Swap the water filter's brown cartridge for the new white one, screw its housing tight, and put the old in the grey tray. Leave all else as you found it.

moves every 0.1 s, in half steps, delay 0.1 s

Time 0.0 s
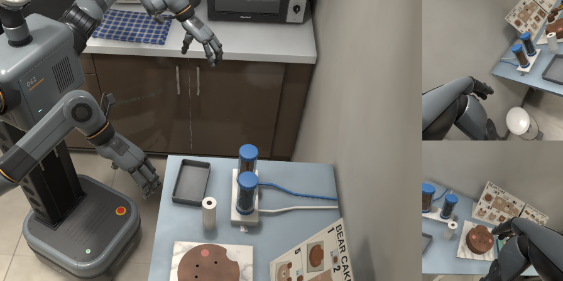C550 R452727415501600500587499450096t517487622i529606624m506607625r482607621e358725395 L489740547501600500413501549096t517513622i529394623m506393625r482393621e419718632

hold
B505500499
B516500497
B531500494
B544500491
B552499489
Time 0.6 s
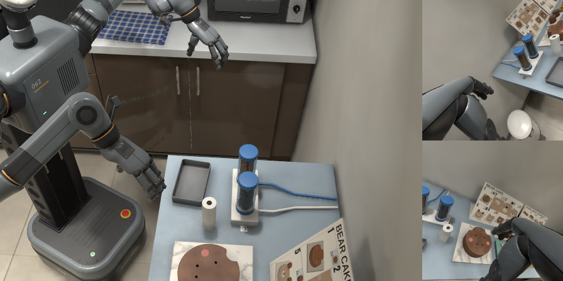C550 R458726410501600499586499449096t517487622i529606624m506607625r482607621e363725392 L497739541502600499414502550096t517513622i529394623m506393625r482393621e425718628

B556499488
B554499490
B548500493
B537500494
B523500496
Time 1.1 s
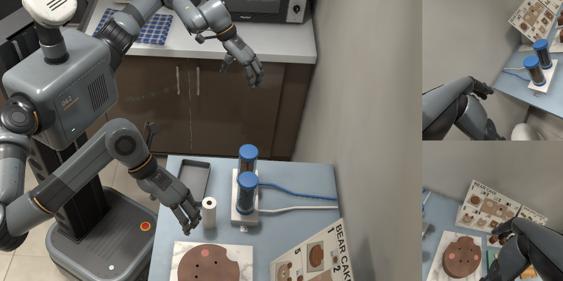C550 R479727391500600500584500446096t517487622i529606623m506607625r482607621e382725377 L523740520501600500416500554096t517513622i529394623m506393625r482393621e454718610

hold
hold
hold
hold
hold
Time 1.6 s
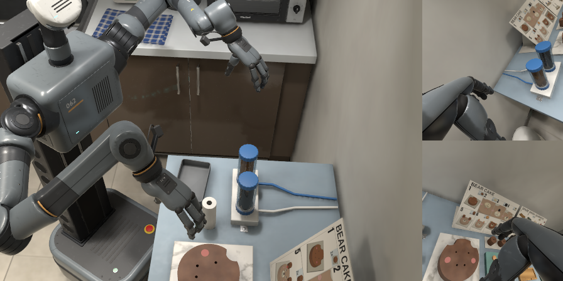C550 R480726389501600499584499446096t517487622i529606623m506607625r482607621e386725374 L525739518501600500416501554096t517513622i529394623m506393625r482393621e460717607

hold
hold
hold
hold
hold
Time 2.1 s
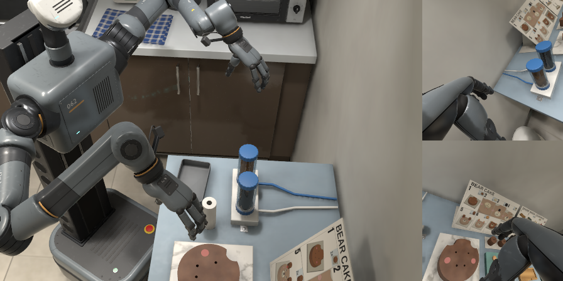C550 R481727389501600500584499446096t517487622i529606623m506607625r482607621e386725374 L525740518501600500416501554096t517513622i529394623m506393625r482393621e460718607

hold
Lr500504501
Lr502523499
Lr505557482
Lr504558457
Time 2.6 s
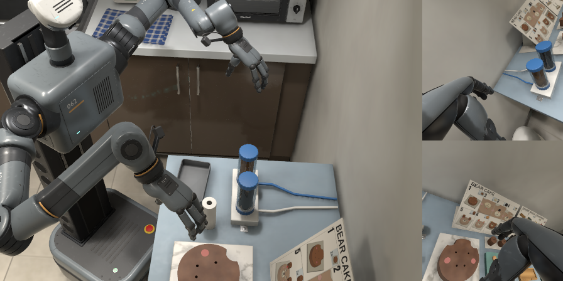C550 R481727389500600500584499446096t517487622i529606623m506607625r482607621e386725374 L526740518501600500416501554096t517513622i529394623m506393625r484411621e460718607

Lr502536452
hold
Lr500502489
Lr500500494
hold
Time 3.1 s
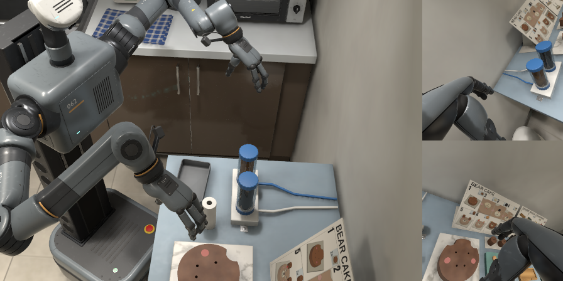C550 R481727389500600500584499446096t517487622i529606623m506607625r482607621e386725374 L526740518501600500416501554096t517513622i529394623m506393625r487461571e460718607

Rr500497501
Rr502477499
Rr505443481
Rr504441456
Rr502464452
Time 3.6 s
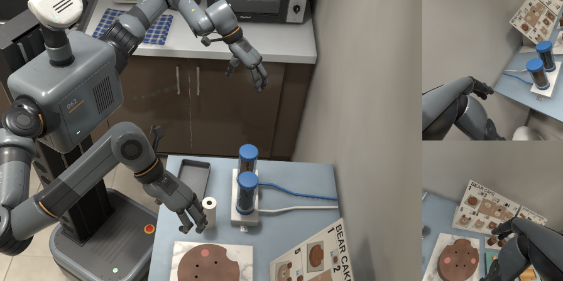C550 R481727389500600500584499446096t517487622i529606623m506607625r486561611e386725374 L526740518501600500416501554096t517513622i529394623m506393625r487460567e460718607

hold
Rr500499486
hold
hold
Le504514500
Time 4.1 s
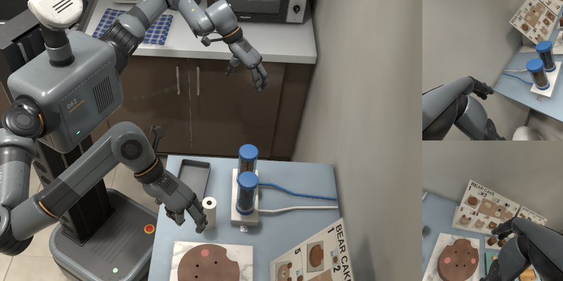C550 R481727389500600500584499446096t517487622i529606623m506607625r487540567e386725374 L526740518501600500416501554096t517513622i529394623m506393625r487460567e460718607

Le515532493
Le517540494
Le515536491
L499500498e515536491
Le519544486
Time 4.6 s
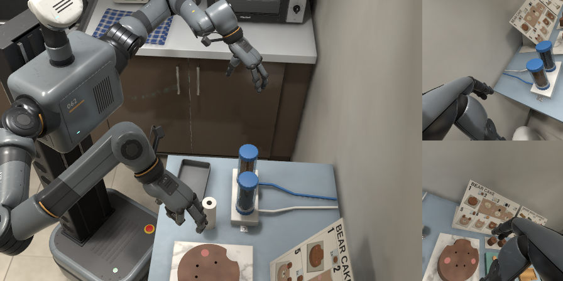C550 R481727389500600500584499446096t517487622i529606623m506607625r487540567e386725374 L526740518501600500416501554096t517513622i529394623m506393625r487460567e462725605

L500500493500512500500t500495502i499505501m500506500
L501502483500530500500t500489502i499511501m500511500e514512489
L501506471500552500500t500489501i499507501m500512500
L501508460498576501500t500494500i500505500m500505500
L503508451498592501500t500496500i500504500m500504500
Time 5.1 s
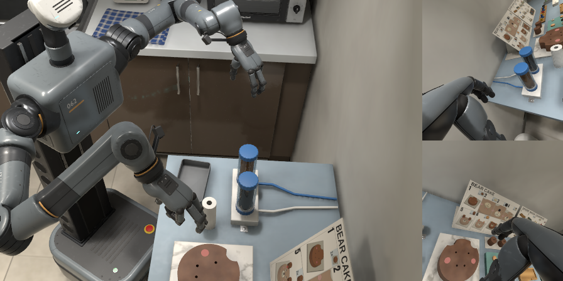C550 R481727389501600499584499446096t517487622i529606623m506607625r487540567e386725374 L526741513501600500435500576081t517502624i528403625m506405625r487460567e467731602

L504508446498598501500t500493501i500505500m500504500r500500499
Re500502500 L504506449498594501500t500499500i500501500m500502500e553440461
L505504457497582499500e559474450
L503504463497572499500m500499500e565536437
L501506460498572501500r500500501e571560420
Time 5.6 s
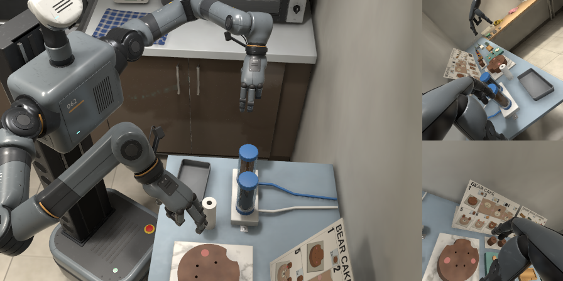C550 R481727388500600500584499446096t517487622i529606623m506607625r487540567e386726374 L527743501500600500514500599075t517499624i528407625m506408625r487460566e481722592

L503508451500588500500e577538395
L504508441500602500500e575514377
L503506435500608500500e564478374
L501506441500604500500e546452388
Re500498500 L500504453499588498500e532444406
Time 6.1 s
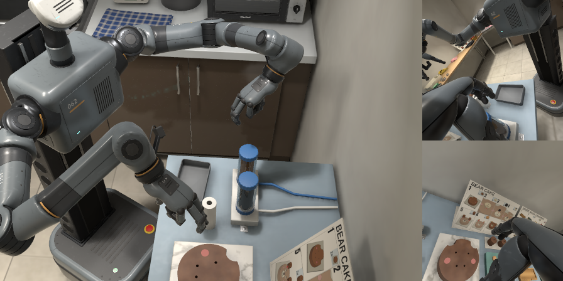C550 R481727388500600499584499446096t517487622i529606623m506607625r487540567e386726374 L528745486499600500586501550076t517500624i528407625m506407625r487460567e500729563

Re500500500 L500504462499574498500e517430424
L504504467499566498500e506408433
L504504467499564498500e497396429
L503506466500564500500e484398421
L503504466502566499500e473406413
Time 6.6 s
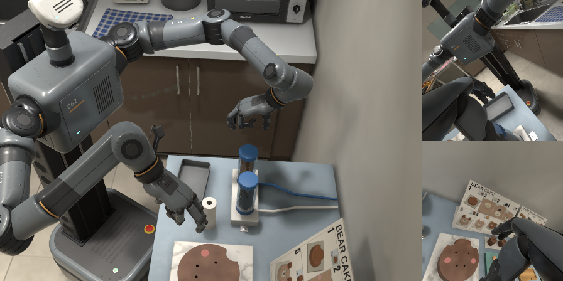C550 R481727389500600499584499446096t517487622i529606623m506607625r487540567e386726374 L528747475499600500599501483076t517500624i528407625m506407625r487460567e504707541

L503504466501570497500e465418404
L505504462499576498500e458434399
L505504466500572500500e461458416
L502504473502554499500e474480446
L502504485502532499500e486492473
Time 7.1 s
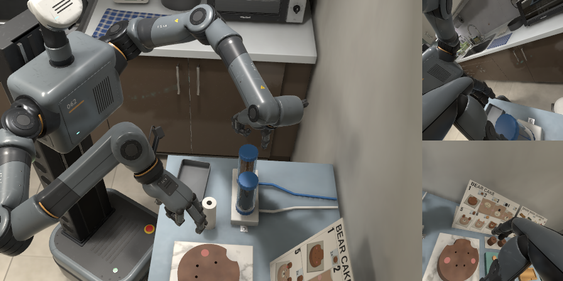C550 R481727388500600500584499446096t517487622i529606623m506607625r487540567e386726374 L529748465499600500568501426076t517500624i528407625m506407625r487460567e495688516

L502504496
hold
L498502501499500498500
hold
hold
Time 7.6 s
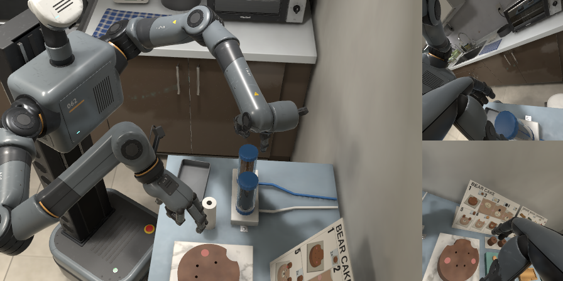C550 R481727389500600500584499446096t517487622i529606623m506607625r487540567e386725374 L529749464500600500561500420076t517500624i528407625m506407625r487460567e494687513

L495526499t500499500
L492550498t500491501i500503500m500504500r500500499
L492558498499502503500t500498500i500501500m500502500
L493556497t500496500i500502500m500502500e506520494
L496548498500500500500t500486499i500507500m500507499r500500498e502514492
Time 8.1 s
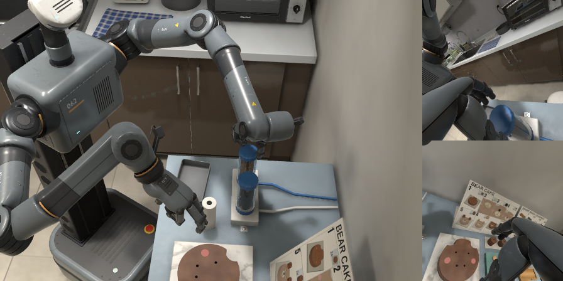C550 R481727389500600500584499446096t517487622i529606623m506607625r487540567e386725374 L528759463499600500560500420070t517495624i528409625m506409625r487460566e495690513

L497540499t500497500i500504500m500505500r500500501e502514496
L498522501t500497500i500504500m500505500r500500501e502508499
Lt500502500i500504500m500505501
L501500502t500502500m500505500
Li500504500m500505500
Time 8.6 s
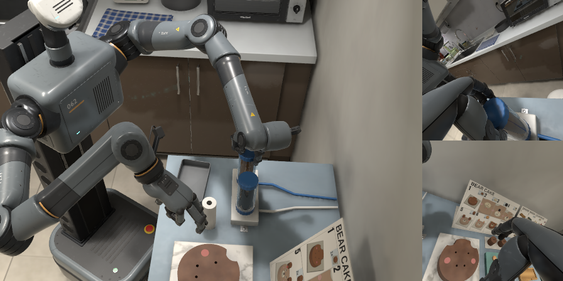C550 R481727388500600500584499446096t517487622i529606623m506607625r487540567e386726374 L527766463500600500560500420056t517490624i527416625m506418625r487460567e496693511

Li500505500m500505500
Lm500501500
Lt500493499m500503499
Lt501480498i499509499m500509498r500500497
L499500498500498500500t502468494i499515498m500515496
L500498500500490500500t502468493i499517497m500516495r500500497
L500498500500480500500t503466492i498520497m500519495r500500497
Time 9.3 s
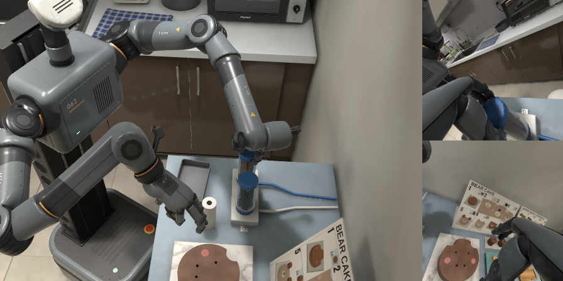C550 R481727388500600500584499446096t517487622i529606623m506607625r487540567e386726374 L527766463500600500561500421049t516487623i527420625m506421624r487460564e496693511

L497498499499460498500r500500497
L496498498499440498500t506466492r500500497e505502511
L497498495500416500500t508466492m500519495r500500497
L497500495500394500500e523514561
L497502495499386498500t507465491i499517496r500499498e533528601
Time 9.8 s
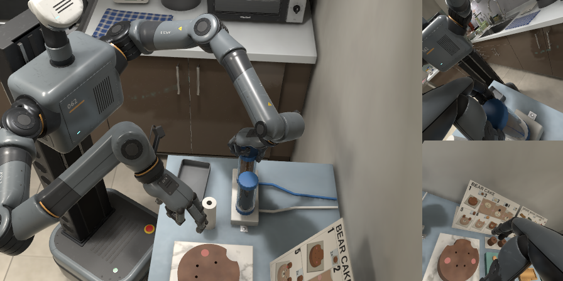C550 R481727389500600500584499446096t517487622i529606623m506607625r487540567e386726374 L527766463500600501594500465049t516487624i526421625m506423624r487460559e497694514

L498502497499386498500e530536622
L499502498497386499500e515524624
L499502498498384501500i499516497m500515496r500499499
L497502499500384500500
L497502499501388497500e469460591
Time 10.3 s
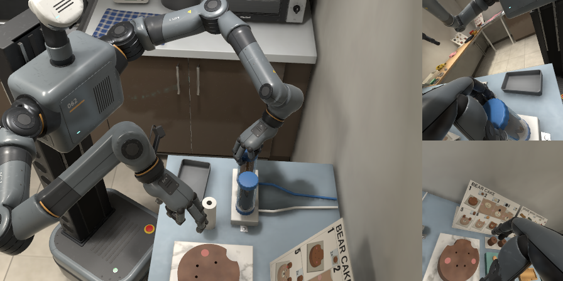C550 R481727389500600500584499446096t517487622i529606623m506607625r487540567e386726374 L528766463500600500574500567048t518489623i526422624m506424624r487458557e502699544

L497502499499398498500
L497504499500408500500e465454550
L497504499502418499500
L497502499501432497500
L497502499501442497500
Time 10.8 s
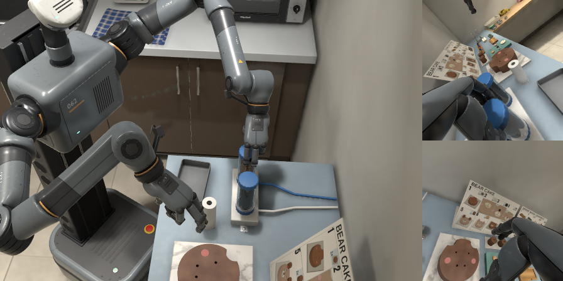C550 R481727389500600499584499446096t517487622i529606623m506607625r487540567e386726374 L528765463499600500495500600049t516489623i526422624m506424624r487458557e494687561

L497502499502446499500
L496502500502446499500e488480500
L495504499502442499500e504514514
L495504496501438497500e515536517
L496502498501436497500e518536506
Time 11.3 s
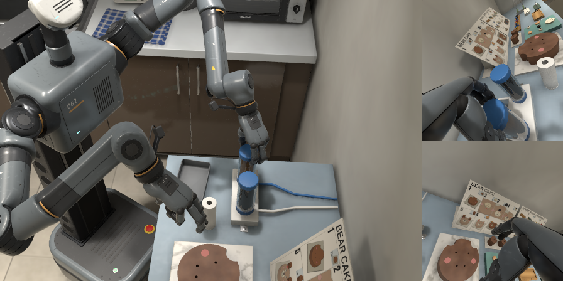C550 R481727389500600500584499446096t517487622i529606623m506607625r487540567e386725374 L528765463499600500444500583049t515489623i526423624m506424624r487458557e490682563

L496502498502422499500
L496502498502400499500
L496502498503388498500e518478414
L498500497503388498500
L498500497503388498500e510482389
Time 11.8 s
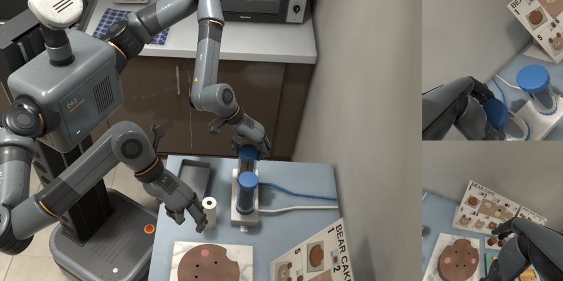C550 R481727389500600499584499446096t517487622i529606623m506607625r487540567e386725374 L528765464499600499400499510048t515488623i526422624m506423624r487458557e494685554

L498500497503386498500
L498498497503386498500e499498391
L500498496503386498500t506468494i499515498m500515496r500499499e490500396
L500498496503388498500t503485498i499507499m500507498
L500498496502390499500t500501500i500501500m500501500r500501500e483506414
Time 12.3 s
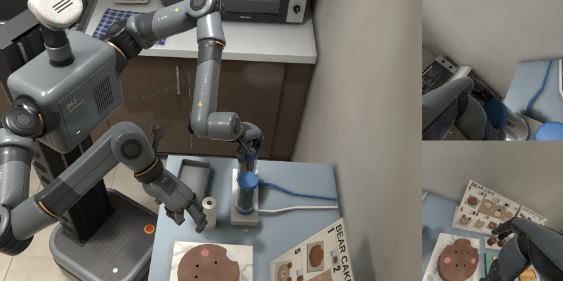C550 R481727389500600499584499446096t517487622i529606623m506607625r487540567e386726374 L527766464500600499445499417049t516488623i526421625m506423625r486457557e495683527

L501498497502420499500i500499500m500499500r500501501e478494434
L501496497502466499500t500502500i500499500
Lt500502500i500499500m500499500
Lt500504500i500498500m500498500
Lt501507500i501491500m500492500r500501504
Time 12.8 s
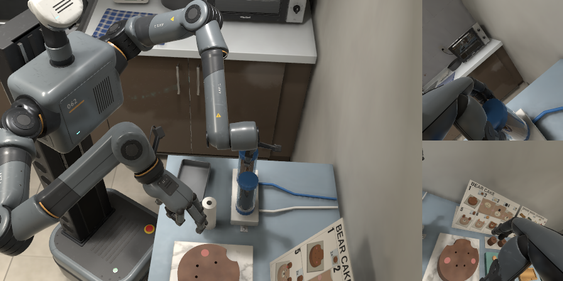C550 R481727389500600499584499446096t517487622i529606623m506607625r487540567e386725374 L527765463500600499488499401055t515491623i527418625m506419625r487458557e492683515

L502500499503530501500i501488500m500490500r500501505
L503500498501574502500i501494500m500494500r500501506
L501500502500602500500t501501500i500501500r500501505e497466556
L499500503500612500500r500500504
L499500503499614503500t500499500
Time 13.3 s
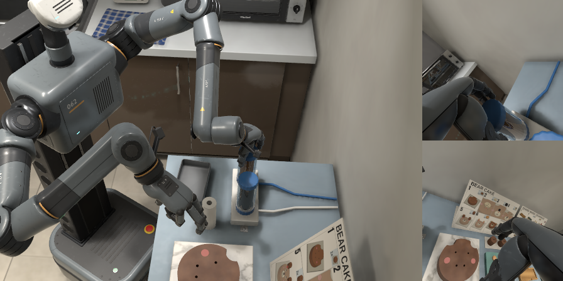C550 R481727388500600500584500446096t517487622i529606623m506607625r487540567e386725374 L528765463500600500436500424070t517497623i528410625m506410625r487460565e492679521

L498502501499612503500e501488598
L498502501498612501500
L497502499498612501500e506532618
L497502499499612503500e507554620
L498502501499612503500
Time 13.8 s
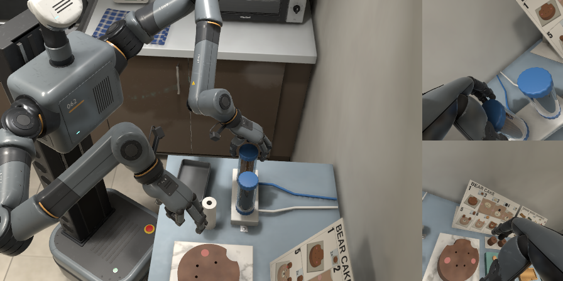C550 R481727388501600500584499446096t517487622i529606623m506607625r487540567e386725374 L527765463499600501402499519069t516496623i527411625m506410625r487459566e493679548

L501500502497602502500
L501500502496588500500
L500500500497578499500
L503500501498572501500
L503498501499566503500
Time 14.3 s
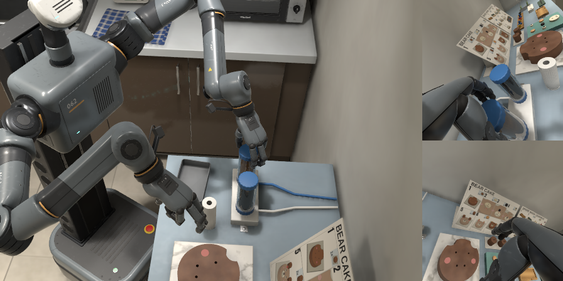C550 R481727389500600500584499446096t517487622i529606623m506607625r487540567e386725374 L527766463500600501451500587069t516496623i527411625m506410625r487459566e491686565

L502498499498562501500e513526499
L499500498500564500500e523550503
L498502501501572502500e530568496
L497500499499582503500e534570479
L500500500499592503500
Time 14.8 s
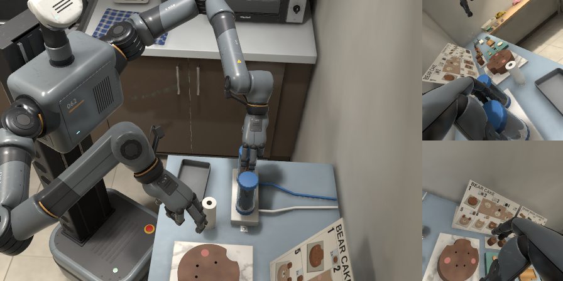C550 R481727389501600499584499446096t517487622i529606623m506607625r487540567e386725374 L528765463500600500513500599069t516496623i527411625m506410625r487459566e495695565

L500500500500602500500
L499500498501610502500
L499500498501612502500e525528396
L498500501501612502500
L498498501503614501500e505510389
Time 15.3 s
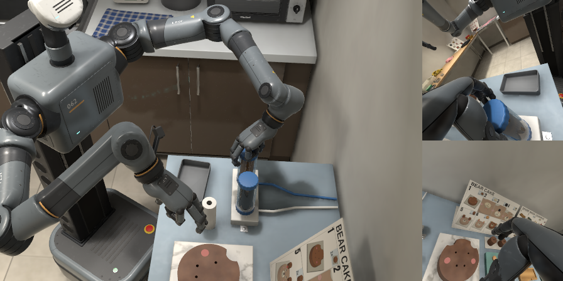C550 R481727388500600499584499446096t517487622i529606623m506607625r487540567e386726374 L528765463500600499590501544069t516496623i527411625m506410625r487459566e504707546

L501500502503614498500
L501498502503612498500e491504412
L501500502503612498500t500494500i500505500m500505500e486484427
L501498502503612498500e480458440
L501496502503590498500t500494500i500505500m500505500e482456462
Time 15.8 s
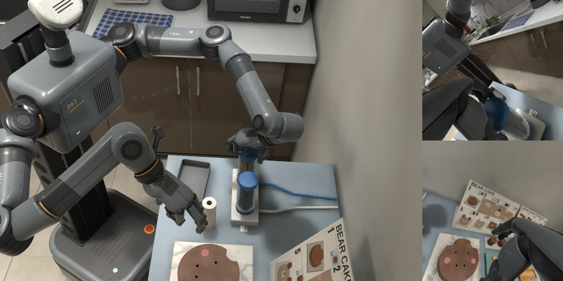C550 R481727388500600500584499446096t517487622i529606623m506607625r487540567e386725374 L527766463499600498582500442063t516493623i527414625m506413625r487459566e503708522

L502496503503546498500t500495500i500505500m500505500
Lt500495500i500505500m500505500
Lt500495500i500499500m500505500
Lt500501501i500499500m500505500
Lt501500501i500501500m500501500
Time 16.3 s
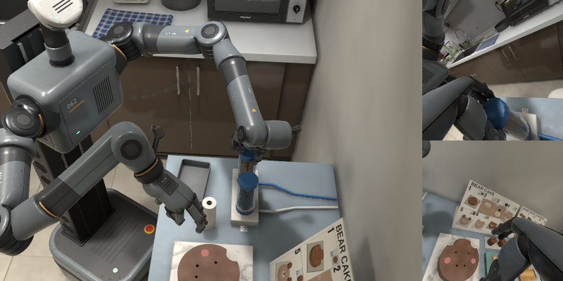C550 R481727389500600500584499446096t517487622i529606623m506607625r487540567e386725374 L527765463499600499560500420053t516488623i527417625m506420625r487459566e501703517

Lt502488499i499507499m500506498r500500499
L500500500500480500500t502474496i499513499m500512497r500500497
L502500499499436498500t503465491i499518498m500517495e503502510
L503500501501402497500r500500497
L501500502500390500500t504466491i499519497m500518495r500500497e509494546
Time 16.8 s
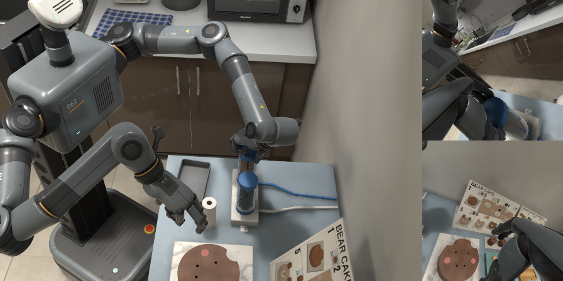C550 R481727388500600500584499446096t517487622i529606623m506607625r487540567e386726374 L528765463500600500582500443048t516485624i527419625m506421624r487459563e501703518

L499500503500388500500
L498500501499388498500r500500497e505480586
L497500502499386498500e502484604
L497500502500386500500t505465491r500499497
L497502502500388500500
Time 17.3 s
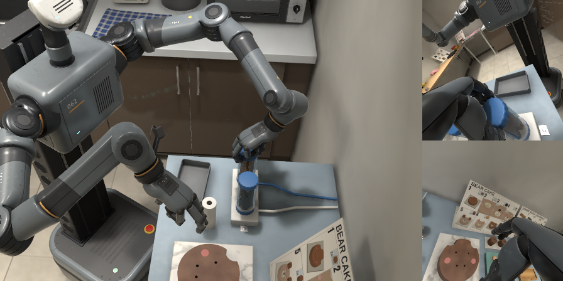C550 R481727389500600500584499446096t517487622i529606623m506607625r487540567e386726374 L528765463500600501589500545048t515486624i527421624m506423624r487459559e503700537

L497502502499388498500
L494502501499394498500i499516498m500516496r500499499e465460582
L494502501499406498500
L496502500502418499500
L496502500502426499500e471456522
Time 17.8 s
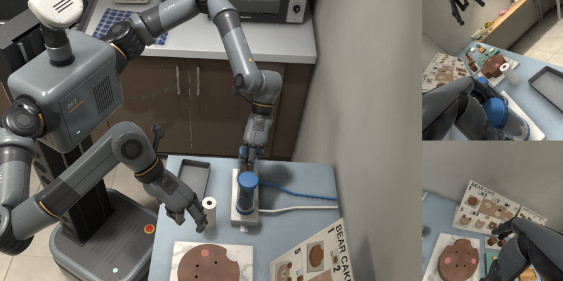C550 R481727389500600500584499446096t517487622i529606623m506607625r487540567e386726374 L529765464500600500513500599048t515486624i527420624m506423624r486458557e496692560

L496502500501436497500
L496502500501442497500t506464490
L493502500502444499500e491492508
L492504498502440499500e503522517
L492504495502432499500e514538515
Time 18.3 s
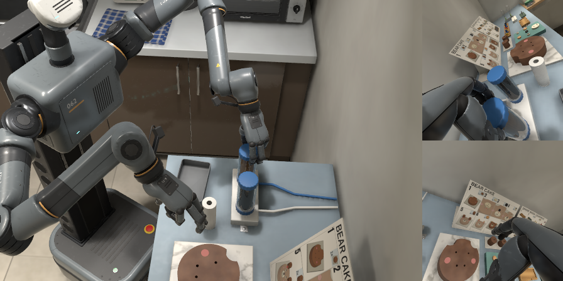C550 R481727389500600500584499446096t517487622i529606623m506607625r487540567e386725374 L528765464499600500456500590048t515486624i527420625m506422624r486458557e490684565

L493502497502428499500e518534496
L492502495502418499500
L494502494502402499500e520490441
L497502495502392499500e523480414
L497500495502390499500t507464490i499517497
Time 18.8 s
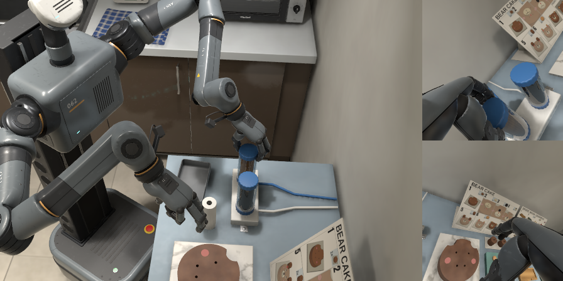C550 R481727389500600499584499446096t517487622i529606623m506607625r487540567e386726374 L528765464500600499405500530048t515486623i527420625m506422624r486458557e494689561

L499500494503388498500e514484388
L500500493504388500500
L501498495502388499500e499490391
L501498495502388499500t507466492i499516498m500515496
L503498493502390499500t503483498i499508500m500508499e492506409
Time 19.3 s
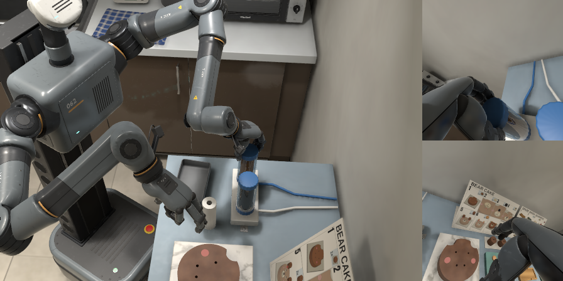C550 R481727389501600499584499446096t517487622i529606623m506607625r487540567e386725374 L527765464500600499427499431048t515486623i527420624m506423624r486458557e497685534

L504498495502390499500t499500500i500501500m500501500e473488406
L504496495502418499500t500501500i500499500m500499500e469480425
L502496496502462499500t501501500i500498500m500499500
Lt502501500i500498500m500499500
Lt501503500i500498500m500499500
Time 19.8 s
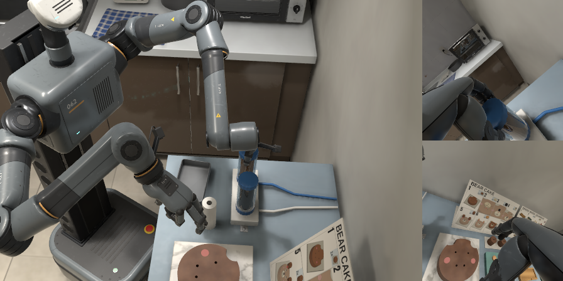C550 R481727388500600500584499446096t517487622i529606623m506607625r487540567e386725374 L527765463500600500488500401053t514488624i527418625m506419625r486458557e493684515

Lt501509499i501492499m500492499r500501504
Lt502509500i501492500m500489499r500502506
L500500500500512500500t501505500i500495500m500493500r500502506
L503502501500552500500i500500501m500499500r500501505
L502502503498590501500t500499500i500501500r500500504e497470549
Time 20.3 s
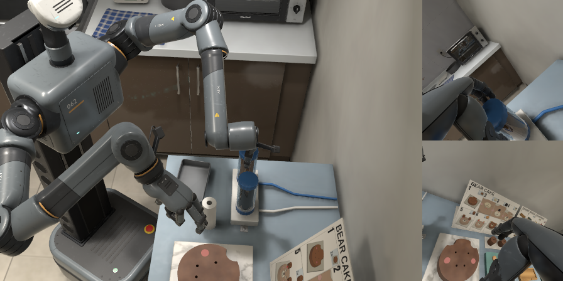C550 R481727388500600500584499446096t517487622i529606623m506607625r487540567e386725374 L528765463500600500479500402071t516497623i528409625m506409625r487460563e493683515

L500500504499608503500i500501500
L499498503501612502500
L498500501498612501500e500484592
L497502499498612501500
L497504499499614503500
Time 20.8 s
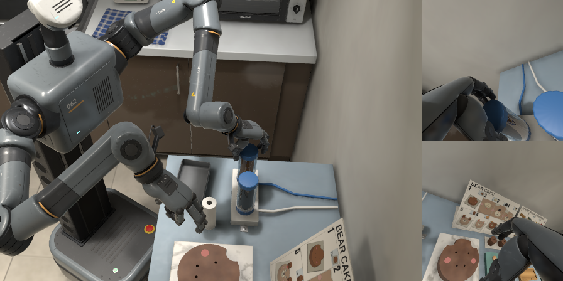C550 R481727388500600500584499446096t517487622i529606623m506607625r487540567e386726374 L528765463500600500406500466069t516496623i527411625m506410624r487460566e493677534

L497504499499612503500e504538619
L498502501497610502500
L498502501497606502500
L498500501498594501500e490530565
L500500500498582501500
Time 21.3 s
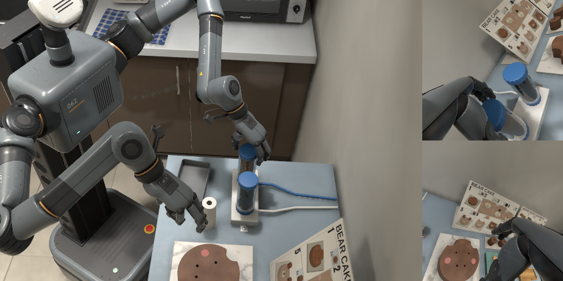C550 R481727389500600500584499446096t517487622i529606623m506607625r487540567e386726374 L528765463500600501422499563069t516496623i527411625m506410624r487460566e492685561

L500500500498574501500
L503500501498570501500
L503500501499566503500e507514500
L499500498499564503500e518536499
L499500498498568501500e526554496
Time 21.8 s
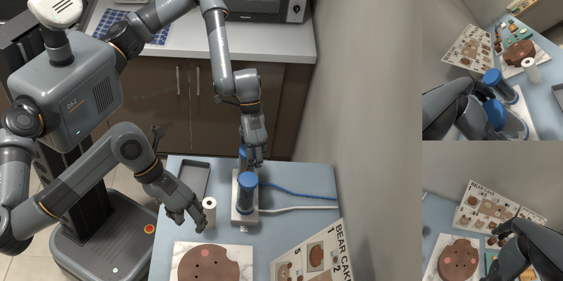C550 R481727389501600500584499446096t517487622i529606623m506607625r487540567e386726374 L528765463500600501479499598069t516496623i527411625m506410624r487460566e492688566

L500500500500578500500
L498500501501586502500
L497498499499596503500
L499500498499608503500
L500500500501614502500e531536401
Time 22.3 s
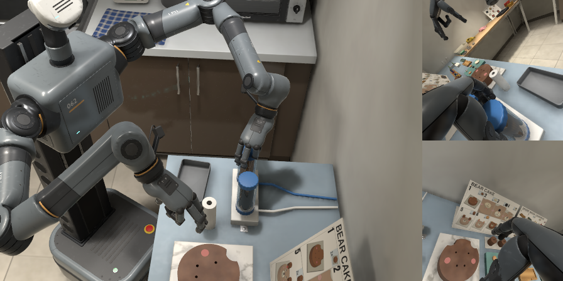C550 R481727389501600499584499446096t517487622i529606623m506607625r487540567e386725374 L528765463500600499555500583069t516496623i527411625m506410624r487460566e499700559

L500500500501614502500
L500498500503612501500e512524392
L498500501503612501500
L498498501502612499500e495508407
L501500502503612498500t500497500i500502500m500502500e488494418
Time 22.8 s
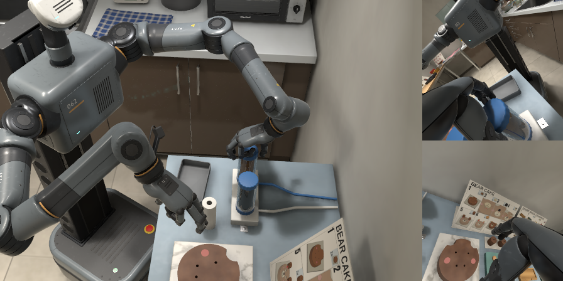C550 R481727388500600499584499446096t517487622i529606623m506607625r487540567e386725374 L527765463499600498600501492069t516496623i527411625m506410624r487460566e504708532

L502498503503612498500t500494500i500504500m500505500e483472433
L502498503503608498500i500504500m500505500e480456451
L502496503503570498500t500495500i500505500m500505500
L502498503503526498500t500495500i500505500m500505500
Li500505500m500505500
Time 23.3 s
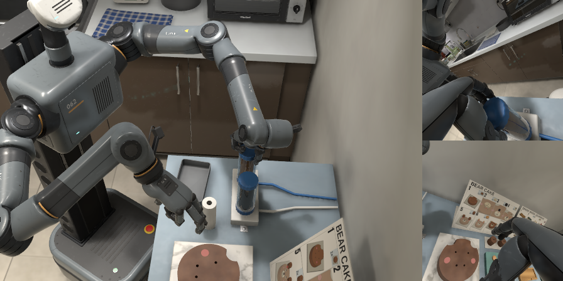C550 R481727388501600500584499446096t517487622i529606623m506607625r487540567e386725374 L527765463498600499561500420057t517490623i527416625m506417624r487460566e501703518

Lt500496500i500505500m500505500
Lt501501500i500499500m500501500
Lt501489499i500505499m500505499r500500499
L500500500501494497500t502476497i499511499m500510498r500500497
L500500500501458497500t503465492i499517498m500516496e500498504
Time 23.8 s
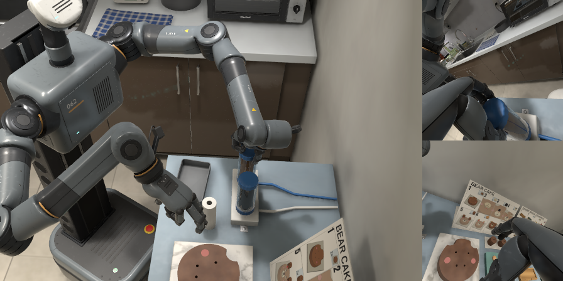C550 R481727388500600500584499446096t517487622i529606623m506607625r487540567e386725374 L527765463499600500560500420051t516487623i527419625m506420624r487460566e501703517

L500498500500414500500i499517498r500500497
L500498500500394500500t504465491i499519497m500517495r500500497e507500538
L498498501500388500500r500500497
L496498500500388500500r500500497e506482576
L496498500500388500500t505465491r500500497
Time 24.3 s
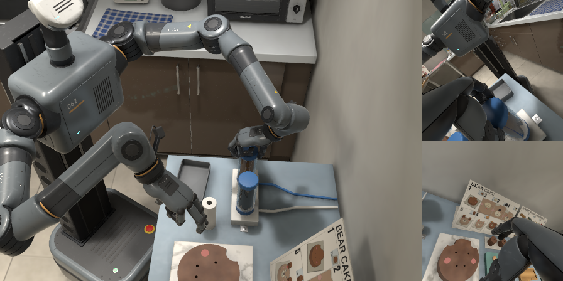C550 R481727388500600500584499446096t517487622i529606623m506607625r487540567e386726374 L528765463500600501600500493048t515486623i527420625m506422624r487460561e502702525

L496498500499388498500
L495498499497390499500m500516496r500499498
L495498499497390499500
L496498498500390500500
L496498498499400498500t506464491i499517497r500499499
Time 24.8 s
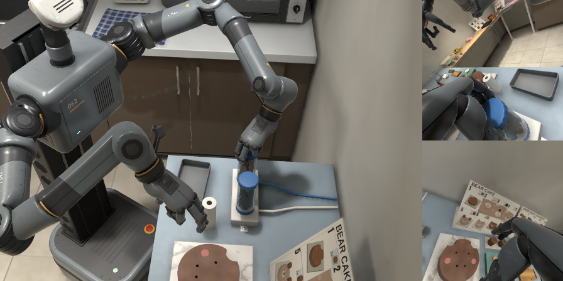C550 R482727389500600500584499446096t517487622i529606623m506607625r487540567e386726374 L528764464500600501554499584048t515486624i526421625m506422624r487459557e500696551

L496498498499414498500e466458549
L496498498499422498500
L496498498501430497500
L496498498501438497500e473452502
L496498498501442497500e480462498
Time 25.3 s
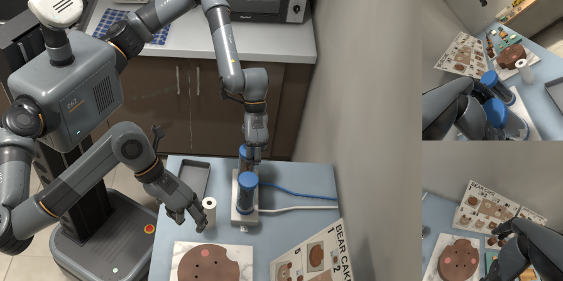C550 R481727389500600500584499446096t517487622i529606623m506607625r487540567e386725374 L528764464499600501480499598048t515487624i526421624m506423624r486458557e492685563

L495498496501442497500e494496509
L495498496501438497500e508526516
L497496495501434497500e515536510
L497496495501428497500
L497496495501412497500t507464491r500499500
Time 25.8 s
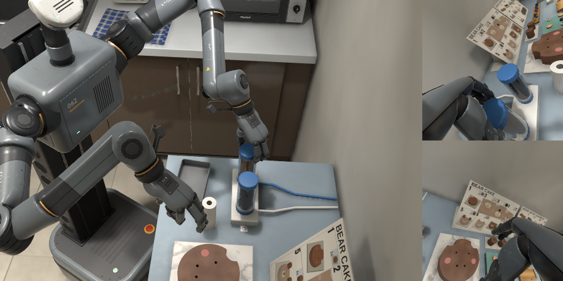C550 R481727389500600499584499446096t517487622i529606623m506607625r487540567e386725374 L528764464498600500428499570048t515487624i526421624m506423624r486458557e491686565

L499494494502396496500
L499494494502390496500
L501492495502390496500
L501492495502388496500e508484390
L501490495502388496500e500486388
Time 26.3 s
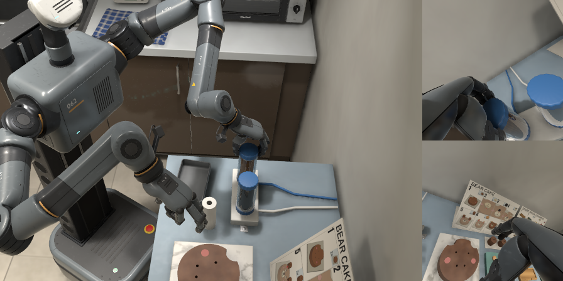C550 R481727389500600499584499446096t517487622i529606623m506607625r487540567e386725374 L528764464499600499403498477048t516487624i526421624m506423624r486457557e496684547

L504490495502390496500e492490395
L504488495502390496500e492504406
L502488496503390498500e487506414
L500492500504400500500e474492415
L499496498502440499500e476488445
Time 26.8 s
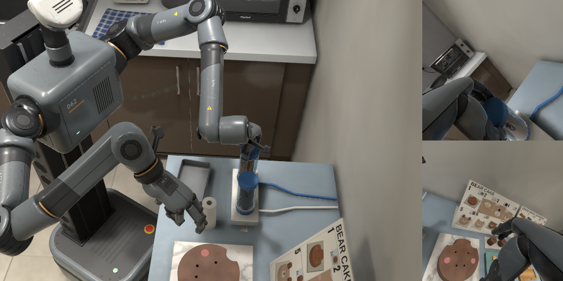C550 R481727388500600499584499446096t517487622i529606623m506607625r487540567e386725374 L528763464499600499471499404047t518486624i527421624m506423624r486457557e495683521

L499494498501480497500
hold
hold
hold
L499494498
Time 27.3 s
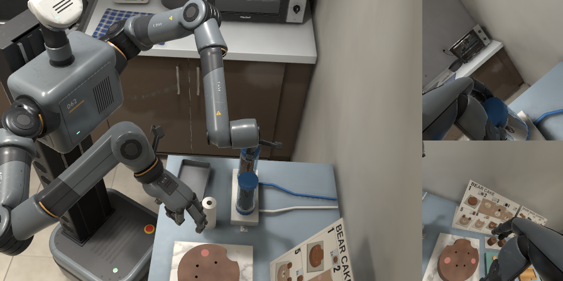C550 R481727389500600499584499446096t517487622i529606623m506607625r487540567e386726374 L528763464500600500488500401047t518486624i527421624m506423624r486457557e492682514

L499470498e491484501
L498442501t502464490e478464499
L499416503e474458504
L498400501e469456503
L500394500e462454500
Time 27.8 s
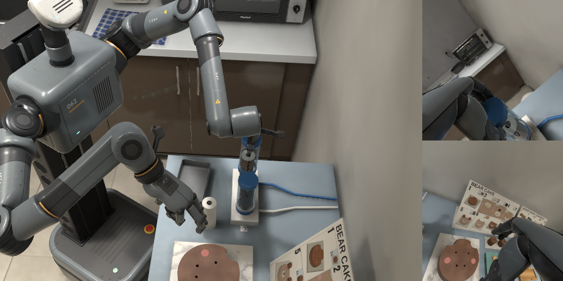C550 R481727389500600500584499446096t517487622i529606623m506607625r487540567e386725374 L528749464500600500488500401047t517486624i527421624m506423624r486457557e488676515

R502500503502502499500t500503501i500498501m500497500 L501396502e468462501
R511500526506508491500t500508502i499492501m500492500 L505398509e476470507
R523502556510514482500t500512502i499489501m500488500 L509406523e472466512
R535506584517520473500t500511501i499488500m500488500 L522436555501504502500e480468536
R542514603521526466500t500511500i499489500m500488500 L532466583500508500500e495476564
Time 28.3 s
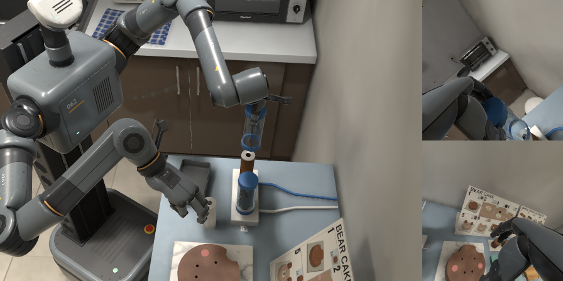C550 R485727397510599505579495439082t517497624i528596625m506597625r487540567e388727374 L529722467500600500487500401047t517486624i527421624m506423624r486457557e479665517

R545528608524530462500t500509499i500495500m500495500 L539490598500508500500e505486581
R543546605524530462500t500503500i500496500m500495500 L540502600500508500500e506494583
R539564595524528462500i500499500m500499500 L539506598501508502500e510506585
R534578587525528464500t500505500i500496500m500496500r500501499 L535504596500508500500
R535586584525530464500t500501500i500499500m500498500r500501500 L535504596500508500500
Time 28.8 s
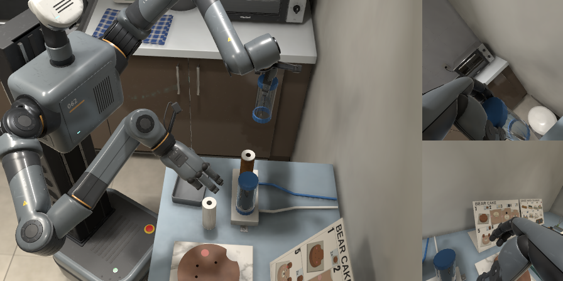C550 R497739425547586519557487419065t517505624i527587625m506588625r487540567e399740380 L540720494499600499479499402047t517486624i527421624m506423624r486457557e480662538

R533586585522530463500t500504500i500497500m500497500r500500499 L536502598502508499500
R534588587522528463500t500499500i500501500m500501500r500500501 L538504597502508499500t502465491
R534588587522528463500i500501500m500501500e532570567 L535506591500506500500
R535586584522528463500e533560574 L528504572501506502500e505532558
R532580579521526466500e525568588 L520502551e509534546
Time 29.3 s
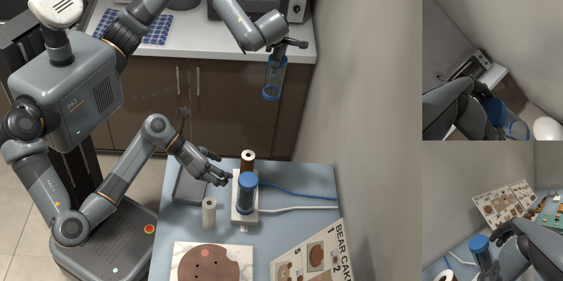C550 R508761449578560519529492405061t517508624i527586625m506586625r487540567e408761395 L550721519500600499472499404047t516486624i527421624m506422624r486457557e480667559

R524564563517520473500r500500499e508568586 L511500526502502499500e506522525
R515546545512514481500e499554571 L501498506e501506509
R505522520507508489500e497528537 L496498498
R500506504502502496500e497508511
hold
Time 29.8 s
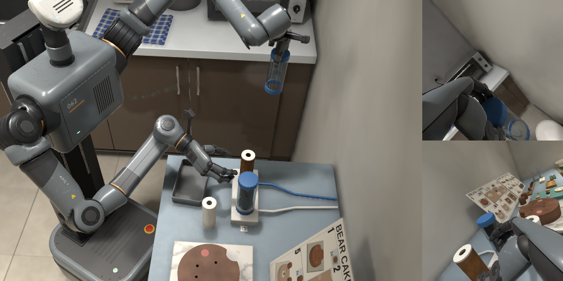C550 R513773461590542513514500401062t517508624i527586625m506586625r487540566e411776415 L552722524500600500471500404047t516486624i527421624m506422624r486457557e481672566

hold
R518504510t500502500i500497500m500497500
R535508519t500503500i500498500m500498500
R541512517t500514499i500493500m500493499r500500498
R540514511t500503500i500496500m500496500r500500501
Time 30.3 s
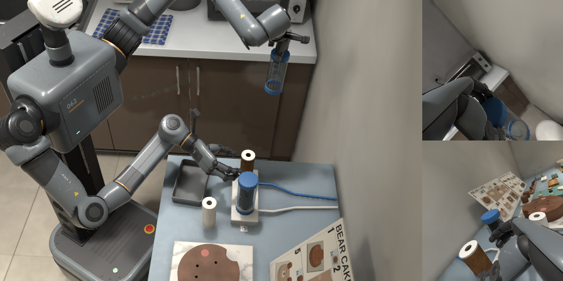C550 R518774464590542513514500401057t517510624i527584625m506584625r487540566e414775417 L552722524500600500471500404047t516486624i527421624m506422624r486457557e481672566

R536516506t500503500i500495500m500495500r500500501
R531514505t500503500i500495500m500496500
R517508501t500503500i500495500m500495500
Rt500504500i500495500m500495500
Rt500504500i500495500m500495500
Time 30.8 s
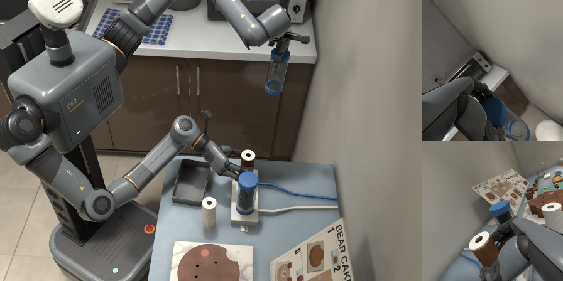C550 R526778466590542513514500401041t517518624i526575625m506576624r487540567e418774422 L552722524500600500471500404047t516486624i527421624m506422624r486457557e481672566

Rt500504500i499495500m500495500
R500500500t500505499i500497499m500498499
Rt501518496i499492498m500493498r500500498
R500496500t502530491i499486496m500488495r500500497e504494495
R500472500t503533489i499484496m500485495r500500497e510490494
R497446499498498501500t504533489i499482495m500483494r500500497e513486494
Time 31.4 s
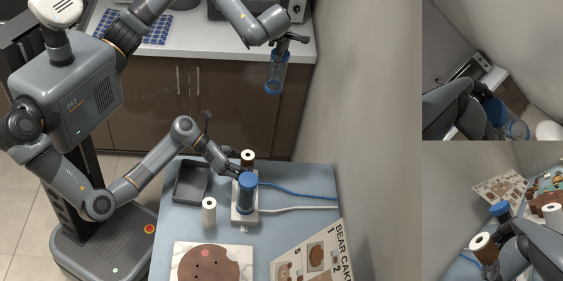C550 R526777465590543513514500401035t516521623i526572624m506573624r487540564e418773422 L552722524500600500471500404047t516486624i527421624m506422624r486457557e481672566

R484446500488490514500r500500497e507482481
R469462503476478526500r500500497e502480468
R457484503467470534500r500500497e496480458
R452506501461466540500e495478456 Lt505465491
R450516502459464544500r500501497e498474459
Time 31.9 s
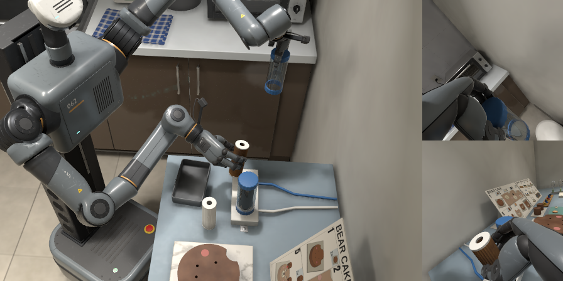C550 R518769466576563517533485407034t516521623i526572624m506573624r487541560e420769415 L552722524500600500471500404047t516486624i527421624m506422624r486457557e481672566

R449518505457464545500e503470466
R450518507457464545500e506468471
R450518507460464546500r500501499e510468478
R450520507460464546500e513468483
R450522507459464544500e517468490
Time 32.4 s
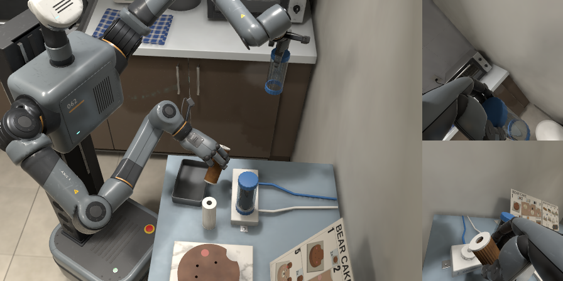C550 R503775467538592504570474434034t516521623i526572624m506573624r487542557e420761406 L552722524500600500471500404047t517486624i527420624m506422624r486457557e481672566

R450522507459464544500e518468496
R450522510460464546500e522468501
R450522510460464546500
R452522510462466542500
R463518508470474532500
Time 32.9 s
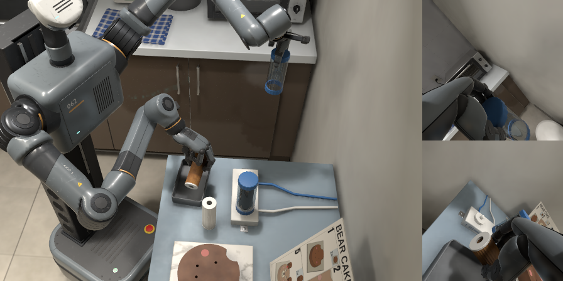C550 R488782467502596472595490470034t516521623i526572624m506573624r486542557e426752405 L552722524500600500471500404047t517486624i527420624m506422624r486457557e481672566

R473512505479482522500
R485506502488492512500t506532489
R496500500496498505500
hold
Lt503465491
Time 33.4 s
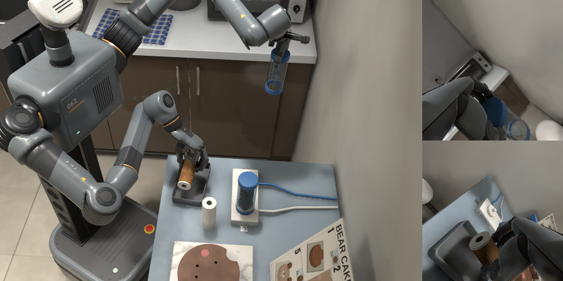C550 R483784468492590458598500482034t518521623i526572624m506572624r486542557e429750408 L552722524500600500471500404047t517486624i527420624m506422624r486457557e481672566

R501504502502500499500
R506528506
R510550508
R507554508502500499500t502533489m500484495
R503550505e497510502
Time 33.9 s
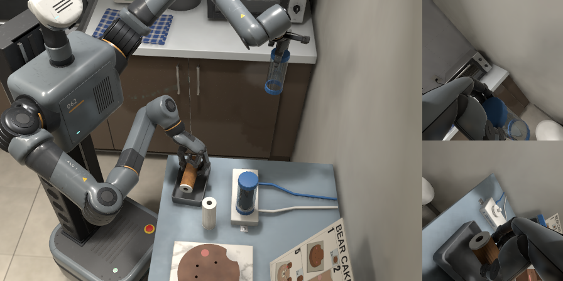C550 R484792469492591459598500482034t518521623i526572624m506572624r486542557e428752409 L552722524500600500471500404047t516486624i527421624m506422624r486457557e481672566

R501544502
R500538500t502525493i499486497m500488496
R498526501t501509499i500495500m500496499
Rt501500500i500501500m500501500
Rt501499500
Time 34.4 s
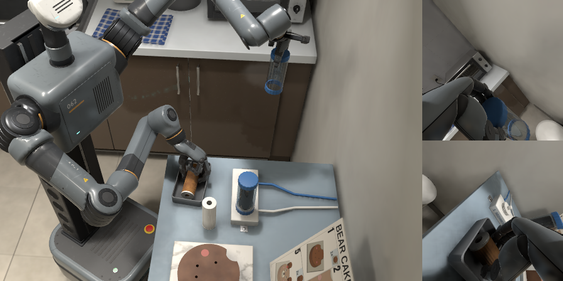C550 R485801470493591459598499482036t517520624i526572625m506572624r486542557e427754410 L551722524500600500471500404047t516486624i527421624m506422624r486457557e481672566

Rt501499500i500502500m500502500
R502504499t501499500i500502500m500503500
Rt500494500i501505500m500506500r500499502
Rt500495500m500508501r500499505
Ri500502500m500509501r500498506
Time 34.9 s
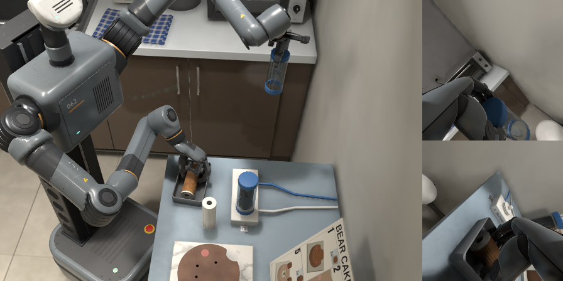C550 R485801470493591459598500482041t517518624i526577625m506573624r487542558e427755410 L551722524500600500471500404047t516486624i527421624m506422624r486457557e481672566

R499498498t500494500m500510501r500499506
R499472498t500494500m500511501r500499505
R501438497t500493500m500512501r500500503
R503408489500498500500t500492500i501506500m500510500e510464485
R508390474504496500500i501508500m500504500e506442468
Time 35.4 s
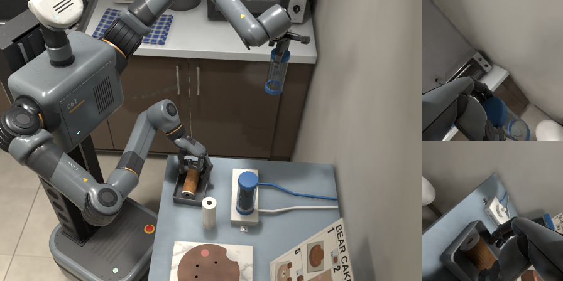C550 R485792469493591459598500482053t517512624i526578625m506585625r487540566e428753409 L552722524500600500471500404047t516486624i527421624m506422624r486457557e481672566

R513396445516490500500m500499500e477436432
R520412418528484499500t500499500e439456408
R525424398532480499500e416474408
R528438392531480497500e407492423
R529464386533480496500e401514441
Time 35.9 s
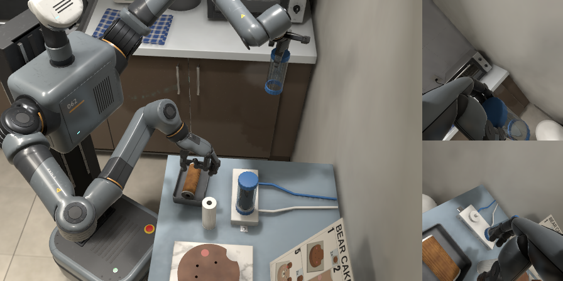C550 R490768450497598478600502496062t517507624i527586625m506586625r487540566e418741391 L552722524500600500471500404047t516486624i527421624m506422624r486457557e481672566

R528492389531482497500
R525510407524486497500
R518514433517490497500
R509508464509494499500
R503502489
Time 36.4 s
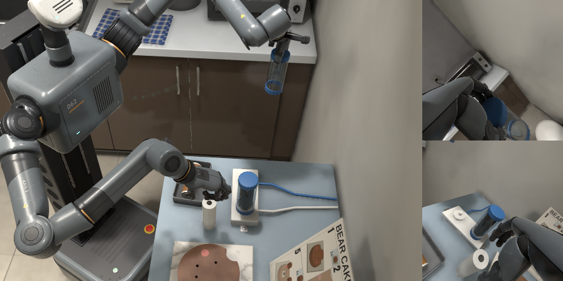C550 R497767427500600500599500510062t517507624i527586625m506586625r487540566e397743380 L552722524500600500471500404047t516486624i527421624m506422624r486457557e481672566

hold
hold
hold
hold
R505524509t500502500i500499500m500499500
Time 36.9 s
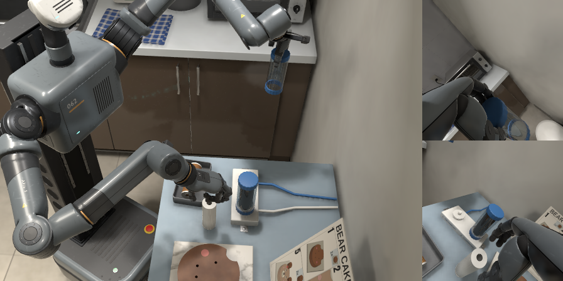C550 R497767427500600501599500511062t517507624i527586625m506586625r487540566e396744380 L552722524500600500471500404047t516486624i527421624m506422624r486457557e481672566

R509548515t500510500i500495500m500495499r500500499 Lt502465491i499517498
R506560510t500502500i500499500m500499500r500500501
R502560503t500510499i500494500m500494499r500500499
R498558501t500501500i500498500m500498500r500500501
R497548499t500504500i500495500m500495500
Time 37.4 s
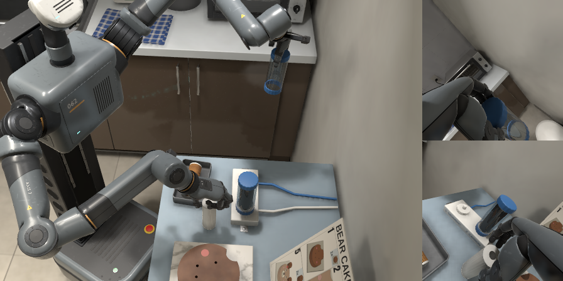C550 R498780429500600501599500511049t517516623i527581625m506581624r487540566e396749382 L552722524500600500471500404047t515485623i527420625m506422625r486457557e481672566

R498530501t500503500i500495500m500496500
Rm500495500
R500500500t500503500i500495500m500495500 Lt505465490i499517497
Rt500503500i500495500m500495500
Rt500503500i500495500m500495500
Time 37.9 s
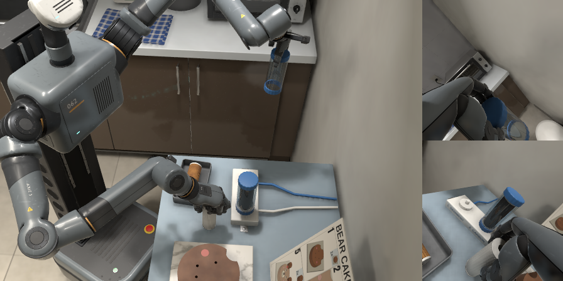C550 R498786429500600501599500511039t517519624i526574625m506574624r487540567e395752383 L552722524500600500471500404047t515485623i527420625m506422625r486457557e481672566

Rt500499500i500495500m500495500
R500494500t500511498i500495499m500496499r500500499
R500468500t502525494i499490498m500491497r500500497
R500438507t503536489i499486496m500487495
R495428538498498501500t504533490i499485496r500500497
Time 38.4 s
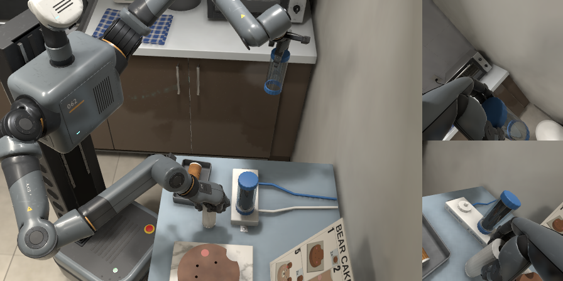C550 R498781429500600501599500511034t517521623i526571625m506572625r487540565e395751382 L552722524500600500471500404047t515485623i527420625m506422625r486457557e481672566

R494434574498494501500t504534489i499482495m500483494r500500497
R505456600500490500500r500500497e560484522
R521476611500488500500r500500497
R554486596500488500500 Lt506466491i499518497
R588486575500488500500r500501497
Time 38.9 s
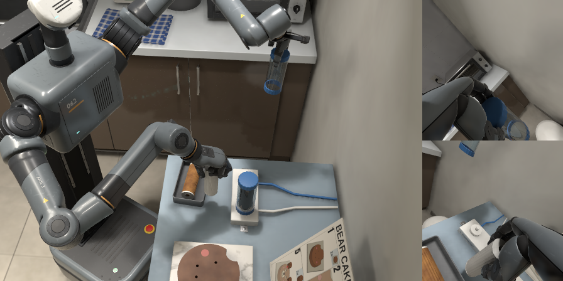C550 R501769452500600500598500518033t516522623i526571625m506571625r487540560e409746387 L552722524500600500471500404047t515485623i527420625m506422625r486457557e481672566

R605486558502488499500
R604488547502490499500
R581500533502492499500r500501499
R549512519
R522512505
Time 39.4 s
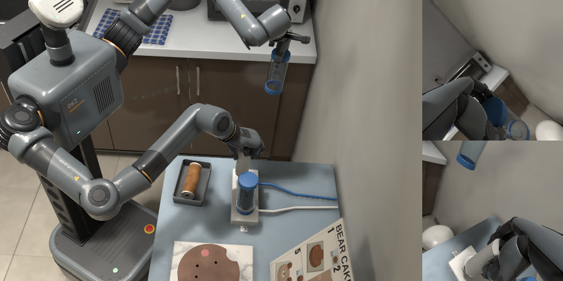C550 R525767466498600500596502527033t516522623i526571625m506571625r487542557e430740404 L552722524500600500471500404047t517485623i527420625m506422625r486457557e481672566

hold
R500500496501500497500
R499500498
hold
R503502498
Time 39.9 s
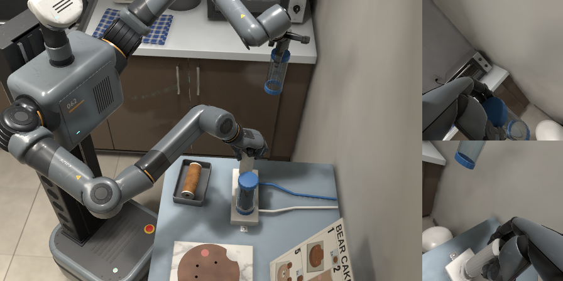C550 R527768466500600500596500528033t516522623i526571625m506571625r487542557e432740406 L552722524500600500471500404047t517485623i527420625m506422625r486457557e481672566

R504506495 Lt503465490i499518497
R502512496t506534488r500501499
R500514500
R498516501
R500518500
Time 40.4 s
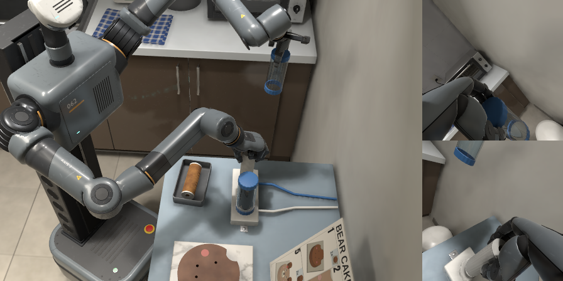C550 R528771465500600500596500528033t518522623i526571625m506571625r486543556e431741406 L552722524500600500471500404047t516485623i527420625m506422625r486457557e481672566

R500520500
R498520501
R498512501
hold
hold
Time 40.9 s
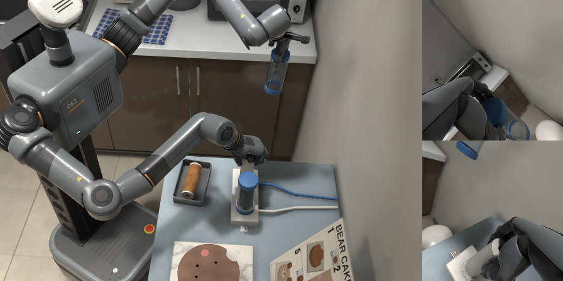C550 R527775466500600501596500528033t518522623i526571625m506571624r486543556e431744407 L552722524500600500471500404047t516485623i527420625m506422625r486457557e481672566

Rt502518496i499491498m500491497
Rt500501500i500499500m500499500
Rt500499500i500501500m500501500
Rt500499500i500502500m500502500
Rt500499500i500502500m500502500
Rt500498500i500503500m500503500
Rt500492500i501507500m500508500r500499504
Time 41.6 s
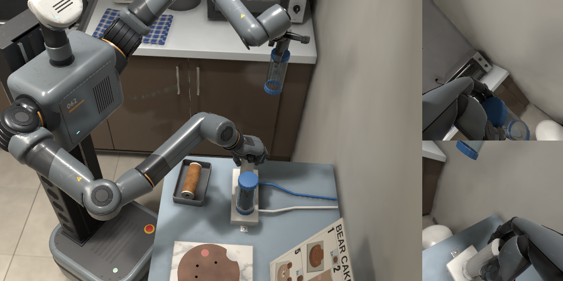C550 R527775466500600500596500528038t518519624i526574625m506574625r486543556e431744407 L552722524500600500471500404047t516485623i527420625m506422625r486457557e481672566

Rt500493500m500507500r500497506
Rt499496500m500504500r500498507
Rt499500500r500499505
R500484500t499497500i500504500m500504500r500500504
R500454500t500496500i500505500
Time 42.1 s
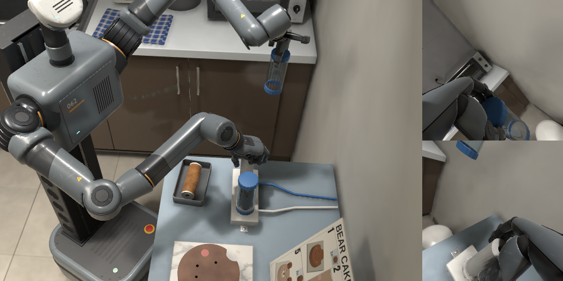C550 R527775466500600500596500528052t517512624i527580625m506581625r487540564e431744407 L552722524500600500471500404047t516485623i527420625m506422625r486457557e481672566

R498420497e510460494
R494394494r500500501e511446491
R480398475500504500500
R457424444500512500500
R440454417500520500500
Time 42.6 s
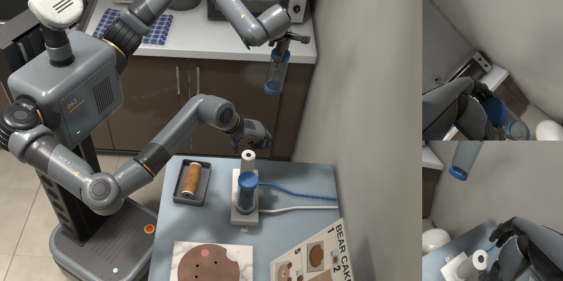C550 R526755463500600500596500526060t517508624i527585625m506585625r487540567e432734404 L552722524500600500471500404047t516485623i527420625m506422625r486457557e481672566

R431478402500522500500
R427492399499522503500 L492498484500498500500
R425498400499524503500 L482498459500496500500
R427498399499524503500e416504443 L474498429500494500500
R426498398499522503500 L462498403500490500500
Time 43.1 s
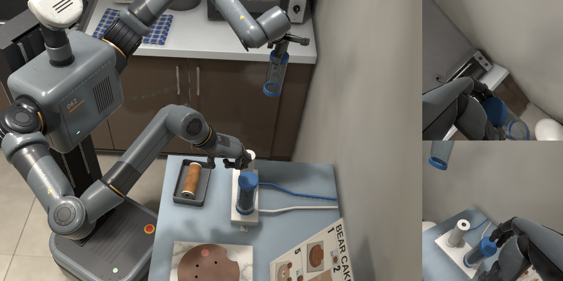C550 R508748438501600500600499506060t517508624i527585625m506585625r487540567e414736387 L550722520500600500472500404047t516485623i527420625m506422625r486457557e482671563

R425496396501522502500 L456498389499488498500e505472415
R426496398500524500500 L454498385499490498500
R428496401498524501500 L455498387500490500500
R428498405499522503500 L456502389500490500500
R438498418499518503500 L458512392500490500500e487492398
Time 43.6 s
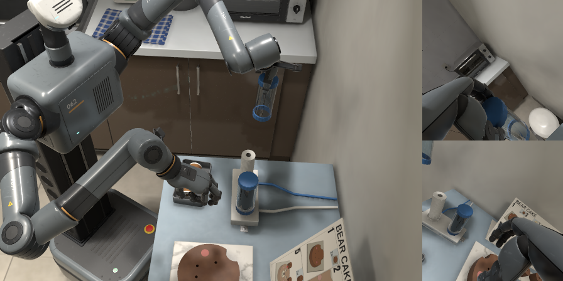C550 R488746411502600500599498484060t517508624i527585625m506585625r487540567e389736376 L538721491500600500482500402047t516485623i527420625m506422625r486457557e483665540

R455498438498514501500 L458526397498488501500e480496395
R472500461500510500500 L464532410498490501500e487510414
L476530433500494500500e496518439
R500500500 L486520462499496498500e497512464
Lt503466491i499518497
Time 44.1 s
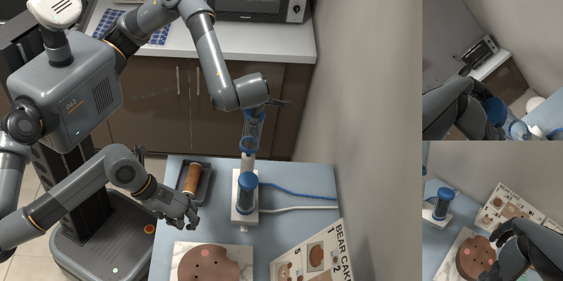C550 R477746396501600500596499473060t517508624i527585625m506585625r487540567e374735374 L528728465500600501491501400047t516485623i527420625m506422625r486457557e481667516

L500500500498500501500
hold
hold
hold
L500512500502500496500
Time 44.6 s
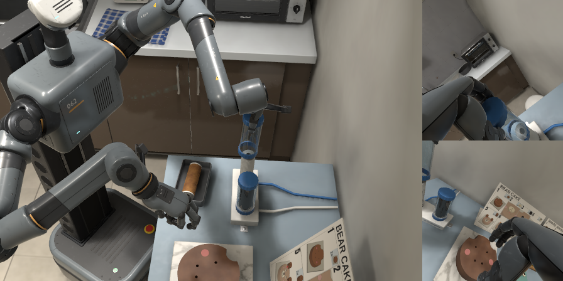C550 R478746397501600500596499473060t517508624i527585625m506585625r487540567e375735374 L527729463499600500492500400047t516485623i527420625m506422625r486457557e480668514

L497524499505500492500
L497532499505500492500
L499538498
L500552500
L500566500
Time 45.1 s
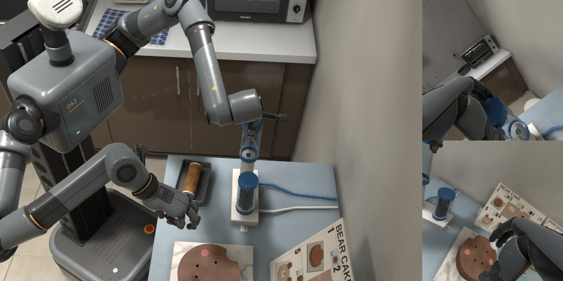C550 R478746396501600500596499473060t517508624i527585625m506585625r487540567e375735374 L527736463504600503492503400047t516485623i527420625m506422625r486457557e481669512

L498580501
L498586501e514526484
L498576501e511524484
L498558501e509520488
L498536501
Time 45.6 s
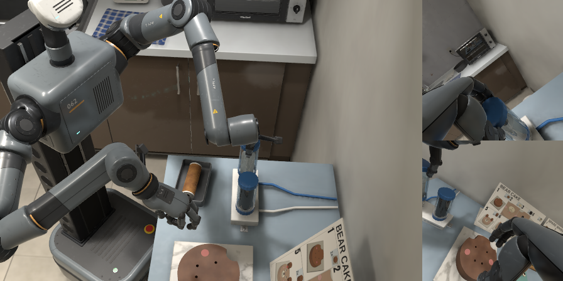C550 R478746396501600500596499473060t517508624i527585625m506585625r487540567e375735374 L527757463504600503492503400047t516485623i527420625m506422625r486457557e485676509

L500520500
L500512500
L500510500
L498512501
L498512501
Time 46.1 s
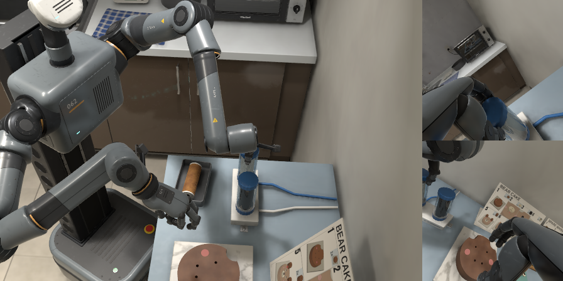C550 R478746396501600500596499473060t517508624i527585625m506585625r487540567e375735374 L527764463504600503492503400047t516485623i527420625m506422625r486457557e486678508

hold
hold
L501500497
hold
L501500497498508501500
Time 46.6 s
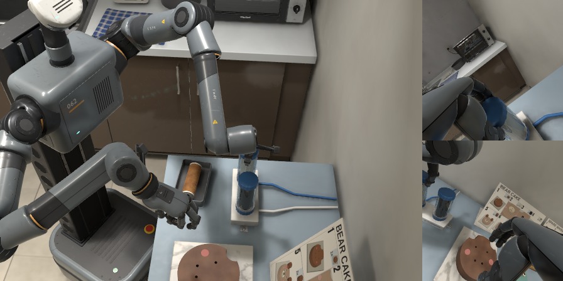C550 R478746397501600500596499473060t517508624i527585625m506585625r487540567e375735374 L527765463504600503492503400047t516485623i527419625m506421625r486457557e487679507

L502500499497548507500
L501502502496590509500e496462551
L501502502497610507500
L498502501500614504500e508474586
L497504499500614504500e530506615
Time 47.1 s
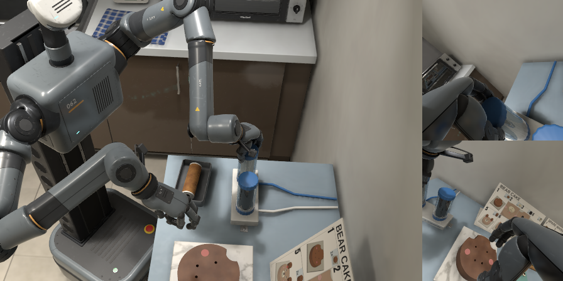C550 R477746397501600500596499473060t517508624i527585625m506585625r487540567e375735374 L527765463501600501431501427047t515485623i527420625m506421625r486457557e486672517

L497506499498612504500e540534635
L496506500496612505500e534552641
L496506500499612505500
L495508499499614505500e504558622
L495508499499612505500
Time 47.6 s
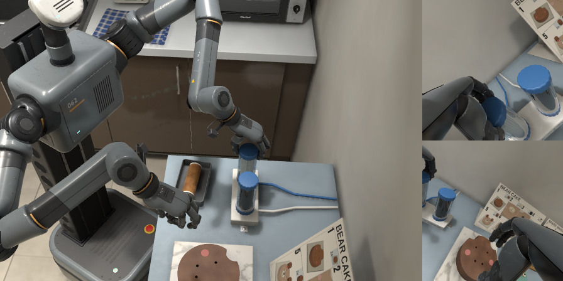C550 R478746397501600500596499473060t517508624i527585625m506585625r487540567e375735374 L527765464501600501403501525047t515485623i527420625m506421625r486457557e493680550

L494506501500596504500t506467491i499518497m499518495
L496508500500582504500
L496508500501576506500
L494506501501570506500e499502503
L496508500503564505500e510514497
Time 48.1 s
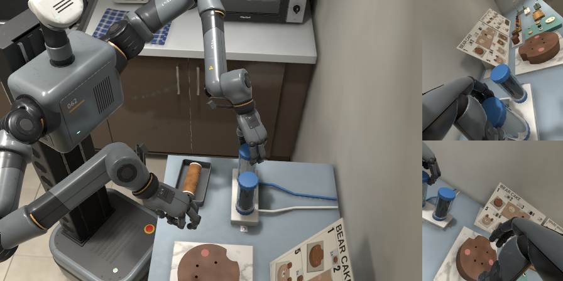C550 R478746397501600500596499473060t517508624i527585625m506585625r487540567e375735374 L528765464502600499455502589047t515485623i527420624m506421624r486457557e491687567

L495508499503562505500e519532493
L495508499505566504500e525548492
L495508499505576504500e533564482
L493506497503582505500e537568468
L493506497503592505500
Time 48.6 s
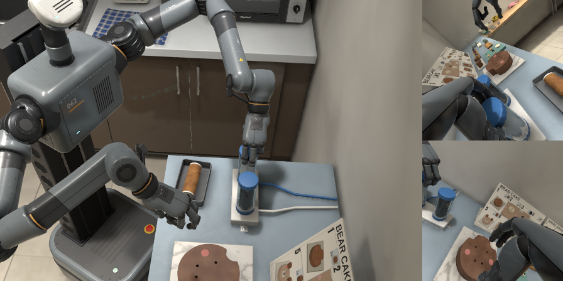C550 R478746397501600500596499473060t517508624i527585625m506585625r487540567e374735374 L528765464502600499518501598047t516486623i527420624m506422624r486457557e495697566

L495506499505606504500
L493506497504612502500
L495506496504614502500e526532388
L496504498504614502500t504465491i499516498m499515496
L496504498505614501500e503510386
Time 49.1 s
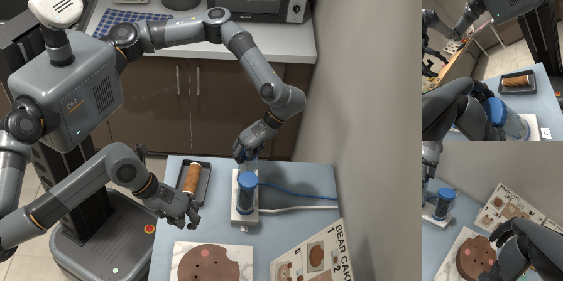C550 R478746397501600500596499473060t517508624i527585625m506585625r487540567e375735374 L528765464501600498593500538047t517486623i527421624m506423624r486457557e504709545

L496504498504614500500
L498504497504614500500t503468493i500515498m499514497e487494410
L498504497503614501500t501485498i500507500m500506499e480468425
L498502497502612499500t499500500i500501500m500501500e479452447
L499502498502578499500t499502500i500499500m500499500
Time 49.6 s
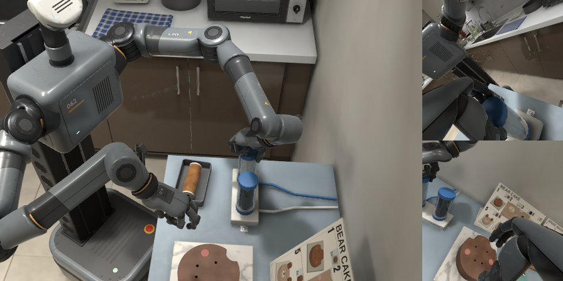C550 R478746397501600500596499473060t517508624i527585625m506585625r487540567e375735374 L528766463499600499577500437049t519486624i527419625m506422624r486457557e503708520

L499502498502534499500t499502500m500499500
Lt499502500i500499500m500499500
Lt500504500i500498500m500497500
Lt499509500i501492500m500490500r500502504
L500500500500474500500i501490500m500487500r500503506e500498500
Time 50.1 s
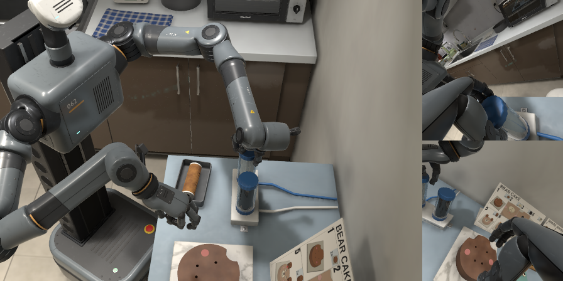C550 R478746397501600500596499473060t517508624i527585625m506585625r487540567e375735374 L527766463500600500559500419057t518490624i527415625m506418624r486457557e501704517

L498498504500428500500i500495500m500493500r500502507
L496498505499398498500t500501500i500501500m500499500r500501505e508496537
L499500505500388500500i500503500m500502500r500500504
L500500504498386501500m500502500e509486569
L498500501498386501500i500501500
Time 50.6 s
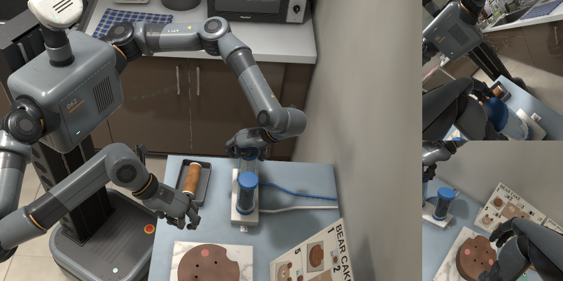C550 R478746396501600500596499473060t517508624i527585625m506585625r487540567e375735374 L527766463501600500599499484070t517496624i528410625m506410624r487460566e503703524

L497498499500386500500e497474595
L498500501500388500500
L499500503497386499500e478464602
L499500503497386499500
L498500501497394499500e464456576
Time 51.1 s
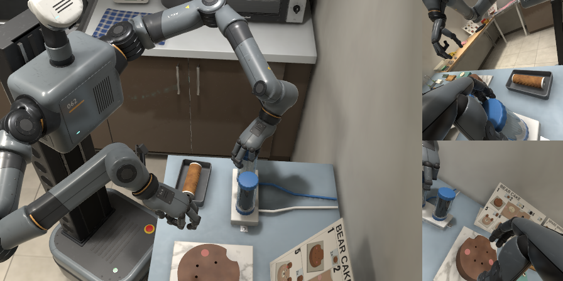C550 R478746397501600500596499473060t517508624i527585625m506585625r487540567e375735374 L528766463500600501561499579069t517496624i527410625m506410624r487460566e501696549

L498500501499406498500
L500498500499416498500
L499498498499430498500e468448513
L497500499499442498500
L498500501499450498500
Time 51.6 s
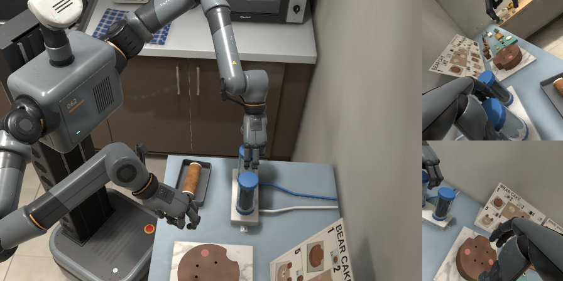C550 R478746397501600500596499473060t517508624i527585625m506585625r487540567e375735374 L528766463500600501486499599069t517496624i527410625m506410624r487460566e492683561

L499500503499452498500e475454485
L498500501501452497500e490486499
L496502500500444500500e508524521
L500500500499434498500e521548527
L502498499498428497500e524550513
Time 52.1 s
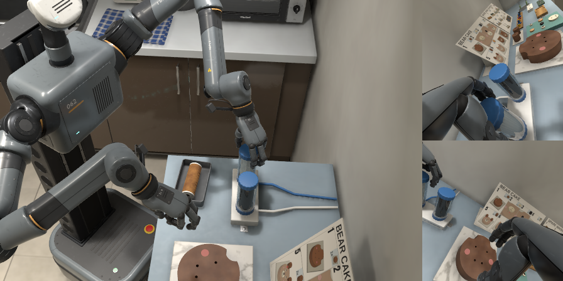C550 R478746396501600500596499473060t517508624i527585625m506585625r487540567e375735374 L527766463499600501440499580069t517496624i527410625m506410624r487460566e488677560

L502498499499414498500e528538485
L501498497499398498500
L498500497499390498500
L499500498501388497500e512480397
L500498500502388499500
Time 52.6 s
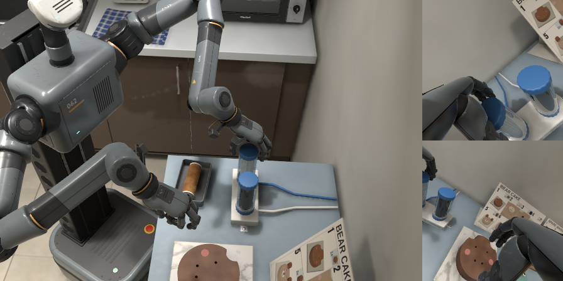C550 R478746397501600500596499473060t517508624i527585625m506585625r487540567e375735374 L527766464500600499400500502069t517496624i527410625m506410624r487460566e495684552

L500498500502388499500e502494391
L498500501502388499500e497500394
L497498499502388499500t500499500i500502500m500502500e492504402
L496498498502386499500t500495500i499505500m500505500
L496500498501390502500i499505500m500505500e482508417
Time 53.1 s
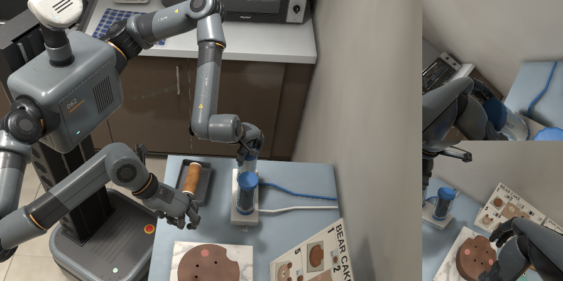C550 R478746396501600500596499473060t517508624i527585625m506585625r487540567e375735374 L528766464501600499450500413067t517496624i527412625m506412624r487460566e495683525

L497500499501426502500t500495500i499505500m500505500e477494439
L498496497500470500500t500496500i500505500m500505500
Lt500496500i500505500m500505500
Lt500496500i500505500m500505500
Lt500496500i500499500m500505500
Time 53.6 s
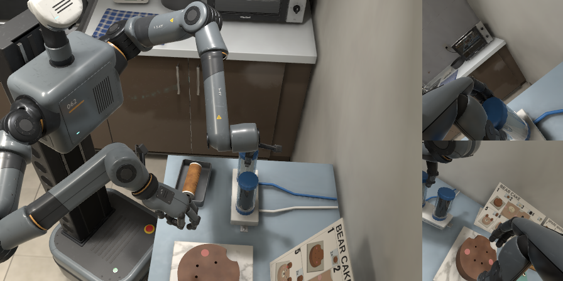C550 R478746397501600500596499473060t517508624i527585625m506585625r487540567e375735374 L527766464500600500492500400053t517489624i527419625m506420625r487460566e492684514

L502500499t500501500i500499500m500505500
L502498499500504500500t500491499i500505499m500504499
L500500500500538500500t501477497i499512499m500510497r500500497
L502500499498584501500t502466492i499517497m500516495
L501500502499608503500t503467492i499517497r500500497e497464560
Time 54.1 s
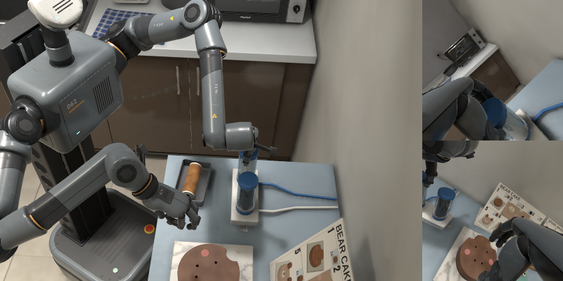C550 R478746396501600500596499473060t517508624i527585625m506585625r487540567e375735374 L527766464500600500472500404049t516486623i527420624m506422624r487460565e492682515

L501500502501612502500t504466492i498519497m500519495r500500497
L500502500500612500500r500500497
L500502500498612501500t504466491r500500497e501490598
L497504499499612503500e506516611
L496504498499612503500r500499497e512542619
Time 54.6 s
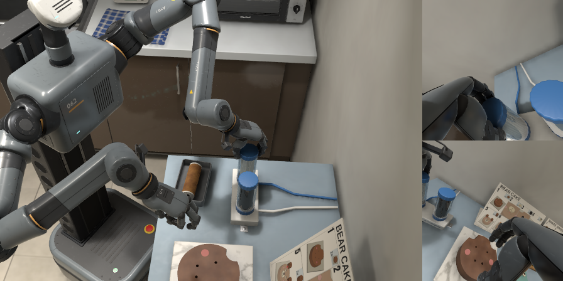C550 R478746397501600500596499473060t517508624i527585625m506585625r487540567e375735374 L527766464500600500402500479047t516486624i526421625m506422625r487460560e492676536

L496504498499612503500e504552619
L496506498500610504500
L495506499500598504500t505466491r500499499
L495506499498584504500
L495506499500578504500
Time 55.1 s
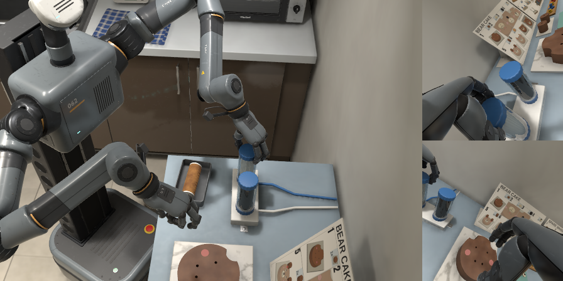C550 R478746397501600500596499473060t517508624i527585625m506585625r487540567e375735374 L528765464501600500429501571047t516486623i527421625m506422625r487458557e492686563

L495506499500570504500
L495506499502564503500e507510496
L493506497502562503500e517530497
L493506497503564505500e525548494
L493506497503574505500e531560486
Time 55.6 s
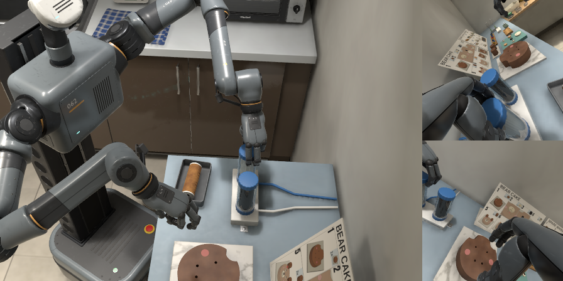C550 R478746397501600500596499473060t517508624i527585625m506585625r487540567e375735374 L528766464502600499486501599048t516486623i526422625m506422625r487458557e492689566

L491506496503582505500e535570476
L491506496503590505500e537562454
L492506498503602505500
L492504498503610505500
L492504498505614504500e528534392
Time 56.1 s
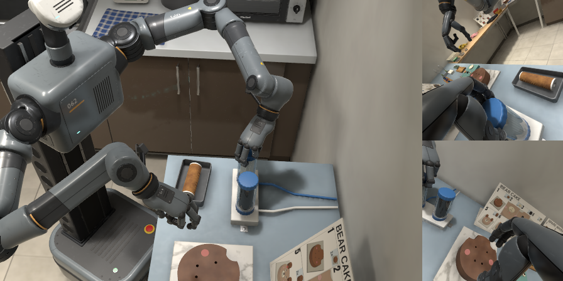C550 R478746397501600500596499473060t517508624i527585625m506585625r487540567e375735374 L528766464502600499565500576048t517487624i526422624m506423624r487458557e501705557

L492504498504614502500
L493502500504614502500e507510388
L495502499504614502500
L495502499504614500500e493502408
L495502499503614501500t501481498i499509499m500508498e484472423
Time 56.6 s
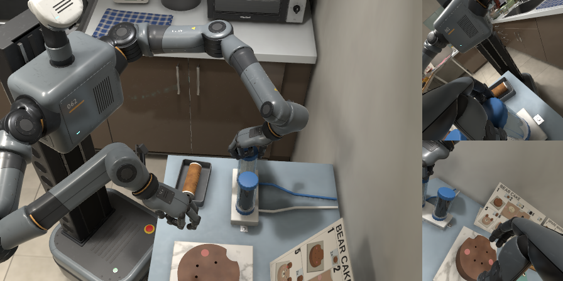C550 R478746396501600500596499473060t517508624i527585625m506585625r487540567e375735374 L528766464500600498598499478048t518487624i526422625m506424624r487458557e505710530

L497502499503612501500t499500500i500501500m500501500e482460443
L497500499503586501500t499501500i500499500m500499500e486468466
L499500498503542501500t499501500i500499500m500499500
Lt499501500i500499500m500498500
Lt500502500i500498500m500498500
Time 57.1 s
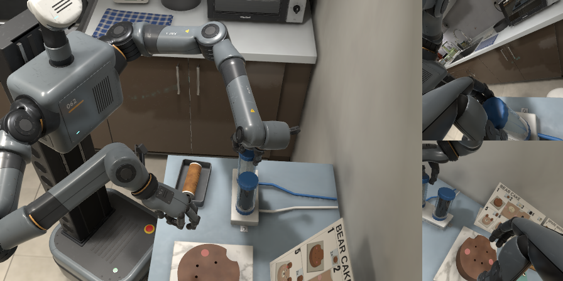C550 R478746396501600500596499473060t517508624i527585625m506585625r487540567e375735374 L527766463500600499559500419053t518490624i527419625m506421625r487458557e501704518

Lt500506500i501492500m500492500r500501504
L498500501502482499500t500507500i501488500m500487500r500502506
L498500501500438500500t499505500i501493500m500491500r500502506
L498500501499402498500i500499500m500497500r500501505e507498526
L499500503500388500500t499500500i500502500
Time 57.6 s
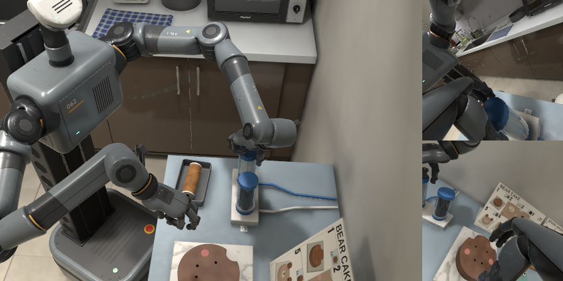C550 R477746396501600500596499473060t517508624i527585625m506585625r487540567e375735374 L527766463500600500581500441071t517497624i528408625m506409625r487460563e502704519

L501498502500386500500r500500502
L499500503498386501500t500499500i500501500e506482583
L498500501497388499500r500500501
L498500501499388498500e490470600
L498500501498386501500
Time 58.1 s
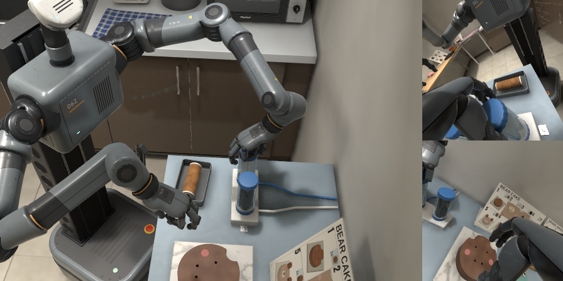C550 R478746397501600500596499473060t517508624i527585625m506585625r487540567e375735374 L527766463501600501591498542069t517496624i527410625m506410625r487460566e503701537

L498500501498386501500e471462595
L499500503497392499500
L498498501497406499500e464456560
L498500501499416498500
L500500500499426498500
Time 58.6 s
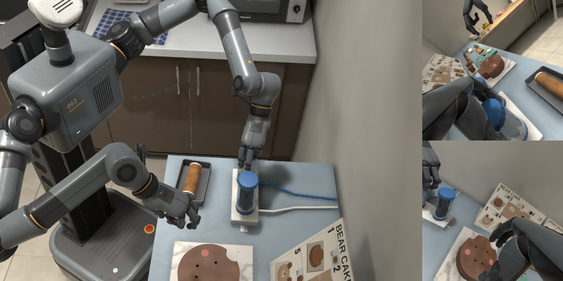C550 R478746397501600500596499473060t517508624i527585625m506585625r487540567e375735374 L527766464500600501516499599069t517496624i527410625m506410625r487460566e496690559

L500498500499436498500
L501498502499444498500e473448491
L498500501499448498500e479462492
L496502500500450500500e494496509
L496502500500440500500e511530522
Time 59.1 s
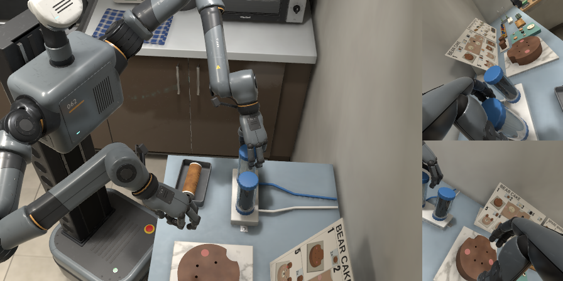C550 R478746396501600500596499473060t517508624i527585625m506585625r487540567e375735374 L527766463500600501460499592069t517496624i527410625m506410625r487460566e489678560

L500500500499430498500e520546521
L502498499498422497500e524544504
L502500499499408498500
L501498497499394498500
L501498497501390497500e517482408
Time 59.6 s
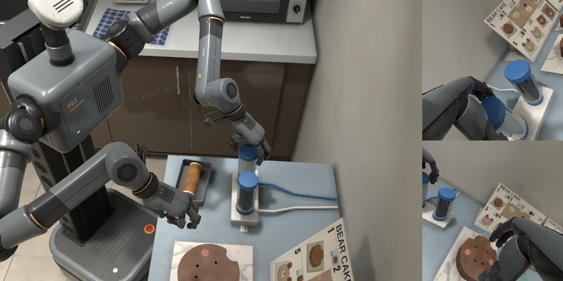C550 R478746397501600500596499473060t517508624i527585625m506585625r487540567e375735374 L527766464499600500408499539069t517496624i527410625m506410625r487460566e493686561

L500500500502388499500
L500498500503386498500e507486388
L500498500503386498500
R500500500 L499498498502388499500e495496395
L497498499502388499500t500498500i500503500m500503500
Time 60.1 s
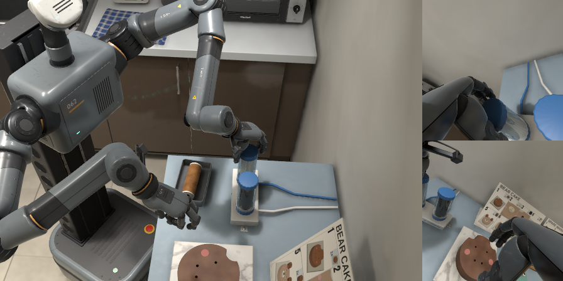C550 R478746396501600500596499473060t517508624i527585625m506585625r487540567e375735374 L528766464500600499421500438069t517496624i527410625m506410625r487460566e497684535

L497498499502388499500t500496500i500505500m500505500e487508414
L497500499500396500500m500505500e472494416
L498498497500434500500t500496500i500505500m500505500
Lt500496500i500505500m500505500e488494477
L498498501i500505500m500505500
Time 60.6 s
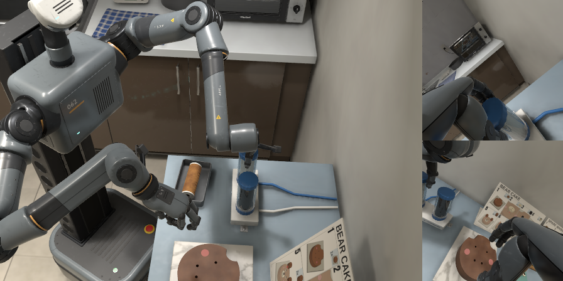C550 R478746396501600500596499473060t517508624i527585625m506585625r487540567e375735374 L527766463500600500492500400058t517492624i527417625m506417625r487460566e493684514

L499498503500500500500t500496500i500505500m500505500
Lt500496500i500499500m500506500
Lt500501500i500499500m500506500
L499500498500508500500t500494500i500504500m500503499
L500500500500546500500t501480498i499511499m500509497r500499498
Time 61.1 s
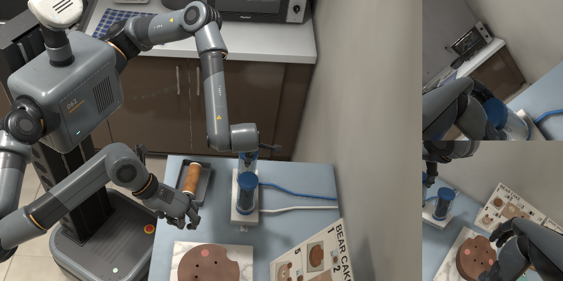C550 R478746396501600500596499473060t517508624i527585625m506585625r487540567e375735374 L527766464500600500491500400052t517490624i527419625m506422625r487460566e492683513

L503500501499588503500t502468493i499516497m500515495r500500497
L503500501499606503500t503466492i499517497m500517495r500500497e497466560
L500500500500608500500t503465491i499519496m500519494r500500497
L500500500500608500500r500500497
L500502500499610503500r500500497
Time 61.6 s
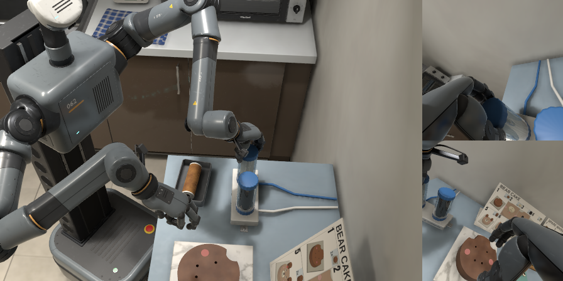C550 R478746396501600500596499473060t517508624i527585625m506585625r487540567e375735374 L527766464500600500419500442048t516486624i526421624m506423625r487460562e492677526

L499502498499610503500r500500497e509518611
L496504498499610503500e512542619
L496504498499608503500t504466492r500499498
L496504498498606504500
L495504499499600503500
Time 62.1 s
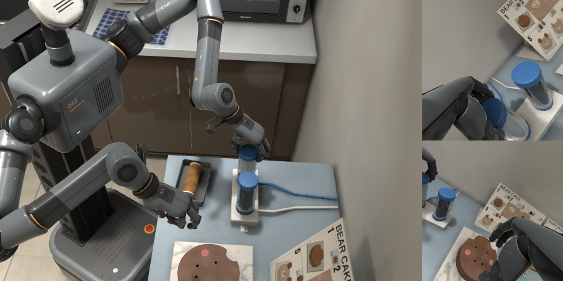C550 R478746397501600500596499473060t517508624i527585625m506585625r487540567e375735374 L528766464501600501409500540048t515486624i526421624m506422624r487459558e493682555

L495504499500590504500t505466492r500499498
L495504499500580504500
L495504499500570504500
L495504499500562504500e507508496
L493504497502560503500e516530500
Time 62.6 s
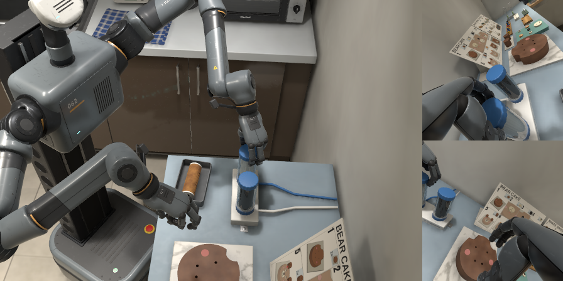C550 R478746397501600500596499473060t517508624i527585625m506585625r487540567e375735374 L528766464501600500464501593048t515487624i526422624m506423624r487458556e491685565

L493504497502564503500e524548497
L492504498502570503500t506465491i499518497m500518495r500499500e529558490
L491504496503574505500e531560479
L491504496503586505500e535556458
L492504498501602506500e537548430
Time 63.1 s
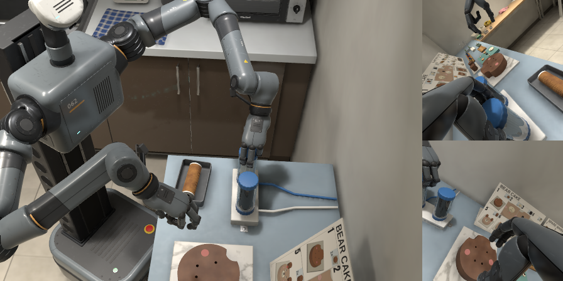C550 R478746397501600500596499473060t517508624i527585625m506585625r487540567e375735374 L528766463502600500528499596048t516488624i526422624m506424624r486457556e497697564

L492504498501610506500
L492502498503610505500
L492502498504610502500e519526393
L493502500504610502500
L493502500504612502500e499510398
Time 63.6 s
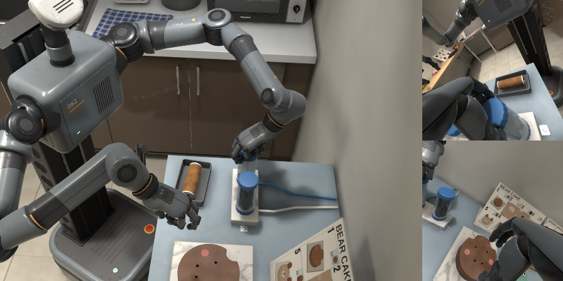C550 R478746396501600500596499473060t517508624i527585625m506585625r487540567e375735374 L528766463501600499597499526048t518488624i526423624m506424624r486457556e504708542

L496500500504608502500
L496500500504574502500e492502444
L497500502503530501500t498464491m500515496
hold
Lt494464491
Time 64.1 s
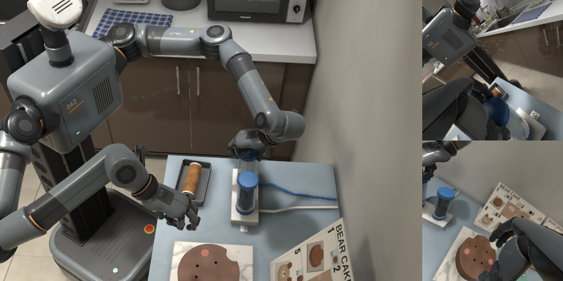C550 R478746396501600500596499473060t517508624i527585625m506585625r487540567e374735374 L527767463500600499593499464047t524488624i526422625m506426624r486457556e504709524

L498500504501504502500
L498500504501516502500
L498500504501530502500t493464491i499518497e495494484
L499500505502526499500
hold
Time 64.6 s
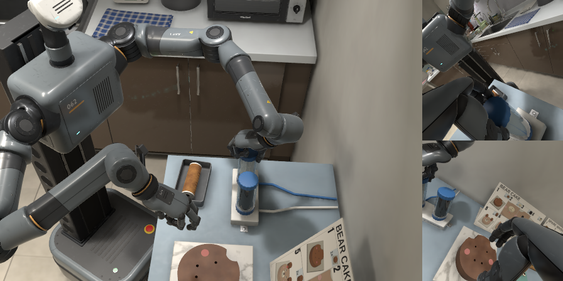C550 R478746396501600500596499473060t517508624i527585625m506585625r487540567e375735374 L527767462500600499589500454046t522487624i526422625m506427624r486457556e503709522

L502500508t492464490m500512496
L502500508501506502500
hold
Lt491465491i499519497
Lt493470493i499516497m500510497
Lt496487499i500507500m500504499
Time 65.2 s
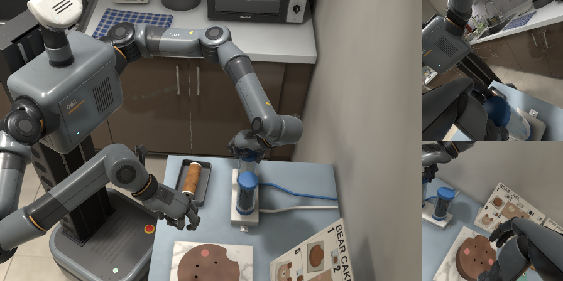C550 R478746396501600500596499473060t517508624i527585625m506585625r487540567e375735374 L527767462500600500588500453046t521487624i526421625m506427624r486457556e503709521

Lt501500500i500499500m500499500
Lt501501500
Lt501501500i500498500m500498500
Lt501501500i500498500m500499500
Lt501503500i500496500m500496500
Lt498507500i501491500m500487500r500501505
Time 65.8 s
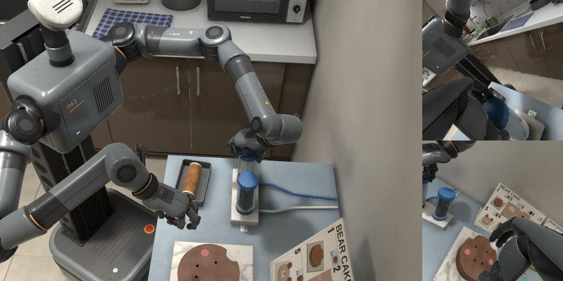C550 R478746397501600500596499473060t517508624i527585625m506585625r487540567e375735374 L527767464500600500587500450053t521491624i527419625m506424625r486457556e503709522

Lt496505500i501493500m500486500
Lt496502500i500497500m500492500r500501505
L499498498t498501500i500498500m500497500r500501505
L499476498t499503500i500496500m500496500r500501505
L500444500r500501504e494468501
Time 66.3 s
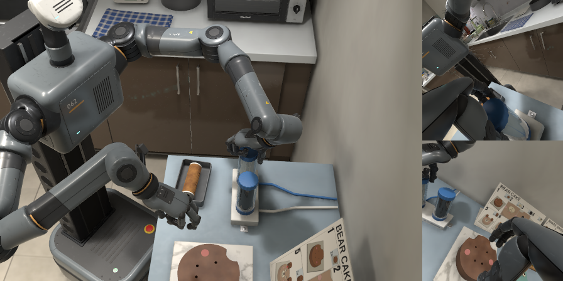C550 R478746397501600500596499473060t517508624i527585625m506585625r487540567e375735374 L527767464500600500587500450069t518496624i527411625m506410625r487459563e503709522

L501418518500490500500m500498500e491444520
L502406541500480500500e489428540
L505426574500460500500e492438580
L510456604500442500500e493462619
L512476619500434500500e486478635
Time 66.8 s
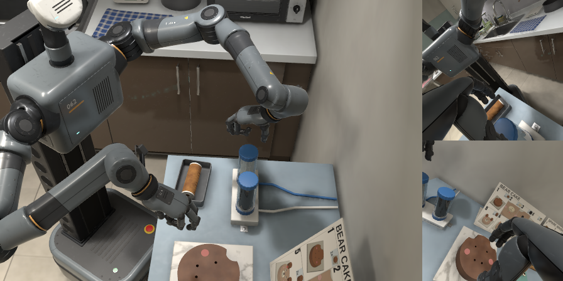C550 R477746396501600500596499473060t517508624i527585625m506585625r487540567e374735374 L527747471500600500594500465075t517499624i528407625m506407625r487460567e501695531

L512482619500434500500e475486632
L507486596499446503500e472494604
L502488569501460502500
L500492535501478502500
L502498511
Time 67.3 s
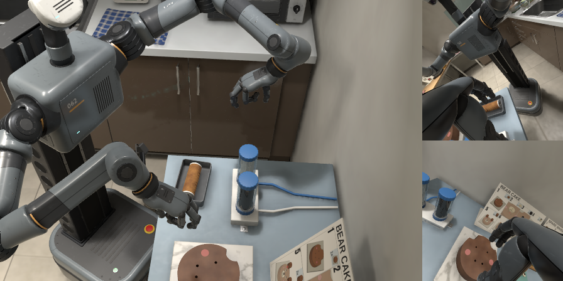C550 R478746397501600500596499473060t517508624i527585625m506585625r487540567e375735374 L530742499500600500599500517075t517499624i528407625m506407625r487460567e495691562

hold
hold
hold
hold
hold
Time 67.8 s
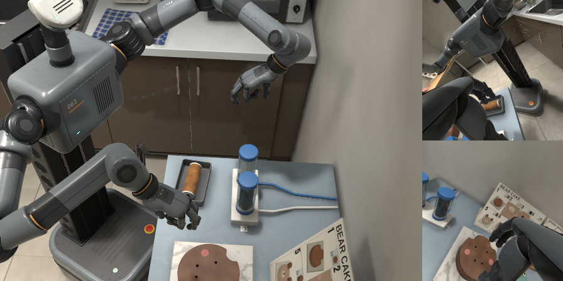C550 R478746396501600500596499473060t517508624i527585625m506585625r487540567e375735374 L530742500500600500598500520075t517499624i528407625m506407625r487460567e494691563

hold
L500500500
hold
hold
hold
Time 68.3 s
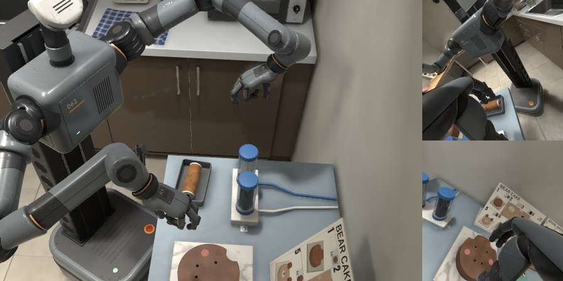C550 R478746396501600500596499473060t517508624i527585625m506585625r487540567e375735374 L530742501500600500598500520075t517499624i528407625m506407625r487460567e494691563

hold
hold
hold
hold
hold
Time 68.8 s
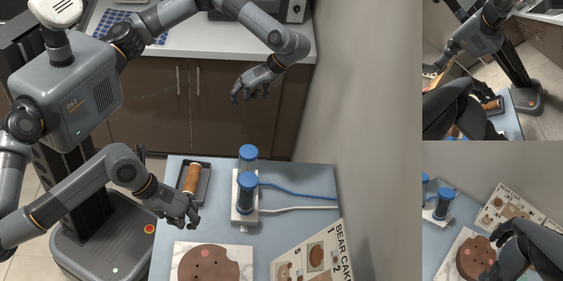C550 R478746396501600500596499473060t517508624i527585625m506585625r487540567e375735374 L530742501500600500598500520075t517499624i528407625m506407625r487460567e494691563

done
